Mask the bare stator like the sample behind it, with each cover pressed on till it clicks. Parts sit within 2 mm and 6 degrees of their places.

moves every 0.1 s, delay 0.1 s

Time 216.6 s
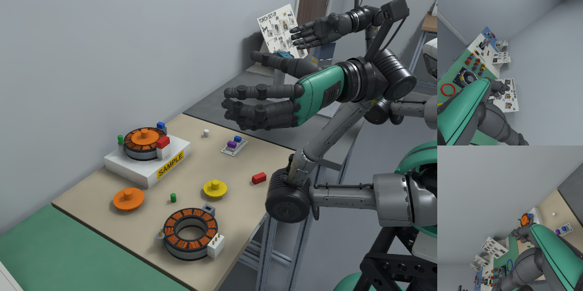C534 R566558477445487417421541546096t515488623i521606624m504606625r487607622l472604602e644633506 L514545360406495533534485593096t515512623i521394624m504394625r487393622l472396602e543624383

hold
R501496499e509493506 L501496499e504496509
R502488498e522479513 L502488498e511486523
R504479499501500501500e530466515 L504479498501500501500e519477531
R504474500e529460512 L504474499e523472532
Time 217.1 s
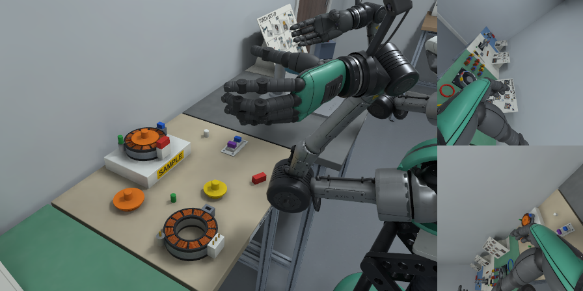C534 R566554476445487417421541546096t515488623i521606624m504606625r487607622l472604602e648629508 L514542359406495534534485593096t515512623i521394624m504394625r487393622l472396602e545621388

R502473500500500500500e524459508 L502473500e524469530
R499478501e520465504 L499477501e523474524
R498481501e518468502 L498481502e523477521
R497486502e517472501 L497485502e525480521
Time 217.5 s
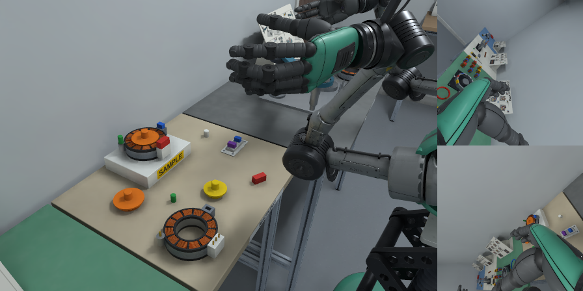C534 R567543476446487417421540546096t515488623i521606624m504606625r487607622l472604602e659612512 L515531359406494534534484593096t515512623i521394624m504394625r487393622l472396602e554608400

R498492503499501499500e517478501 L498491502499500500500e526485521
R499499502e511489501 L499498502e518493515
Re504498501 Le507498507
hold
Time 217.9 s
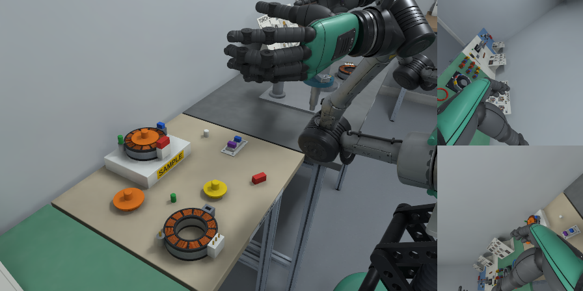C534 R566541477445487418421542546096t515488623i521606624m504606625r487607622l472604602e665603513 L514528359406494534534485593096t515512623i521394624m504394625r487393622l472396602e564602409

hold
hold
Lm500501500
Li498500500m500515500r500508501l500501501
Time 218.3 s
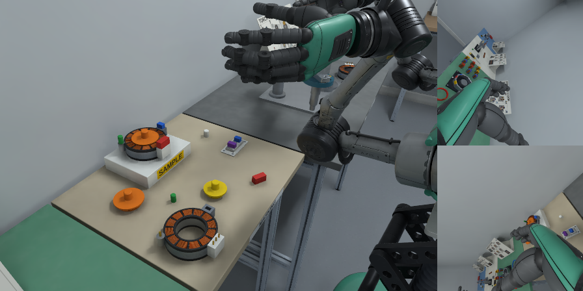C534 R566541477445487418422542546096t515488623i521606624m504606625r487607622l472604602e665603513 L514528360406494534534485593096t515512623i521394624m504394625r487393622l472396602e564602409

Li496500500m500547485r500538496l502520507
Li495500500m501555465r502563471l505552498
R500500500 Lm502541453r502553450l507562471
Li498500500m502517465r502525452l505540452
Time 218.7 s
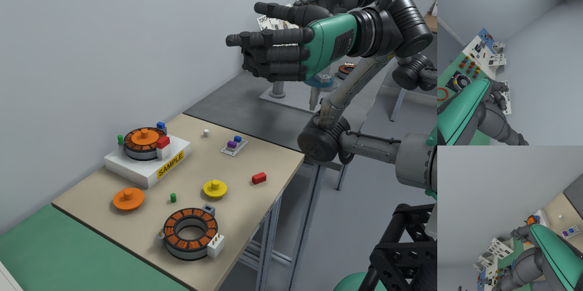C534 R566541477445487418422542546096t515488623i521606624m504606625r487607622l472604602e665603513 L514528360406494534534485593076t515512623i517395624m505447600r488448605l475436607e564602409

Lr501504474l502513464
Ll500500483
Lr500500498
L497504503499501499500t500495501i500505501m500500499r500500498l500499497e497506495
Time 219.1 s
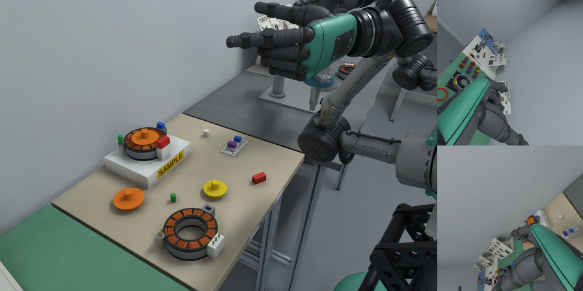C534 R566541477445487418422542546096t515488623i521606624m504606625r487607622l472604602e665603513 L514528360406494534534485593071t515512623i515395624m506457575r490460568l478462562e564602409

L493513509496504497500t500489501i500511501e493519485
L487525516493507495500t500488501i500512501e492532475
L483536521491510494500t500487500i500512500e494542468
L481542523489512493500t500488500i500513500e497546463
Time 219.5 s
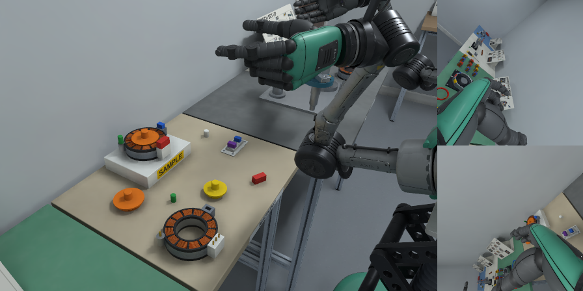C534 R566540477445487418422541546096t515488623i521606624m504606625r487607622l472604602e665603513 L510536365408502540540490591054t515501624i515407625m506457574r490460566l478461560e562609403

L481544523489512493500t500487500i500513500e501545459
L483545522489513493500t500487500i500513500e505542455
L484546521489513493500t500489500i500505500e509537455
L484546521489513493500t500492500i500505500e513531462
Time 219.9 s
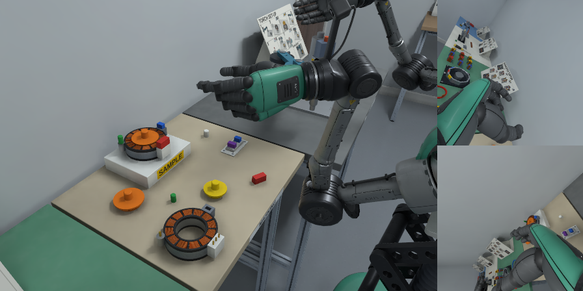C534 R566541477445487418422542546096t515488623i521606624m504606625r487607622l472604602e665603513 L503553375417517553553499585033t515487624i515421625m506457574r490460566l478461560e563629386

L484546521489512492500t500498500i500503500e515526468
L484546521489512493500t500502500i499500500e517522475
L484547520489512493500t500492499i500510499m500500499r500500499l501500499
L484547520489512493500t500498500i500501500m500500501r500500501l501500500
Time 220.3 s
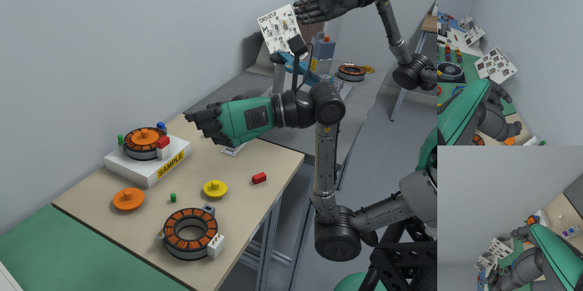C534 R566541477445487418422542546096t515488623i521606624m504606625r487607622l472604602e665603513 L495576385432537563569506572025t515481624i515425625m506457574r490460566l478461560e569641371

L484547520488512493500t500490499i501509499m500500499r500500499l501500499
L485547520488512493500t500503500i500497500m500500501r500500501l500500501
L485547520489512493500
L485547519489512493500
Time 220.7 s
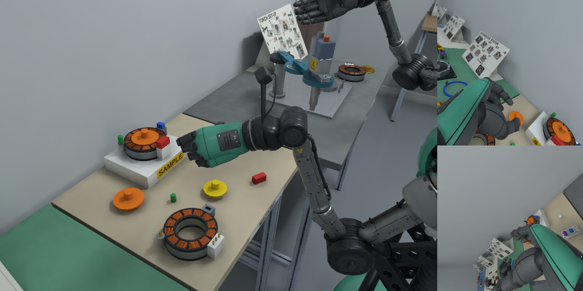C534 R566541477445487418422542546096t515488623i521606624m504606625r487607622l472604602e665603513 L489597394449555566582509557017t515476624i516430625m506457574r490460566l479461560e576647367

L485547519489512493500e503503487
L486547520489512493500
L486548519489512493500l500500499
L486548519489512493500
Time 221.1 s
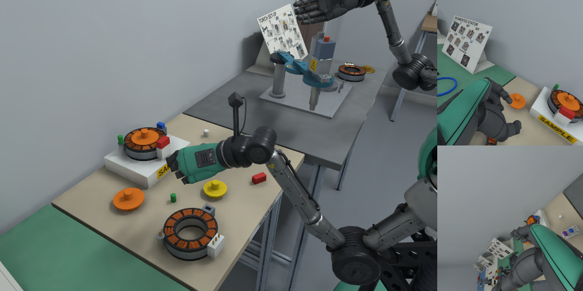C534 R566541477445487418422542546096t515488623i521606624m504606625r487607622l472604602e665603513 L483619403468571563592507539022t515479624i515428625m506457575r490460567l479461560e578648363

L485548519489511494500
L486544518489511494500
L489538516491510495500
L491529512493507496500
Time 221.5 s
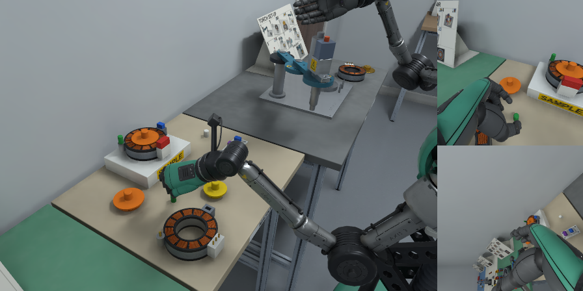C534 R566541477445487418422542546096t515488623i521606624m504606625r487607622l472604602e665603513 L477638410484582555597503524022t515479624i515428625m506457575r490460567l478461559e575646361

L494520508495505498500
L497511505497503499500
L499504502
hold
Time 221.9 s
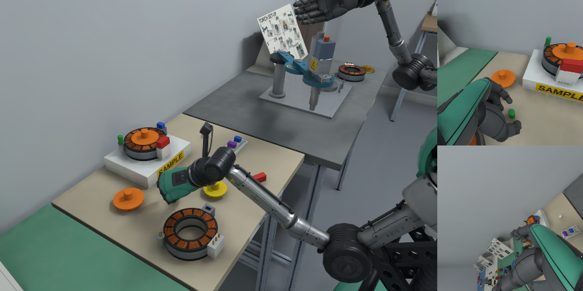C534 R566541477445487418422542546096t515488623i521606624m504606625r487607622l472604602e665603513 L475648413493587550599500515022t515479624i515428625m506457575r490460567l478461559e573645362

hold
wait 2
L497506498t500498500i500501500
L494511497t500496500i500503500
L495513497
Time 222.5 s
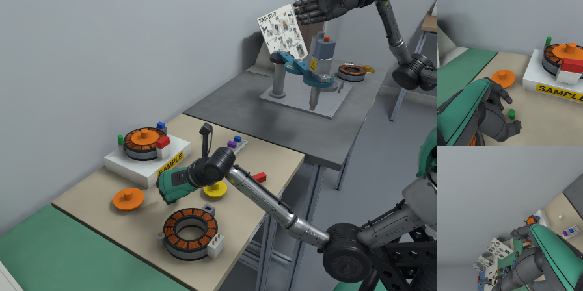C534 R566541477445487418422542546096t515488623i521606624m504606625r487607622l472604602e665603513 L475648413493586550599500515022t515479624i515428625m506457575r490460567l478461559e573645362

L498512498t500496500i500503500
L500509499t500497500i500503500
L500505500t500497500i500503500
Lt500497500i500503500
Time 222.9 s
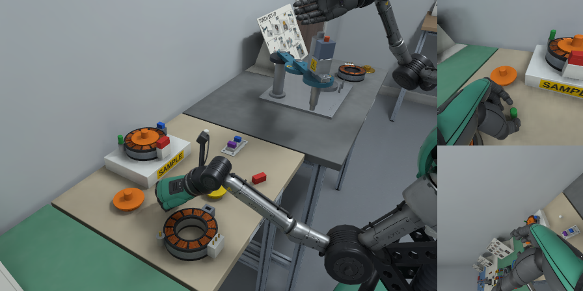C534 R566541477445487418422542546096t515488623i521606624m504606625r487607622l472604602e665603513 L473654412493586550599500515015t515474624i516431625m506457575r490460567l478461559e573645361

Lt500497500i500503500
Lt500497500i500503500
Lt500497500i500503500
Lt500497500i500503500
Lt500497500i500503500
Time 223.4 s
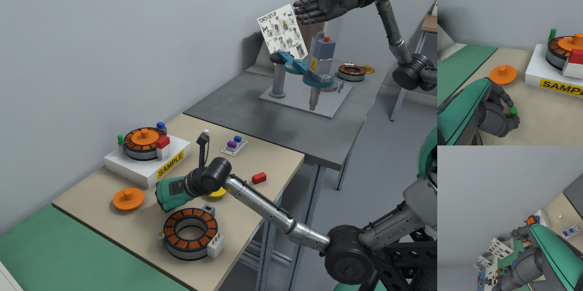C534 R566541477445487418422542546096t515488623i521606624m504606625r487607622l472604602e665603513 L473654412493587550599500515008t516470624i516436625m506457575r490460567l478461559e574645361

L500498500t500497500i500503500
L500495500t500497500i500504500
L500490500t499497500i500504500
L500485500t499500500i500501500
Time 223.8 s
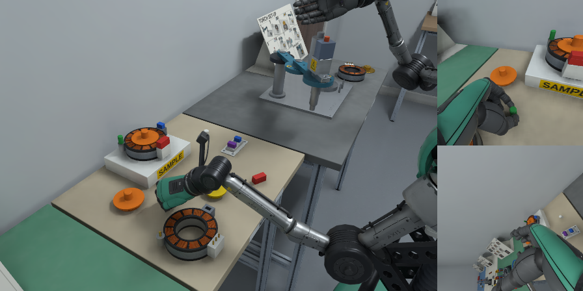C534 R566541477445487418422542546096t515488623i521606624m504606625r487607622l472604602e665603513 L473653412493586550599500515004t516467624i516439625m506457575r490460567l478461559e573645361

L500482500t500496498i500504498m500500499r500500499
L500483500t501491497i501508497m500500497r500500497l501500497
L500489500t502489497i502509497
Lm500500497r500500497
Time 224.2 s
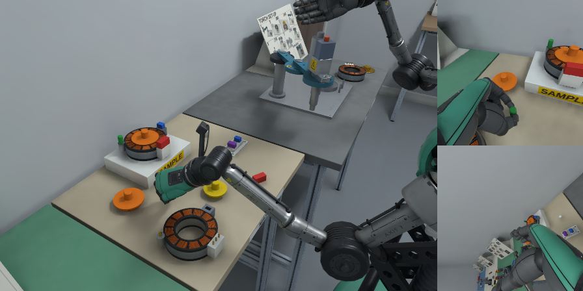C534 R566541477445487418422542546096t515488623i521606624m504606625r487607622l472604602e665603513 L473647412492586550599500515003t515466624i516440625m506457574r490460565l478461559e571643362

Li501509497m500500497r500500497l501499498
Lt501491497m500500497r500500497l501499498
L500498498500499500500m500500497r500500497l500500498
L500492490500496500500m500500497r500500497l500500498
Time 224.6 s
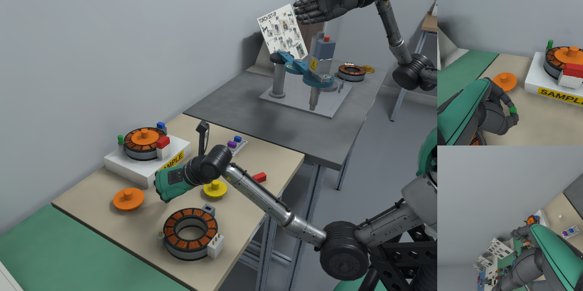C534 R566541477445487418422542546096t515488623i521606624m504606625r487607622l472604602e665603513 L473646412493587550599500515002t515465624i516440625m507456569r490460561l479460555e571643362

L500486479500492501500
L500482465499488501500m500500497r500499497l500499498
L499482454499485501500
L498485449499484501500m500500497l500499498
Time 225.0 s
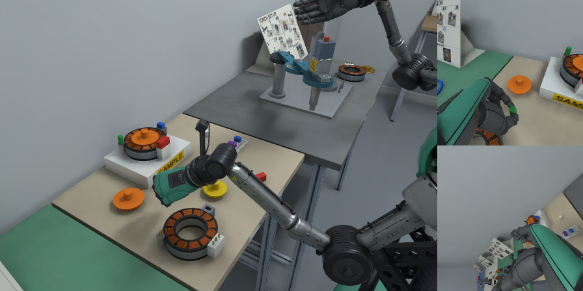C534 R566541477445487418422542546096t515488623i521606624m504606625r487607622l472604602e665603513 L472640401484587547596501529002t515465624i516440625m507456566r490460558l479460553e571644360

L498490449499484501500
L499495454499485501500m500499498r500499499l500499499
L499501462499487501500
L499507474500491501500
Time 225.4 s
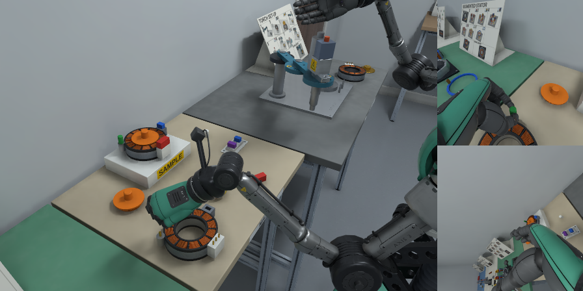C534 R566541477445487418422542546096t515488623i521606624m504606625r487607622l472604602e665603513 L472636380472586542586503550002t515465624i516440625m507456563r490459557l478458551e574645354

L499509485500494501500r499498499
L500507493
hold
hold
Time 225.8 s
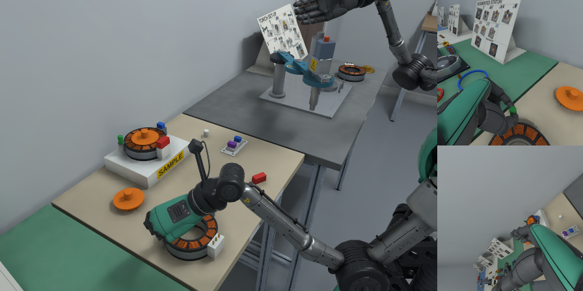C534 R566541477445487418422542546096t515488623i521606624m504606625r487607622l472604602e665603513 L471639374468586540582504557002t515465624i516440625m507455563r490457556l478458551e576647352

hold
L501501501500499501500
L501503501
L501504500500500501500
L500504500
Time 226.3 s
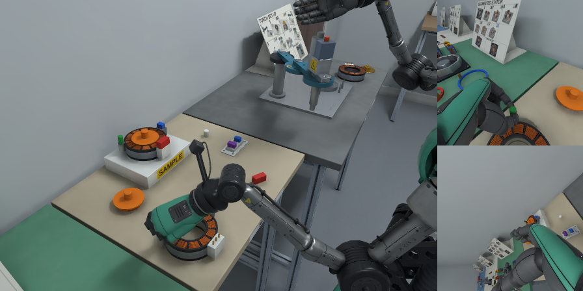C534 R566541477445487418422542546096t515488623i521606624m504606625r487607622l472604602e665603513 L472640374467586539582505557002t515465624i516440625m507455563r490457556l478458551e577647352

L500506500
L500508500
L500506500
hold
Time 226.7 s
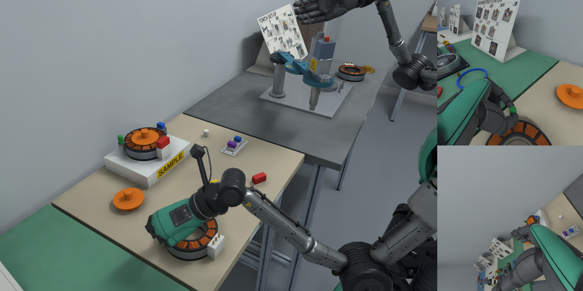C534 R566541477445487418422542546096t515488623i521606624m504606625r487607622l472604602e665603513 L472643374467586539582505557002t515465624i516440625m507455563r490457556l478458551e579648352

hold
hold
L501502500t502486495i503514495
L501504500t502484494i503516494
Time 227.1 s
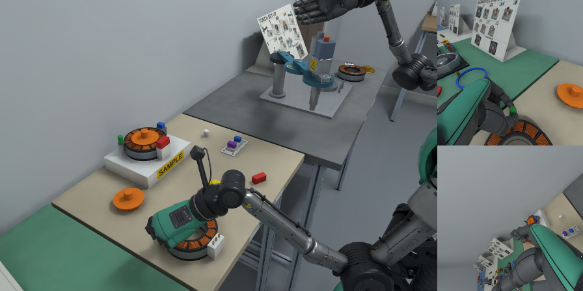C534 R566541477445487418422542546096t515488623i521606624m504606625r487607622l472604602e665603513 L472643374467586539582505557002t515465624i516440625m507455563r490457556l478458551e579648352

L500504500
L500504500
L500505500t502485495
L500506500i502517494
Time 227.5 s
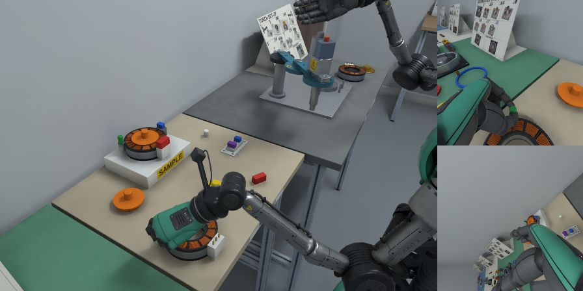C534 R566540477445487418422541546096t515488623i521606624m504606625r487607622l472604602e665603513 L472644374467586539582506557001t516464623i516440625m507455563r490457556l478458551e580649352

L500507500t501485495
L500507501
L500508501
L500508501e502501497
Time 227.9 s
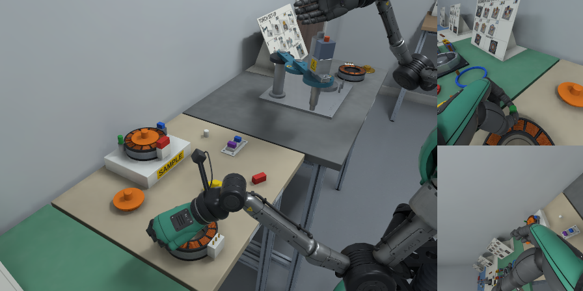C534 R566540477445487418421541546096t515488623i521606624m504606625r487607622l472604602e665603513 L472645374466585540582506557001t517464623i516441625m507455563r490457556l478458551e580649352

hold
L500507500500500499500
hold
hold
L499503501t498490497i502513496
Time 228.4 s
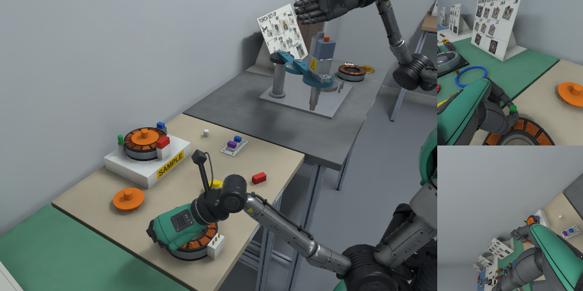C534 R566540477445487418421541546096t515488623i521606624m504606625r487607622l472604602e665603513 L472645374466585540582506557001t517464623i516440625m507455563r490457556l478458551e581649351

L499500501t498492498i502511497
L500500501t498494498i502509497
L500499500t498495498i501508497
L500498500t499495499i501507498
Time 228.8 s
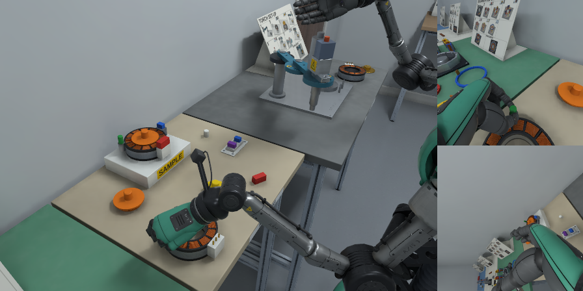C534 R566541477445487418422542546096t515488623i521606624m504606625r487607622l472604602e665603513 L472645374467586540582506557002t516465624i516440625m507455563r490457556l478458551e580649351

L500497500t499497499i501505498r500500501
L500497500t499499500i501503499m500500502r500501502l501501502
Lm500501503r500501503
Li500504499m500501504r500501503l501501503
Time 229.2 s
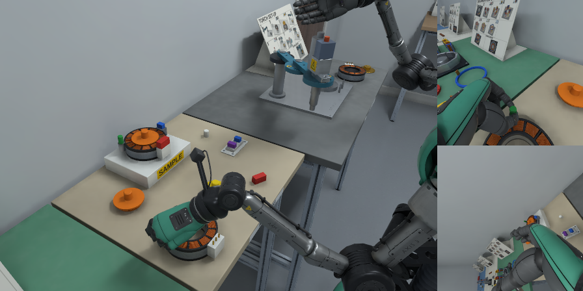C534 R566541477445487418422542546096t515488623i521606624m504606625r487607622l472604602e665603513 L472644374467586540582505557003t515466624i516439625m507455564r490458557l478459552e580649351

hold
Li500503499
L500500500t500499500i500501500m500500499r500500499l500500499
Lt500501500i500499500m500500498
L501499501t500501500
L501495502500501500500t500502500i500498500
L503488507500504500500t500503500i500497500
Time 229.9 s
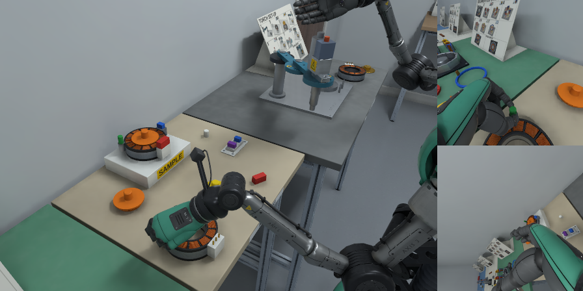C534 R566540477445487418422542546096t515488623i521606624m504606625r487607622l472604602e665603513 L472644374467586540582505557005t515467624i515438625m507456565r490458559l478459553e580649352

L507481514499507500500t500507500i500494500m500500502r500500501l500500501
L513479528499510499500t500512500i500488499r500500503l501501502
L517479539499513499500t501512500i500489500m499500507r500500504l501502503
L520484546499514499500i500493500l501502503
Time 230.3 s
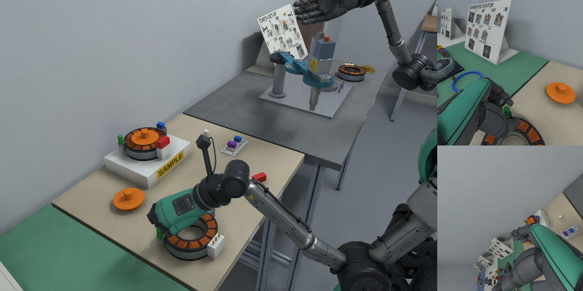C534 R566540477445487418422542546096t515488623i521606624m504606625r487607622l472604602e665603513 L475637381471586542587506549016t515474624i515430625m507456566r490459560l478460554e577647353

L521490548499514499500t500504500m500500506r500500502l500501503
L522494549500515499500m500500503r500500502
L522496549500515499500r500500502e497499510
L522498549499514499500l500500501
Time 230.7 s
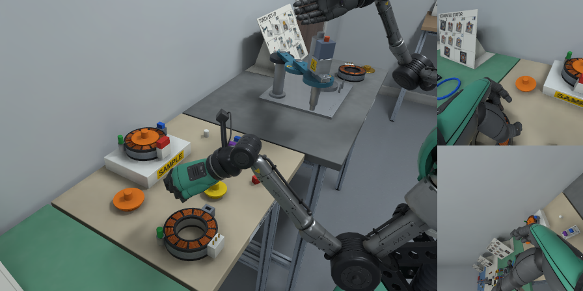C534 R566541477445487418422542546096t515488623i521606624m504606625r487607622l472604602e665603513 L484633402481587545595505529027t515482624i515424625m506457574r490459563l479462558e576647358

L521500548499514499500r500501501l500500501
L521501549499515499500r500501501
L522503549500515499500r500501501l501499501
L522504549500514499500
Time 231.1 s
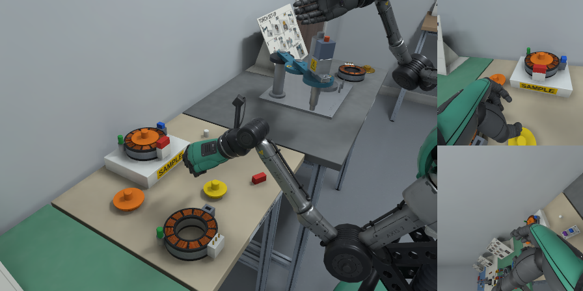C534 R566541477445487418422542546096t515488623i521606624m504606625r487607622l472604602e665603513 L493633424493588546600504508027t515483624i515424625m506457574r490459565l478462559e574646364

L522504549499514499500
L522506549499514499500
L522507549500515500500e499495516
L522507548500514500500e492491509
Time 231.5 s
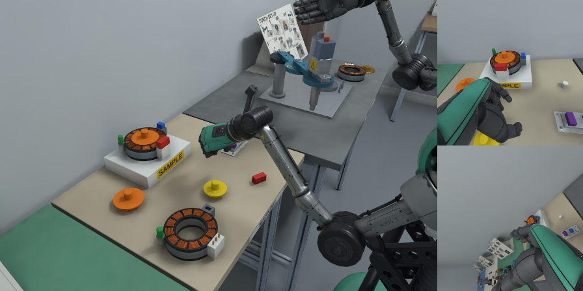C534 R566540477445487418422542546096t515488623i521606624m504606625r487607622l472604602e665603513 L503635445504589545599502487027t515483624i515424625m506457574r490460566l479461559e574644372

L522508547499514499500e492490511
L521510547499514499500e491489514
L521511547500514499500e491488514
L518512542500512499500e493489513
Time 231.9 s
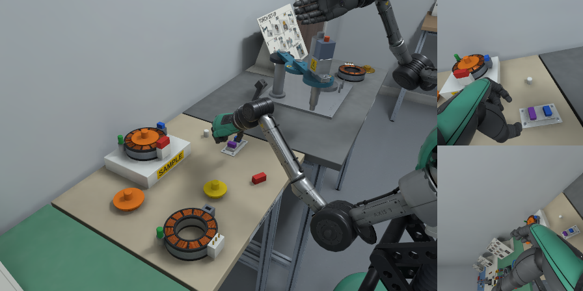C534 R566541477445487418422542546096t515488623i521606624m504606625r487607622l472604602e665603513 L512639466515590542594501465027t515483624i515424625m506457574r490460566l479461560e571640378

L515511534500510500500e492489510
L510509523500508500500e494492506
L506507514501505500500e498496505
L503505507
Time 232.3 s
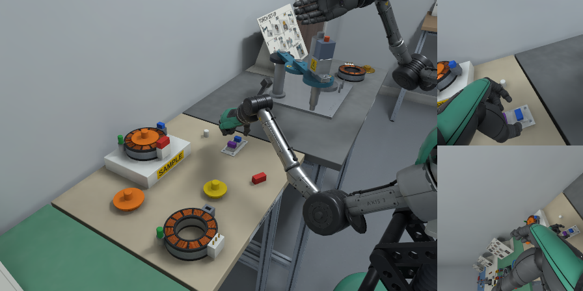C534 R566541477445487418422542546096t515488623i521606624m504606625r487607622l472604602e665603513 L518644481521590538588500452027t515483624i515424625m506457574r490460566l479461560e567635383

hold
L500500499500500500500
L500499499
L499500500t500497500i500502500
L498505500t500495500i500504500
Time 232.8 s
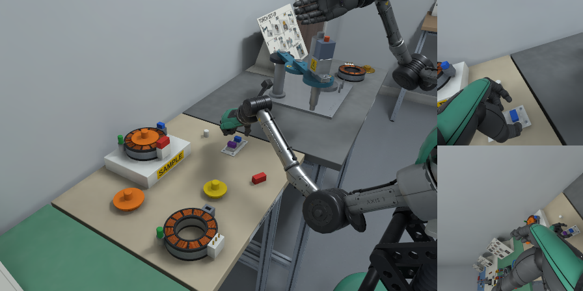C534 R566541477445487418422542546096t515488623i521606624m504606625r487607622l472604602e665603513 L520645483522590538586500449027t515483624i515424625m506457574r490460566l479461560e567635383

L498511500i500504500
L498514499t500496500i500504500
L499513499t500496500i499504500
L500510499t500496500i499504500
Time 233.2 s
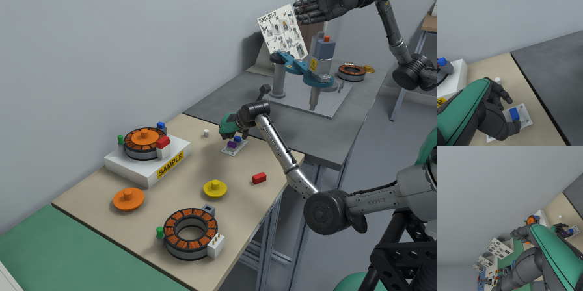C534 R566541477445487418422542546096t515488623i521606624m504606625r487607622l472604602e665603513 L519650483523590538586500449020t515477624i515428625m506457574r490460566l479461560e568636383

L500506500t500496500i500504500
Lt500496500i500505500
Lt500496500i500505500
Lt500496500i500505500
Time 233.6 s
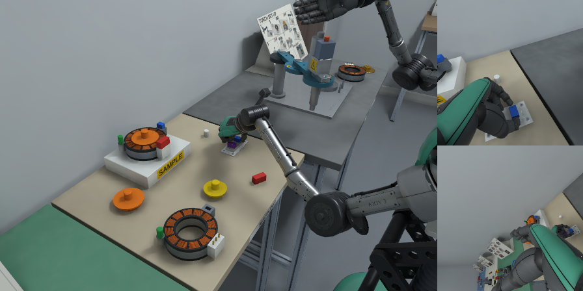C534 R566541477445487418422542546096t515488623i521606624m504606625r487607622l472604602e665603513 L519652483522590538586500449013t515473624i515433625m506457574r490460566l479461560e569637382

Lt500496500i500505500
Lt500501500i501505500
Lt500497499i500504499
Lt501492498i501507498m500500498r500500498l500500498
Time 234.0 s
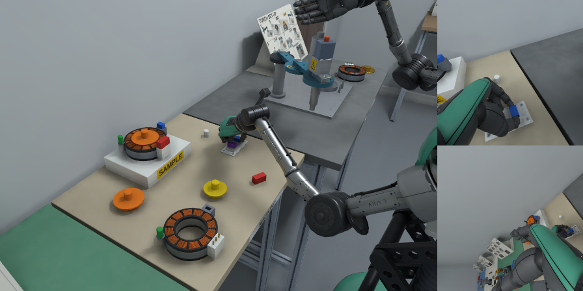C534 R566541477445487418422542546096t515488623i521606624m504606625r487607622l472604602e665603513 L519652483522590538586500449010t515472625i515437626m506457574r490460566l479461560e569637382

Lt501486496i501510496m500500497r500500497
L500498500t501488497m500500497l501500497
L500495500t501487497i502511497m500500497r500500497
L501490500t501488497m500500497r500500497l501500498
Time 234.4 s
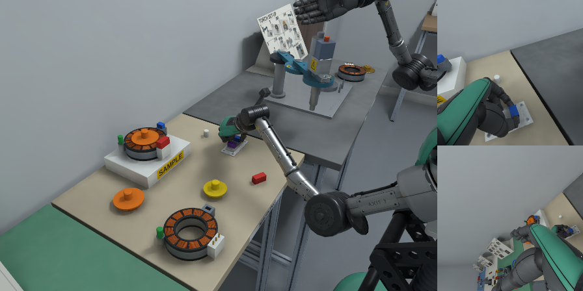C534 R566541477445487418422542546096t515488623i521606624m504606625r487607622l472604602e665603513 L519652483522590538586500449008t515470624i515437625m506457571r490460563l479461557e569637382

L501485500m500500497l500500498
L500482500m500500497r500500497l500500498
L500483500
L500489500m500500497r500499497l500499498
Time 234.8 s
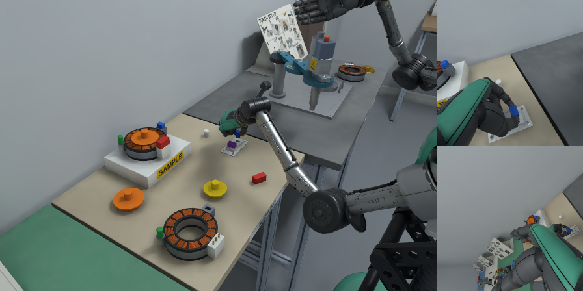C534 R566541477445487418422542546096t515488623i521606624m504606625r487607622l472604602e665603513 L519647483522590538586500449008t515470624i516437626m506456568r490460560l479461555e568635383

hold
Lm500500497l500499498
hold
L500499498m500499498r499499499l500499499
L497496488
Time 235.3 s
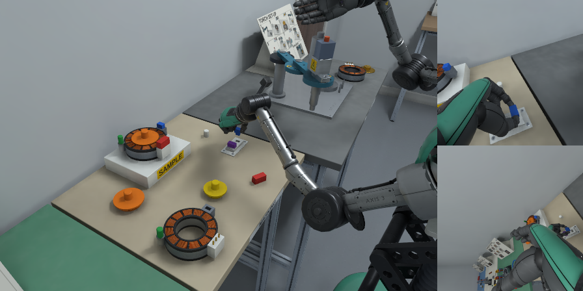C534 R566541477445487418422542546096t515488623i521606624m504606625r487607622l472604602e665603513 L519644483522590538586500449008t515470624i516437626m506456564r490459557l479459552e567634384

L493492476
L489490462r500498499l500499499
L487490451
L486492446
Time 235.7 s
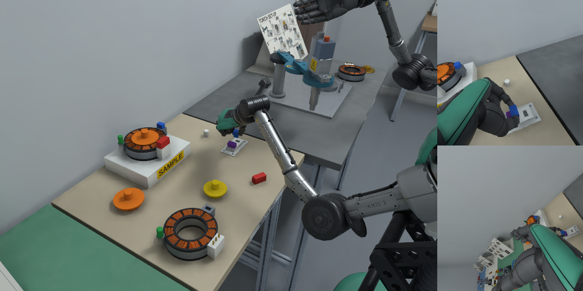C534 R566541477445487418422542546096t515488623i521606624m504606625r487607622l472604602e665603513 L516641474522590538586500449008t515470624i516437626m506455563r490458556l478458551e566636377

L486494446
L486495446500500499500
L485496446
L485497446500500500500
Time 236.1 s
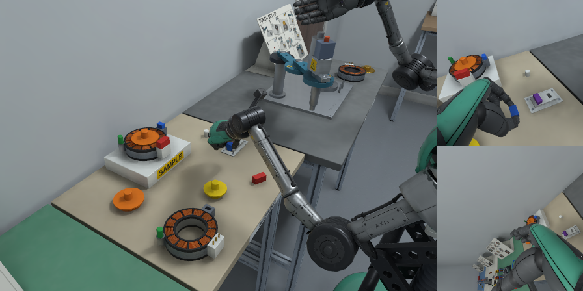C534 R566541477445487418422542546096t515488623i521606624m504606625r487607622l472604602e665603513 L511638450522590538586500449008t515470624i516437626m506455563r490457556l478458551e565639361

L485497446500500500500
L486498445
L486500446
L486502446
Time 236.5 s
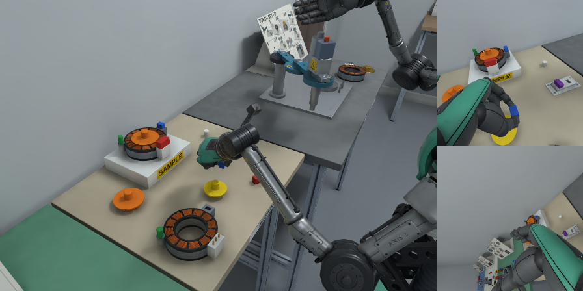C534 R566541477445487418422542546096t515488623i521606624m504606625r487607622l472604602e665603513 L505637427522590538586501450008t515469624i516437626m506455563r490457556l478458551e567639346

L486503447500500500500
L488505453
L490507462
L493508473
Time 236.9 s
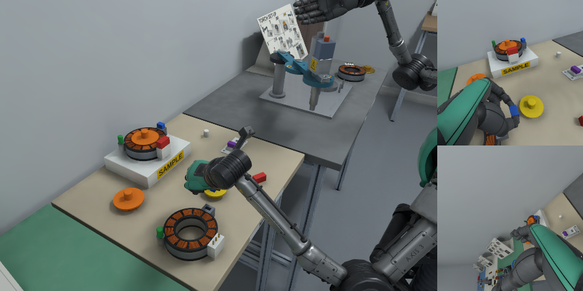C534 R566541477445487418422542546096t515488623i521606624m504606625r487607622l472604602e665603513 L499639405522590539586501449008t515469624i516437626m506455563r490457556l478458551e571638334

L495508483
L498506492
L499502498500499500500
hold
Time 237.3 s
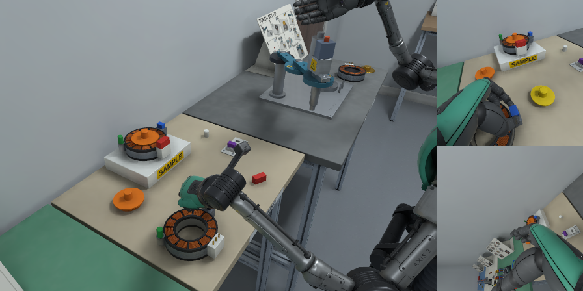C534 R566541477445487418422542546096t515488623i521606624m504606625r487607622l472604602e665603513 L497642396522590538586501449008t515469624i516437626m506455563r490457556l478458551e574638331

hold
L501501501
L501502502499500501500
L501504501
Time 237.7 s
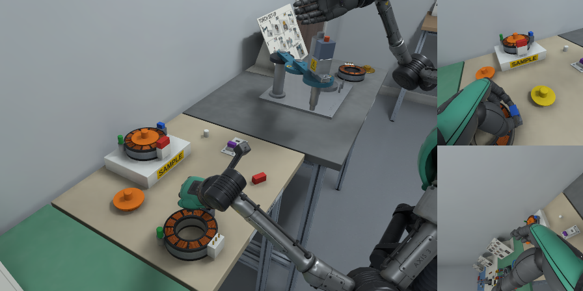C534 R566541477445487418422542546096t515488623i521606624m504606625r487607622l472604602e665603513 L497642396522590539587501450008t515469624i516437626m506455563r490457556l478458551e574638331

L500504500
L500505500
L500505500
hold
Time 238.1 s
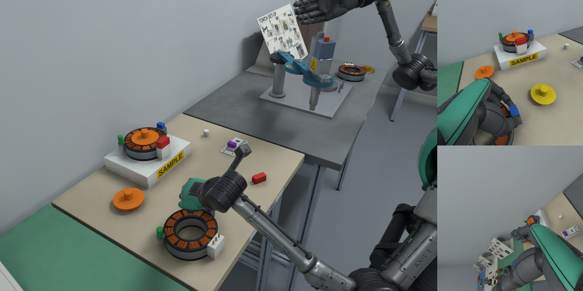C534 R566541477445487418422542546096t515488623i521606624m504606625r487607622l472604602e665603513 L497644397521590538587501450008t515469624i516437626m506455563r490457556l478458551e575639331

hold
Lt502489497
hold
L500500500
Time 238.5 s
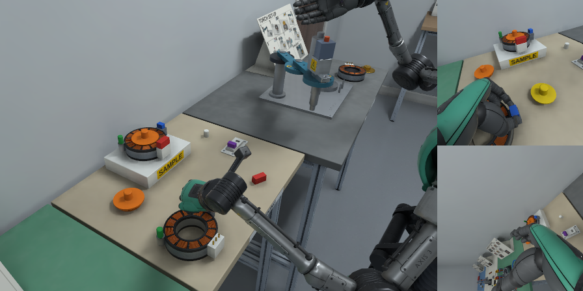C534 R566541477445487418422542546096t515488623i521606624m504606625r487607622l472604602e665603513 L497645397521590538587501450008t515470624i516437626m506455563r490457556l478458551e575639331

L500502500
L501504500
L501505500
L500504500
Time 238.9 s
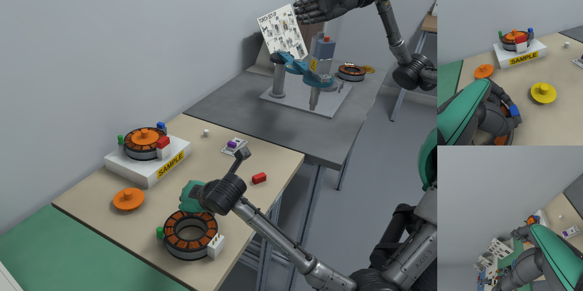C534 R566541477445487418422542546096t515488623i521606624m504606625r487607622l472604602e665603513 L497646397521590538587501450008t516469624i516437626m506455563r490457556l478458551e575639331

L500505500
L501505500
hold
L501505501
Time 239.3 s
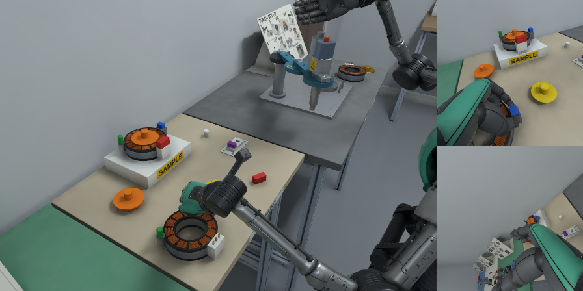C534 R566540477445487418422541546096t515488623i521606624m504606625r487607622l472604602e665603513 L497646397520590538587502450008t516469624i516437626m506455563r490457556l478458551e576640331

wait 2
L501502501t501492498i501510497
L501500501t500494499i500508498
L501500501t500495499i500507498m500500501r500500501l501501501
L501499500t501495499i501506498m500500502r500501502l501501502
L501498500t501496499i500505499m500500503r500501503
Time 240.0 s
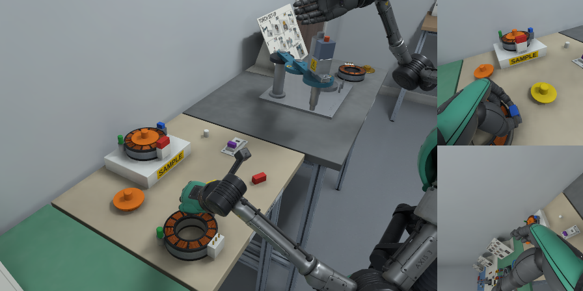C534 R566541477445487418422542546096t515488623i521606624m504606625r487607622l472604602e665603513 L497646397521590538587501450009t515470624i515437626m506455563r490457556l478458551e575640331

L500497500m500501503l500501502
Lt501497499m500501503r500501502l500501502
Li500505498m500500503r500501502
Ll501500502
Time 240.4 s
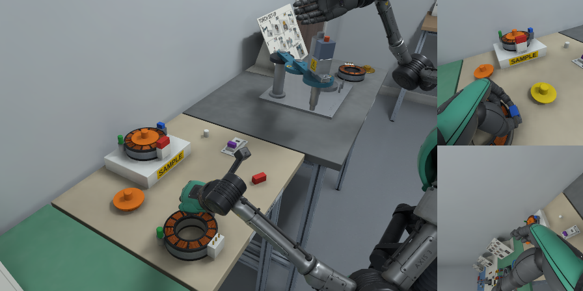C534 R566541477445487418422542546096t515488623i521606624m504606625r487607622l472604602e665603513 L497646397521590538587501450009t515470624i515436626m507456566r490458559l478460553e575639331

Li500504499m500500502
Lt501497500i500503500m500500501r500500501
L501499500t500499500i500501500m500500499r500500499l500500499
L501500500t500501500i500500499m500500499r500500499
L501500500t500502500i500499500
L501497501501498500500t500502500i500498500
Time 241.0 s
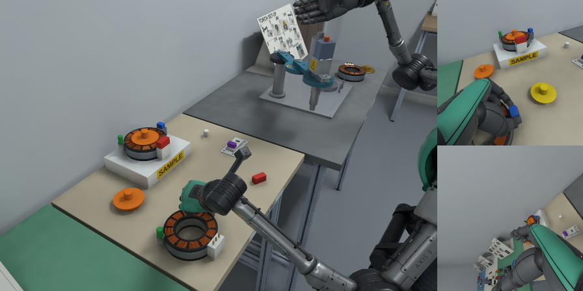C534 R566540477445487418422542546096t515488623i521606624m504606625r487607622l472604602e665603513 L497645397521590538587501450010t515471625i515435626m507456568r490459560l479460554e575639331

L503491502501495500500t500503500i500498500
L507486505500492500500t500506500i500494500m500500501r500500501l500500501
L514483512501488500500t500510500i500489500m500500502r500500502l500500502
L521484519501484499500t500514500i500485500m500499503r500502503
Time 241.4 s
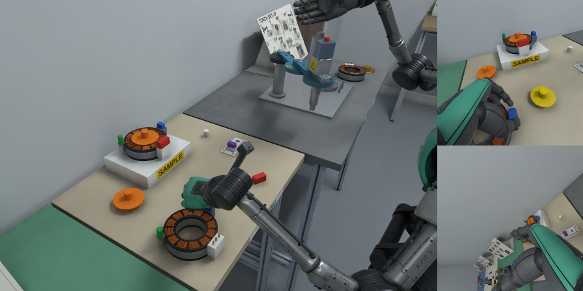C534 R566541477445487418422542546096t515488623i521606624m504606625r487607622l472604602e665603513 L499642398518590540590502456015t515475625i515432626m507456568r490459560l478460554e576640331

L525488524501482499500t500514500i500486500m500500505r500502503l500500502
L526493526501482499500r500501503
L527498526501482499500l500500502
L527501526501482499500
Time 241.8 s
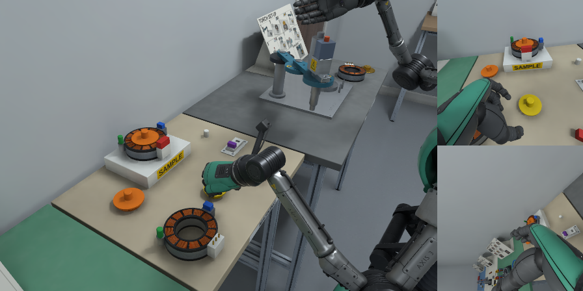C534 R566541477445487418422542546096t515488623i521606624m504606625r487607622l472604602e665603513 L507637406509589545597502478037t515489625i515417626m507456572r490461563l478460557e580644334

L527503526501482500500m500500501r500499501
L528505527501482500500r500499501
L527507527501482499500l501501501
L526509526500482499500
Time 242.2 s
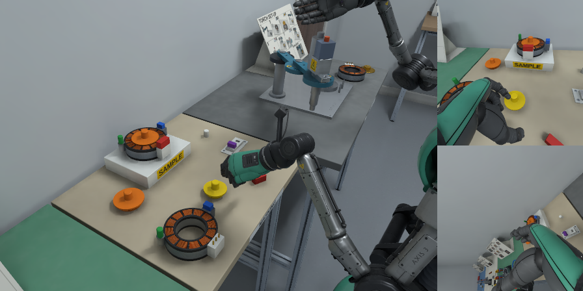C534 R566541477445487418422542546096t515488623i521606624m504606625r487607622l472604602e665603513 L519638419494588547600502509041t515492625i515415626m507456574r490460565l478460558e583649341

L526511525500482500500
L526511524501482500500
L522512521501484500500
L518512517501487500500
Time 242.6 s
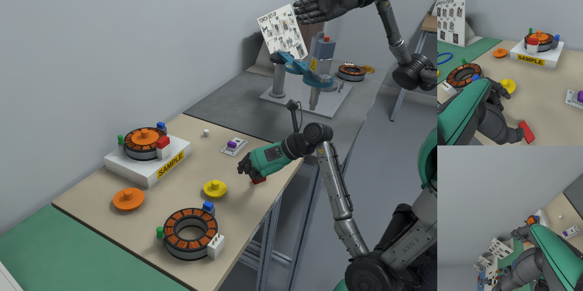C534 R566541477445487418422542546096t515488623i521606624m504606625r487607622l472604602e665603513 L530642430482587546593501536041t515492625i515415626m507456574r490460566l479461559e587652353

L512511512500491500500
L507509507500494500500
hold
L501502500500499499500
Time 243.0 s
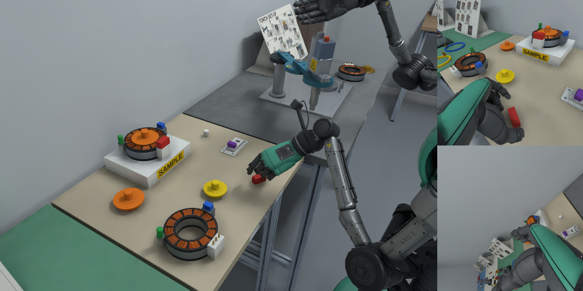C534 R566541477445487418422542546096t515488623i521606624m504606625r487607622l472604602e665603513 L535647436475587543587500550041t515492625i515415626m507456574r490460566l479461559e590654360

hold
hold
L498506499t500498500i500501500
L497512497t500496500i500503500
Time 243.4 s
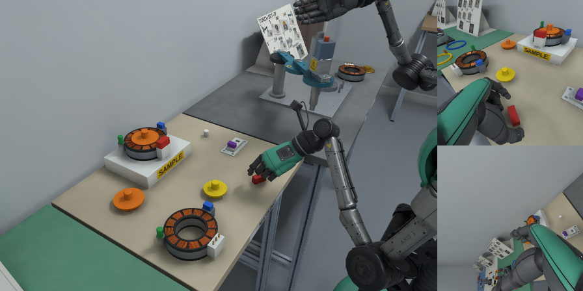C534 R566541477445487418422542546096t515488623i521606624m504606625r487607622l472604602e665603513 L535648436475587543586500551041t515492625i515415626m507456574r490460566l479461559e590654361

L498514497
L499513498t500496500i500504500
L500510499t500497500i500504500
L500506500t500497500i500504500
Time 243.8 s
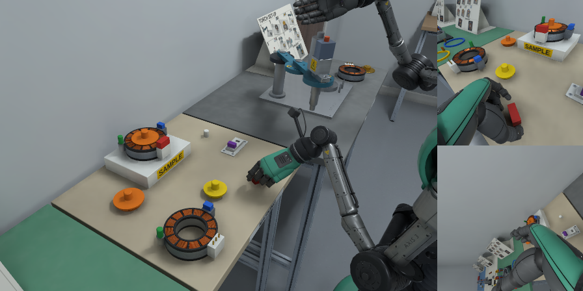C534 R566541477445487418422542546096t515488623i521606624m504606625r487607622l472604602e665603513 L534653435475587543586500551037t515489625i515417626m507456574r490460566l479461559e593655357

Lt500497500i500505500
Lt500496500i500505500
Lt500496500i500506500
Lt500496500i500506500
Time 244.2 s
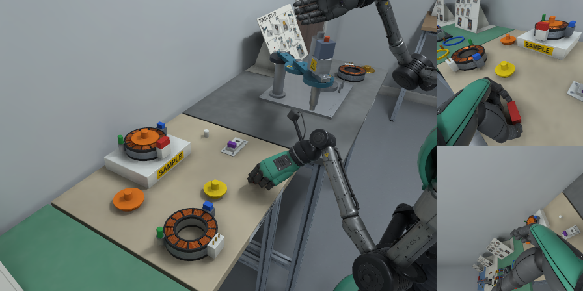C534 R566541477445487418422542546096t515488623i521606624m504606625r487607622l472604602e665603513 L534655435475587543586500551029t515484625i515424626m507456574r490460566l479461559e593655357

Lt500496500i500506500
Lt500495500i500507500
L500498500t500498499i500504499
L500495500t501494499i501507498m500500499r500500499l500500499e496498500
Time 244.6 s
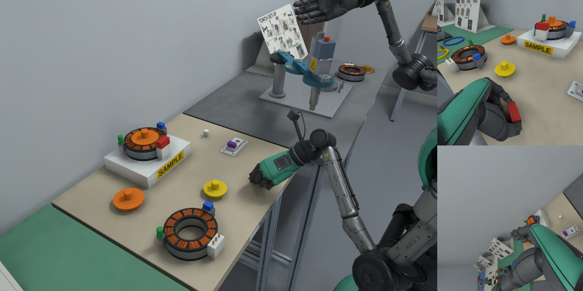C534 R566541477445487418422542546096t515488623i521606624m504606625r487607622l472604602e665603513 L534655435475587543586500551024t515481625i515429626m507456574r490460566l479461559e593655357

L500490500t501489498i501511497m500500497r500500497l500500497e494498503
L500486500t501487498i501511497e494498506
L500483500t501487498i501511498m500500497r500500497l501500497e494498508
L500482500m500500497r500500497l501499498e494498508
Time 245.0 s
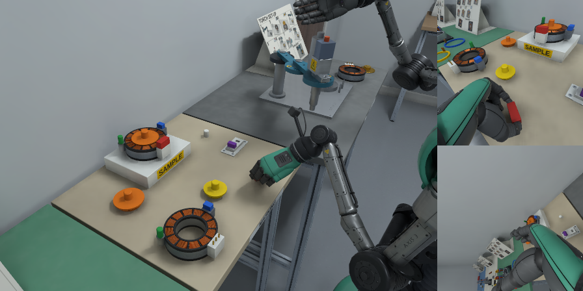C534 R566541477445487418422542546096t515488623i521606624m504606625r487607622l472604602e665603513 L534651435475587543586500551022t515481624i515431625m507456572r490460563l479461557e591654358

L500489500m500500497l501499498
L500496500i502512497m500500497r500500497l500500498
hold
Lm500500497r500499497l500500498
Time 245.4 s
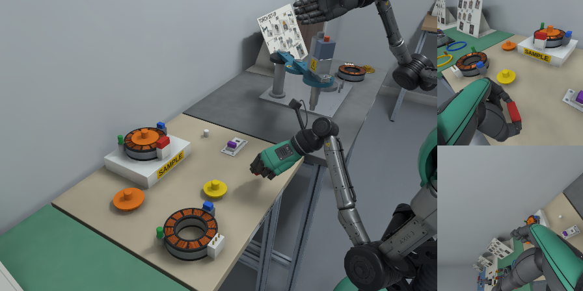C534 R566541477445487418422542546096t515488623i521606624m504606625r487607622l472604602e665603513 L534646435475587543586500551022t515480624i515430626m507456568r490460560l479460554e589654360

L500499498
L496495490500498500500t500488498m500500497l500499498
L490490480500495500500r499499498
L484488468500492500500
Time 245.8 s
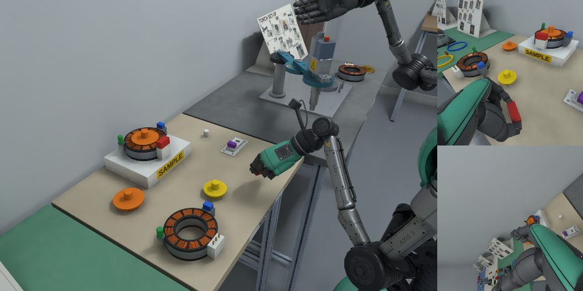C534 R566541477445487418422542546096t515488623i521606624m504606625r487607622l472604602e665603513 L534645433474587543586500552022t515481624i515431625m507456565r491459558l479460552e589654360

L480488460500491500500t501488498m500499498r499499499l500499499
L479489456500490500500e496497480
L478491455500490500500e496497479
L478492455500490500500e498497481
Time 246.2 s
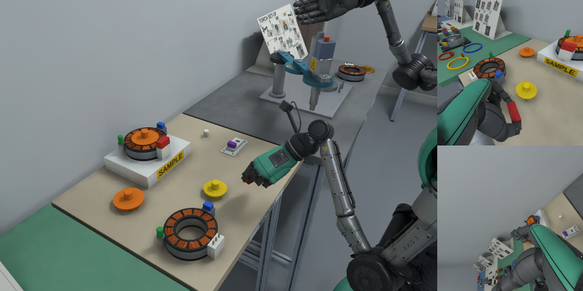C534 R566541477445487418422542546096t515488623i521606624m504606625r487607622l472604602e665603513 L526640417469587540578499562022t515481624i515431625m507455563r490458556l478458551e588653354

L478494455499490500500
L478494454499490501500
L478496454499489500500
L478497454500489500500
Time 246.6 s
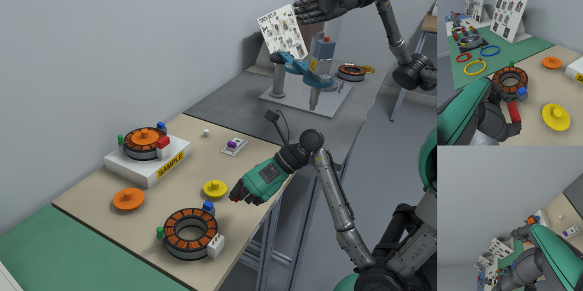C534 R566541477445487418422542546096t515488623i521606624m504606625r487607622l472604602e665603513 L516638397464587535569500573022t515481624i515431625m507455562r490458556l478458551e588652346

L478500456500490500500e501497485
L481502461499491501500
L484505467499492501500
L489507477500494500500
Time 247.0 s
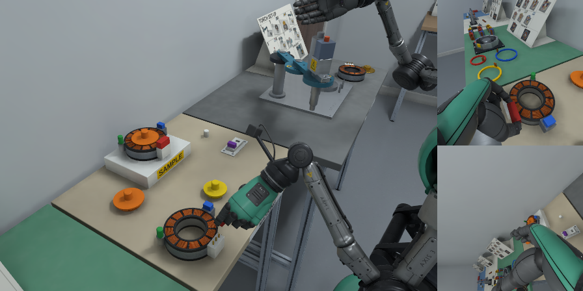C534 R566541477445487418422542546096t515488623i521606624m504606625r487607622l472604602e665603513 L507637378459587529557500582022t515481624i515431625m507455562r490458556l478458551e589651340

L494508486500496500500
L497505494
hold
hold
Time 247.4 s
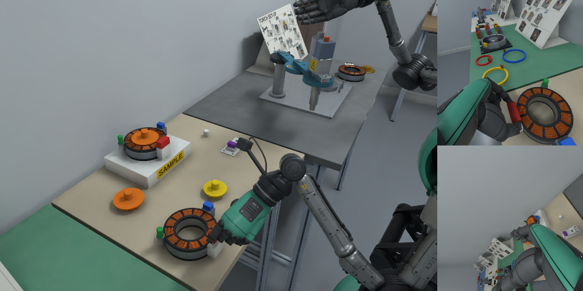C534 R566541477445487418422542546096t515488623i521606624m504606625r487607622l472604602e665603513 L504640371457587526552500585022t515481624i515431625m507455562r490458556l478458551e591651339

hold
L501501501499499500500
L501502502
L500503501
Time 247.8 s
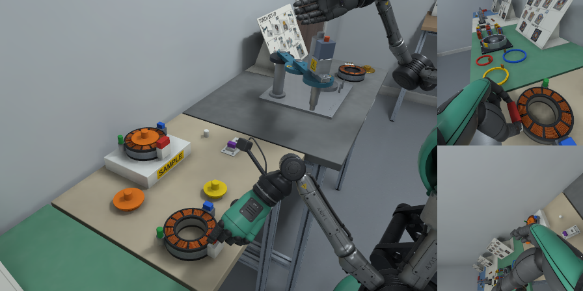C534 R566541477445487418422542546096t515488623i521606624m504606625r487607622l472604602e665603513 L504641371457587525551500586022t515481624i515431625m507455562r490458556l478458551e591651339

L500504501
L501506500
L501507500
L500504500
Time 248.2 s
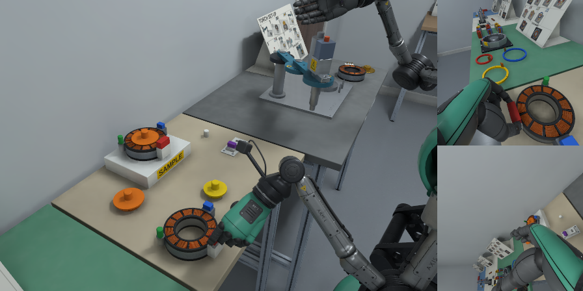C534 R566541477445487418422542546096t515488623i521606624m504606625r487607622l472604602e665603513 L504643371457587525551500586022t515481624i515431625m507455562r490458556l478458551e592652339

L500501500
hold
hold
L500502500t502482496i502517496m500500501r500499500
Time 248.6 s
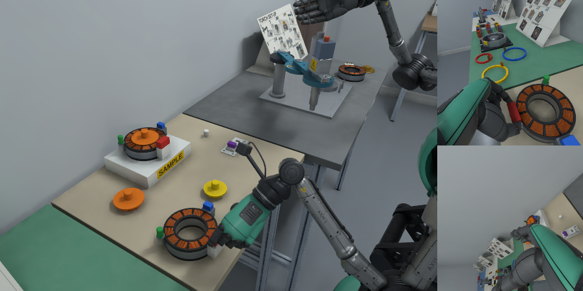C534 R566541477445487418422542546096t515488623i521606624m504606625r487607622l472604602e665603513 L504644371457587525551500586022t515481624i515431625m507455562r490458556l478458551e593652338

L500504500t502479495i502519495
L500505500t502478495i502520494
L501505500i503521494
L501506500
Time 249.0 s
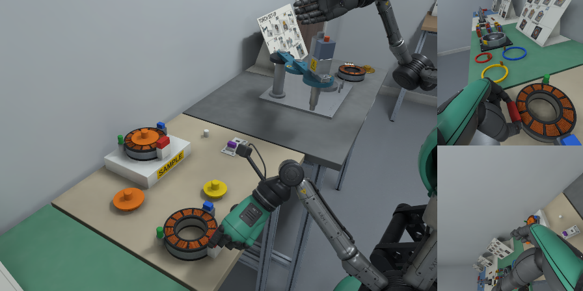C534 R566540477445487418422541546096t515488623i521606624m504606625r487607622l472604602e665603513 L504645371457587525551501586022t515480624i514430625m507455563r490457556l478458551e594652338

L500507500
L500508500
L500509500
L500509500
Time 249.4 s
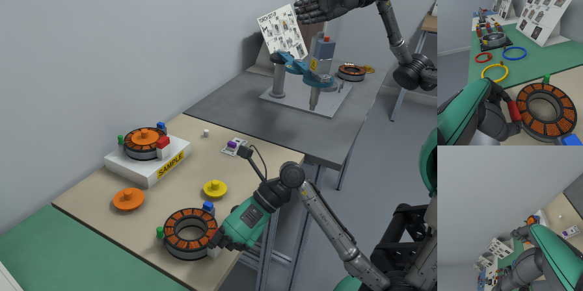C534 R566540477445487418421541546096t515488623i521606624m504606625r487607622l472604602e665603513 L504645371456586525551501586021t517480624i515431625m507455563r490457556l478458551e595652338

hold
Lt498479495m500500499
hold
Lt498481496i503519495
L499504501t497484497i502516496
L499500501t497486497i501514496e496498498
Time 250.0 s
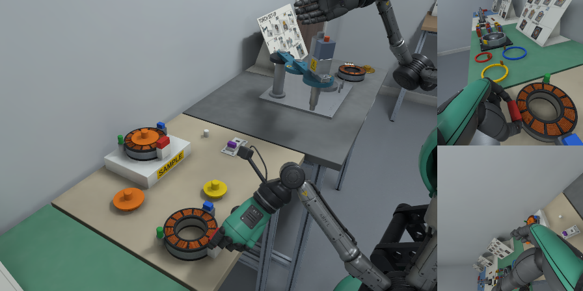C534 R566540477445487418421541546096t515488623i521606624m504606625r487607622l472604602e665603513 L504646371456586525551501586022t517480624i516430625m507455562r490457556l478458551e595652338

L499498500t497488498i501513497e496498498
L500497500t498489498i501512497
L500497500i502511498
Lt499490498
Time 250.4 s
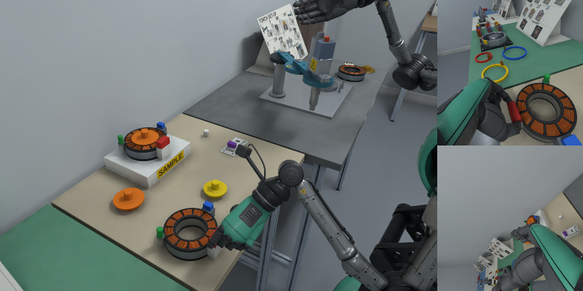C534 R566541477445487418422542546096t515488623i521606624m504606625r487607622l472604602e665603513 L504645371457587525551500586022t515480624i515430625m507455562r490457556l478458551e594652338

Li501510498
Li501510498
Lt500493499i501508499
L501499500t500497500i501503500
L501500500t500501500i501500500
L501499500t500501500i500499500
L499495501t500502500i500498500
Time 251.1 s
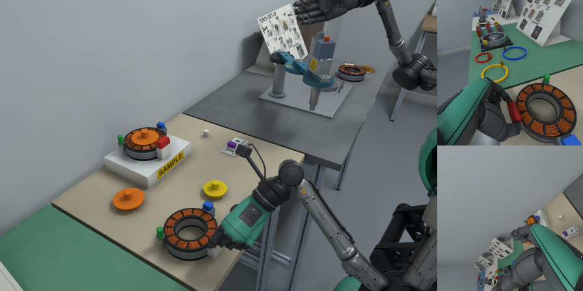C534 R566540477445487418422542546096t515488623i521606624m504606625r487607622l472604602e665603513 L504645371457587525551500586024t515482625i515429626m507455562r490457556l478458551e594652338

L494488505t500502500i500498500
L487483510t500505500i500493500m500500502r500501501l500501501
L474481518500501500500t500505500i500492500m500501506r500501504l501503503
L463482525t500503500m500502507l500501504
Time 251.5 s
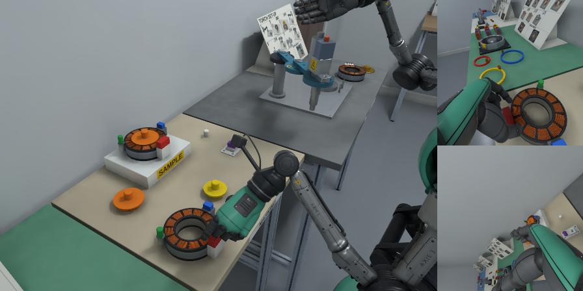C534 R566540477445487418422542546096t515488623i521606624m504606625r487607622l472604602e665603513 L500639374457587525551500586030t515485625i515424626m507455563r490458557l478459551e588651341

L458487528500501500500m499501507r500501507l500501503e461483524
L457493530m499500506r500501505l500500505e466482524
L456497530r500501505e471481527
L456500531501501501500i500500499r500500502l501500504e475480529
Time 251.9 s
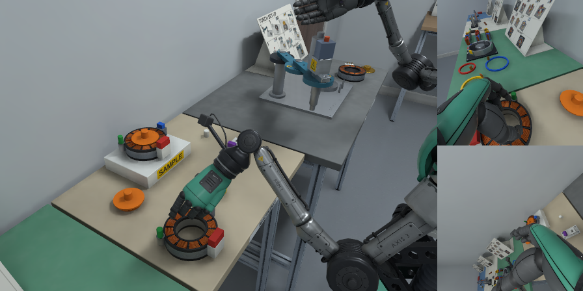C534 R566541477445487418422542546096t515488623i521606624m504606625r487607622l472604602e665603513 L481635386458587525552500585034t515487625i515419626m506457572r490459564l478461557e572644351

L457503531m500500501r500500502e478480529
L457506531501502501500e479478529
L457508530
L458510529
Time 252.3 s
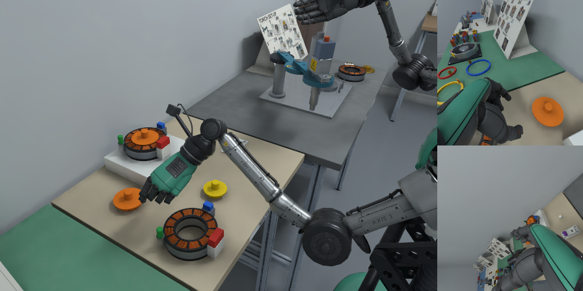C534 R566541477445487418422542546096t515488623i521606624m504606625r487607622l472604602e665603513 L462636399459587527554500584034t515487625i515419625m506457574r490460566l479461559e561634364

L464511526
L471512522500501501500
L480511515
L488510510
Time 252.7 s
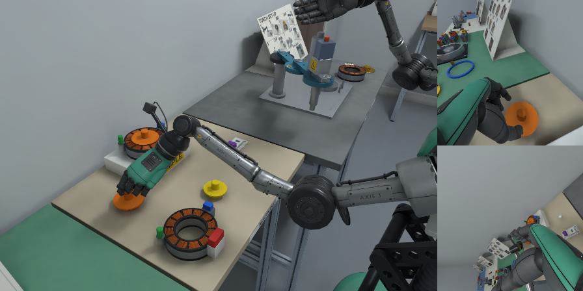C534 R566541477445487418422542546096t515488623i521606624m504606625r487607622l472604602e665603513 L447641409459587527555500584034t515487625i515419625m506457574r490460566l479461559e554621376

L494506505
hold
hold
L501501500
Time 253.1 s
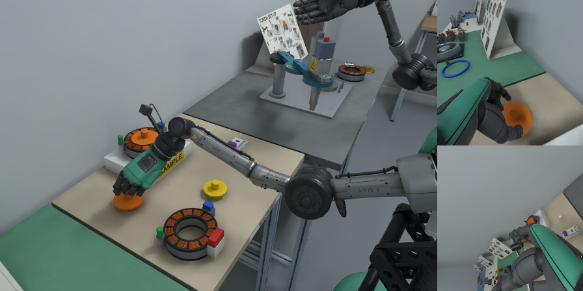C534 R566541477445487418422542546096t515488623i521606624m504606625r487607622l472604602e665603513 L444643411458587527555500584034t515487625i515419625m506457574r490460566l479461559e553617379

hold
hold
L498505498t500495500i500505500
L497511497
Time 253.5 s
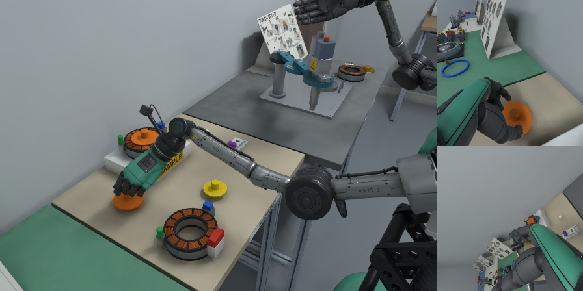C534 R566541477445487418422542546096t515488623i521606624m504606625r487607622l472604602e665603513 L444644411458587527555500584034t515487625i515419625m506457574r490460566l479461559e553618379

L498514497t500495500i500505500
L499513499t500496500i500504500
L500509500t500496500i500504500
L500504500t500496500i500504500
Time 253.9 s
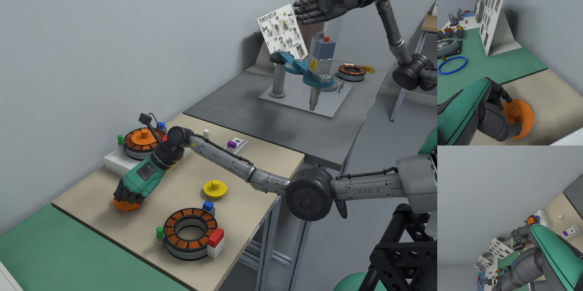C534 R566541477445487418422542546096t515488623i521606624m504606625r487607622l472604602e665603513 L443649410458587527555500584025t515481625i515426625m506457574r490460566l479461559e553618379

L500502500t500496500i500504500
Lt500495500i500504500
Lt500495500i500504500
Lt500495500i500504500
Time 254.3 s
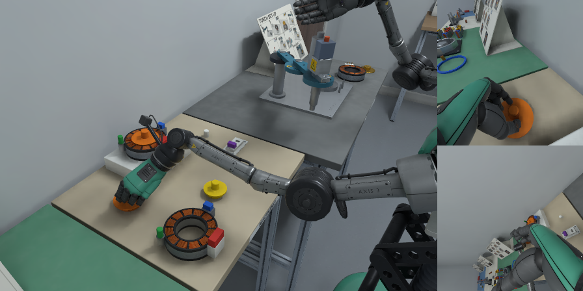C534 R566541477445487418422542546096t515488623i521606624m504606625r487607622l472604602e665603513 L443650410458587527555500584017t515476625i515430625m506457574r490460566l479461559e553618379

Lt500495500i500504500
Lt500495500i500504500
Lt500500499i500504500
Li500504500
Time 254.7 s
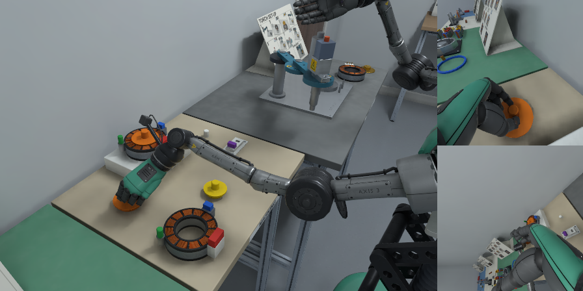C534 R566541477445487418422542546096t515488623i521606624m504606625r487607622l472604602e665603513 L443650410458587527555500584010t515471625i516434625m506457574r490460566l479461559e553618379

Lt500501500i500504500
Lt500498500i500501500
L501498500t501493499i501505498m500500499r500500498l500500499
L501495500t501489497i501509497m500500497r500500497l500500497
L500489500t501489497i501510497
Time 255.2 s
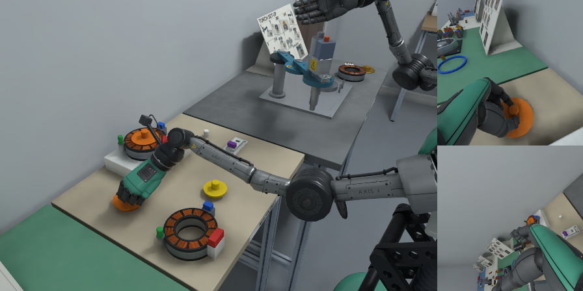C534 R566541477445487418422542546096t515488623i521606624m504606625r487607622l472604602e665603513 L443650410458587527555500584008t515470624i516437625m506457573r490460565l479461559e553619379

L500484500i501510497m500500497r500500497l501499497
L500482500m500500497r500500497
L500482500m500500497l501499498
L500488499m500500497r500500497l500500498
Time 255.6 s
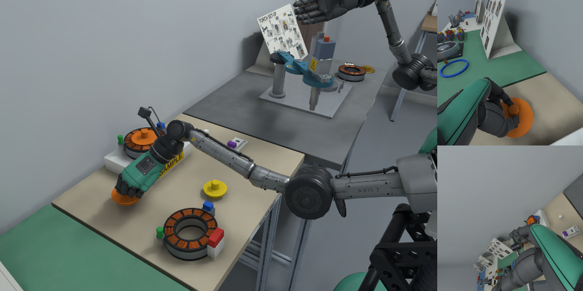C534 R566541477445487418422542546096t515488623i521606624m504606625r487607622l472604602e665603513 L443644410458587527555500584007t515470624i516437625m506456569r490460562l479460555e553617379

hold
Lm500500497r500499497l500500498
hold
L502498500m500500497r500499498l500499498
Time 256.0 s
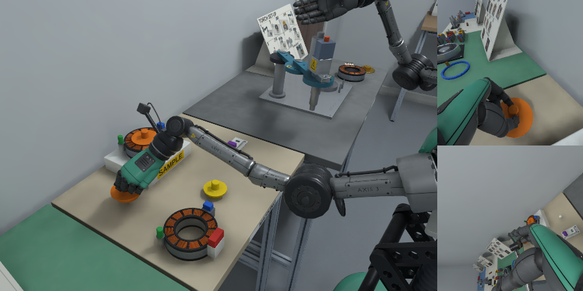C534 R566541477445487418422542546096t515488623i521606624m504606625r487607622l472604602e665603513 L443642410458587527555500584007t515470624i516437625m506456566r490459559l479460553e552617379

L508494495
L516490489m500499498r500499498
L526488482501499500500
L534488477e513530472
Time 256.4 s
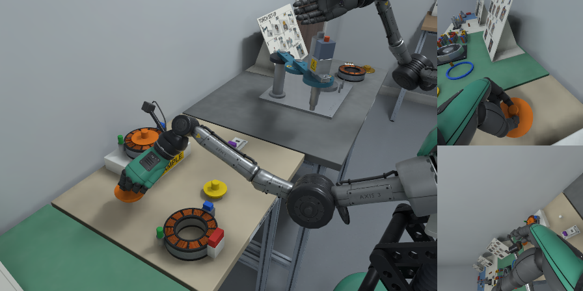C534 R566541477445487418422542546096t515488623i521606624m504606625r487607622l472604602e665603513 L448639407458587527554500584008t515470624i515437625m506456563r490458557l478459551e554621376

L538490475e514528469
L538491474
L539494474500499499500
L539496475
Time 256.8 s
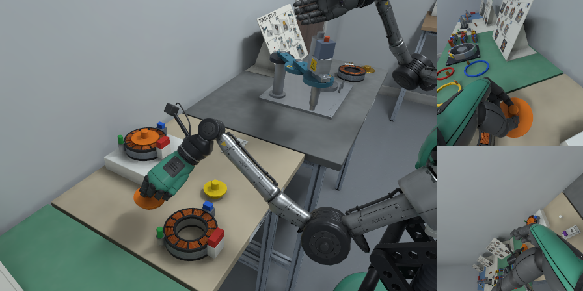C534 R566541477445487418421542546096t515488623i521606624m504606625r487607622l472604602e665603513 L465635396457586527554500584008t515470624i515437625m506455563r490458556l478459551e560633364

L539498475500499500500
L538499474500499500500
L534503477500499499500
L528506481500499499500e519511480
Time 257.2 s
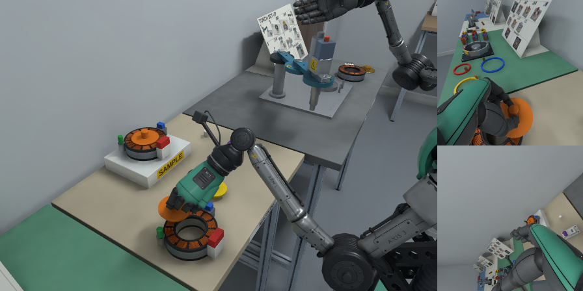C534 R566541477445487418421542546096t515488623i521606624m504606625r487607622l472604602e665603513 L481634386456586527553500585008t515470624i515437625m506455563r490458556l478459551e570642353

L519509487
L511508492
L505506497
L502502499
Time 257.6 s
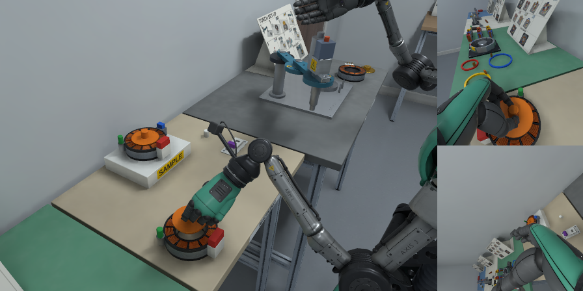C534 R566541477445487418422542546096t515488623i521606624m504606625r487607622l472604602e665603513 L489638381457586527552499585008t515470624i515437625m506455563r490458556l478459551e577646347

hold
hold
L500502499499500500500
L500505498
L500506499499500500500
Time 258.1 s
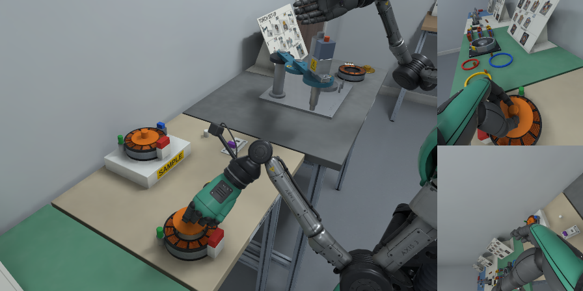C534 R566541477445487418422542546096t515488623i521606624m504606625r487607622l472604602e665603513 L489638381457586527552500585008t515470624i515437625m506455563r490458556l478459551e578647347

L500505500
L500506500
L501508500
hold
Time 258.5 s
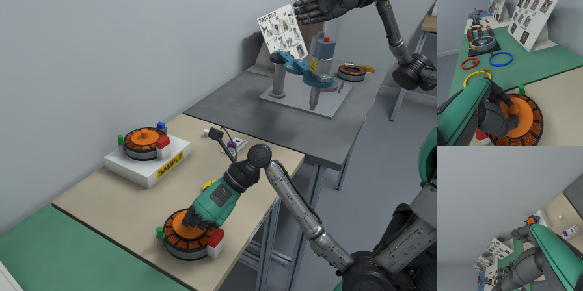C534 R566541477445487418422542546096t515488623i521606624m504606625r487607622l472604602e665603513 L489641381457587526552500585008t515470624i515437625m506455563r490458556l478459551e579647346

L500502500
hold
hold
hold
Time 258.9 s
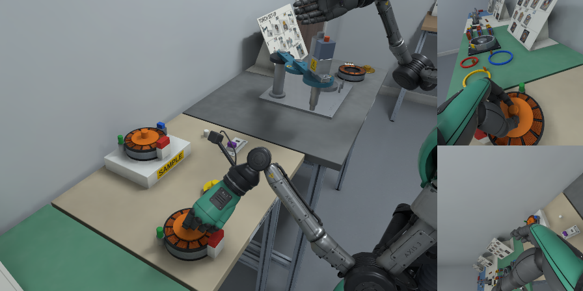C534 R566541477445487418422542546096t515488623i521606624m504606625r487607622l472604602e665603513 L489643381457587526552500585008t515469624i515437625m506455563r490458556l478459551e580648346

hold
L501498500
hold
hold
hold
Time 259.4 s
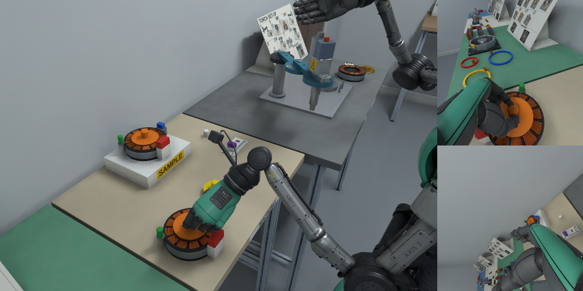C534 R566541477445487418422542546096t515488623i521606624m504606625r487607622l472604602e665603513 L489643381457587526552500585008t515469624i515437625m506455563r490458556l478459551e580648346

L500501500t500485495i502515495r499499500
L500504500t501482494i503518494
L501505500t501482494
L501504500i503519493
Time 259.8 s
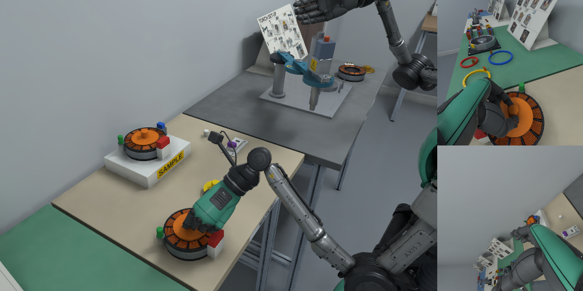C534 R566541477445487418422542546096t515488623i521606624m504606625r487607622l472604602e665603513 L489643381457586526552500585007t514469624i515438625m506455563r490457556l478459551e580648346

L500506500500500500500
L500507500
L501508500
L501509500
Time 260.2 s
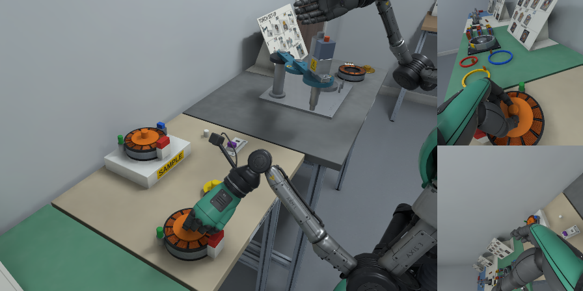C534 R566540477445487418421541546096t515488623i521606624m504606625r487607622l472604602e665603513 L489644381456586526552501585007t515469624i515438625m506455563r490457556l478459551e581648346

hold
hold
L500504500t499485495i502515495
L500500500t499487496i502513496
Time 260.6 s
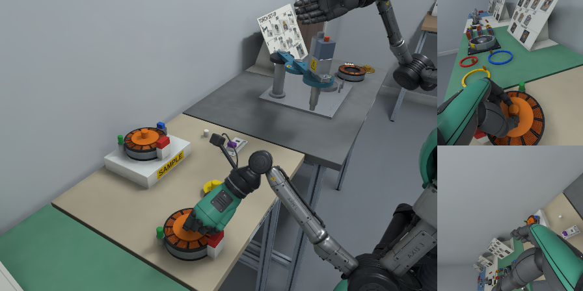C534 R566540477445487418421541546096t515488623i521606624m504606625r487607622l472604602e665603513 L489644381455586526552501585007t516469624i515438625m506455563r490457556l478459551e581648346

L500497500t499489497i502511497
L501495500t500490497i502510497
L501495500t500491498
Li501509497
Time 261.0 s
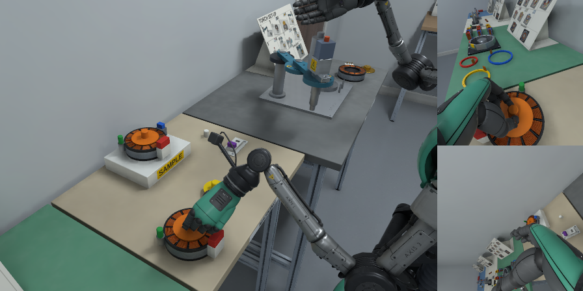C534 R566541477445487418422542546096t515488623i521606624m504606625r487607622l472604602e665603513 L489644381457586526552501585008t514469624i516437625m506455563r490457556l478459551e580648346

Lt500492498i501509498
Lt501492498
Lt501494498i501507498
L501499500t500498500i500502499
L500500500t500501500i500500499
L501499500t500501500i500499500
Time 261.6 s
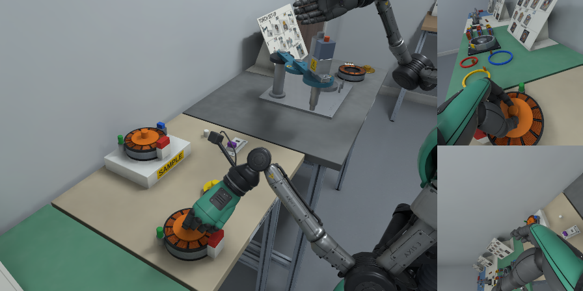C534 R566541477445487418422542546096t515488623i521606624m504606625r487607622l472604602e665603513 L488643381457586526552501585009t513470624i515437625m506456563r490457556l478459551e580648346

L501495500t500502500i500498500
L502487500t500502500i500498500e493496499
L503479499t501506500i500495500m500500502r500501501l500501501
L507468498t501511500i500489500m500503504r500502504l500501504
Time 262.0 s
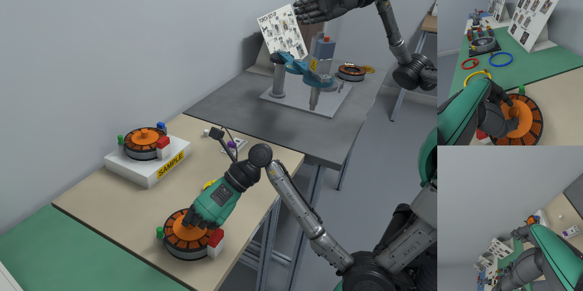C534 R566541477445487418422542546096t515488623i521606624m504606625r487607622l472604602e665603513 L489639381457586526552501585012t513472624i515434625m506456563r490457556l478459551e579647346

L512460498t501515500i500485500m500500506r500501504l500501503
L515460497t501514500i500486500m500500506r501503504l501501506
L516463497i500492500m500500506r500501505l501501504e495500533
L517467497m500500505l501501504e507508565
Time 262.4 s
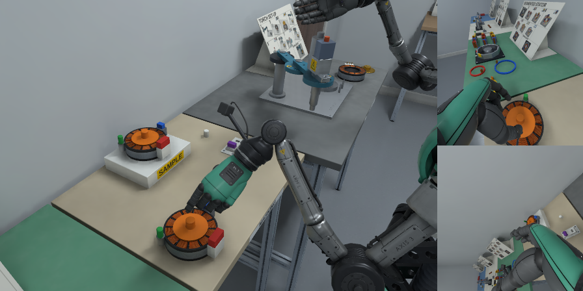C534 R566540477445487418422542546096t515488623i521606624m504606625r487607622l472604602e665603513 L494623380456586526552501585036t514488624i515418625m506456570r490460561l478460557e573644348

L518472498r500499503e511504573
L517478498e509498557
L514484498r500500501e507495537
L509491498r500500501e504496520
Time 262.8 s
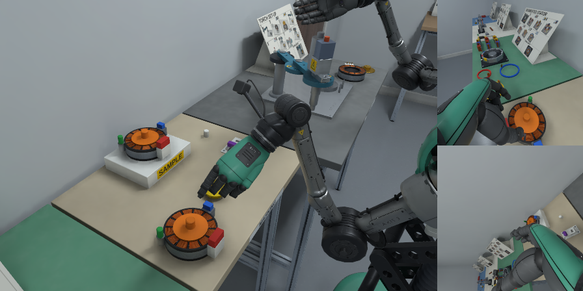C534 R566541477445487418422542546096t515488623i521606624m504606625r487607622l472604602e665603513 L501613379457586527552500585039t515491624i515416625m506456574r490460565l479461559e576645374

Le502498508
L500500499499500499500
hold
hold
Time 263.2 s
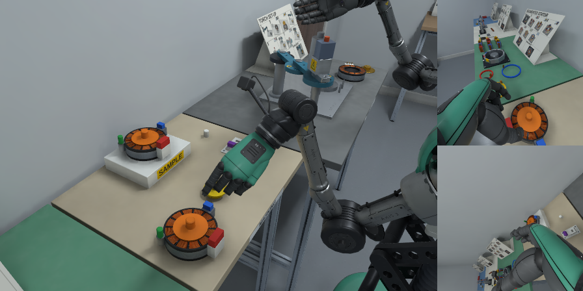C534 R566541477445487418422542546096t515488623i521606624m504606625r487607622l472604602e665603513 L503611378457587526552500585040t515491624i515416625m506456574r490460566l479461559e577644379

hold
hold
hold
hold
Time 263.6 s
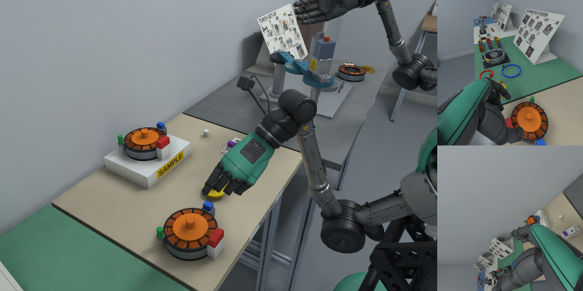C534 R566541477445487418422542546096t515488623i521606624m504606625r487607622l472604602e665603513 L503611378458587526552500585040t515491624i515416625m506456574r490460566l479461559e576644379

hold
hold
hold
hold
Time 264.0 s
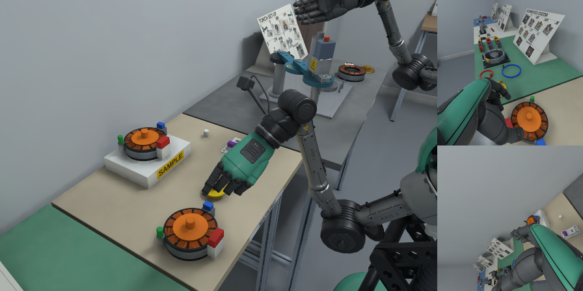C534 R566541477445487418422542546096t515488623i521606624m504606625r487607622l472604602e665603513 L503611378458587526552500585040t515491624i515416625m506456574r490460566l479461559e576644379

done
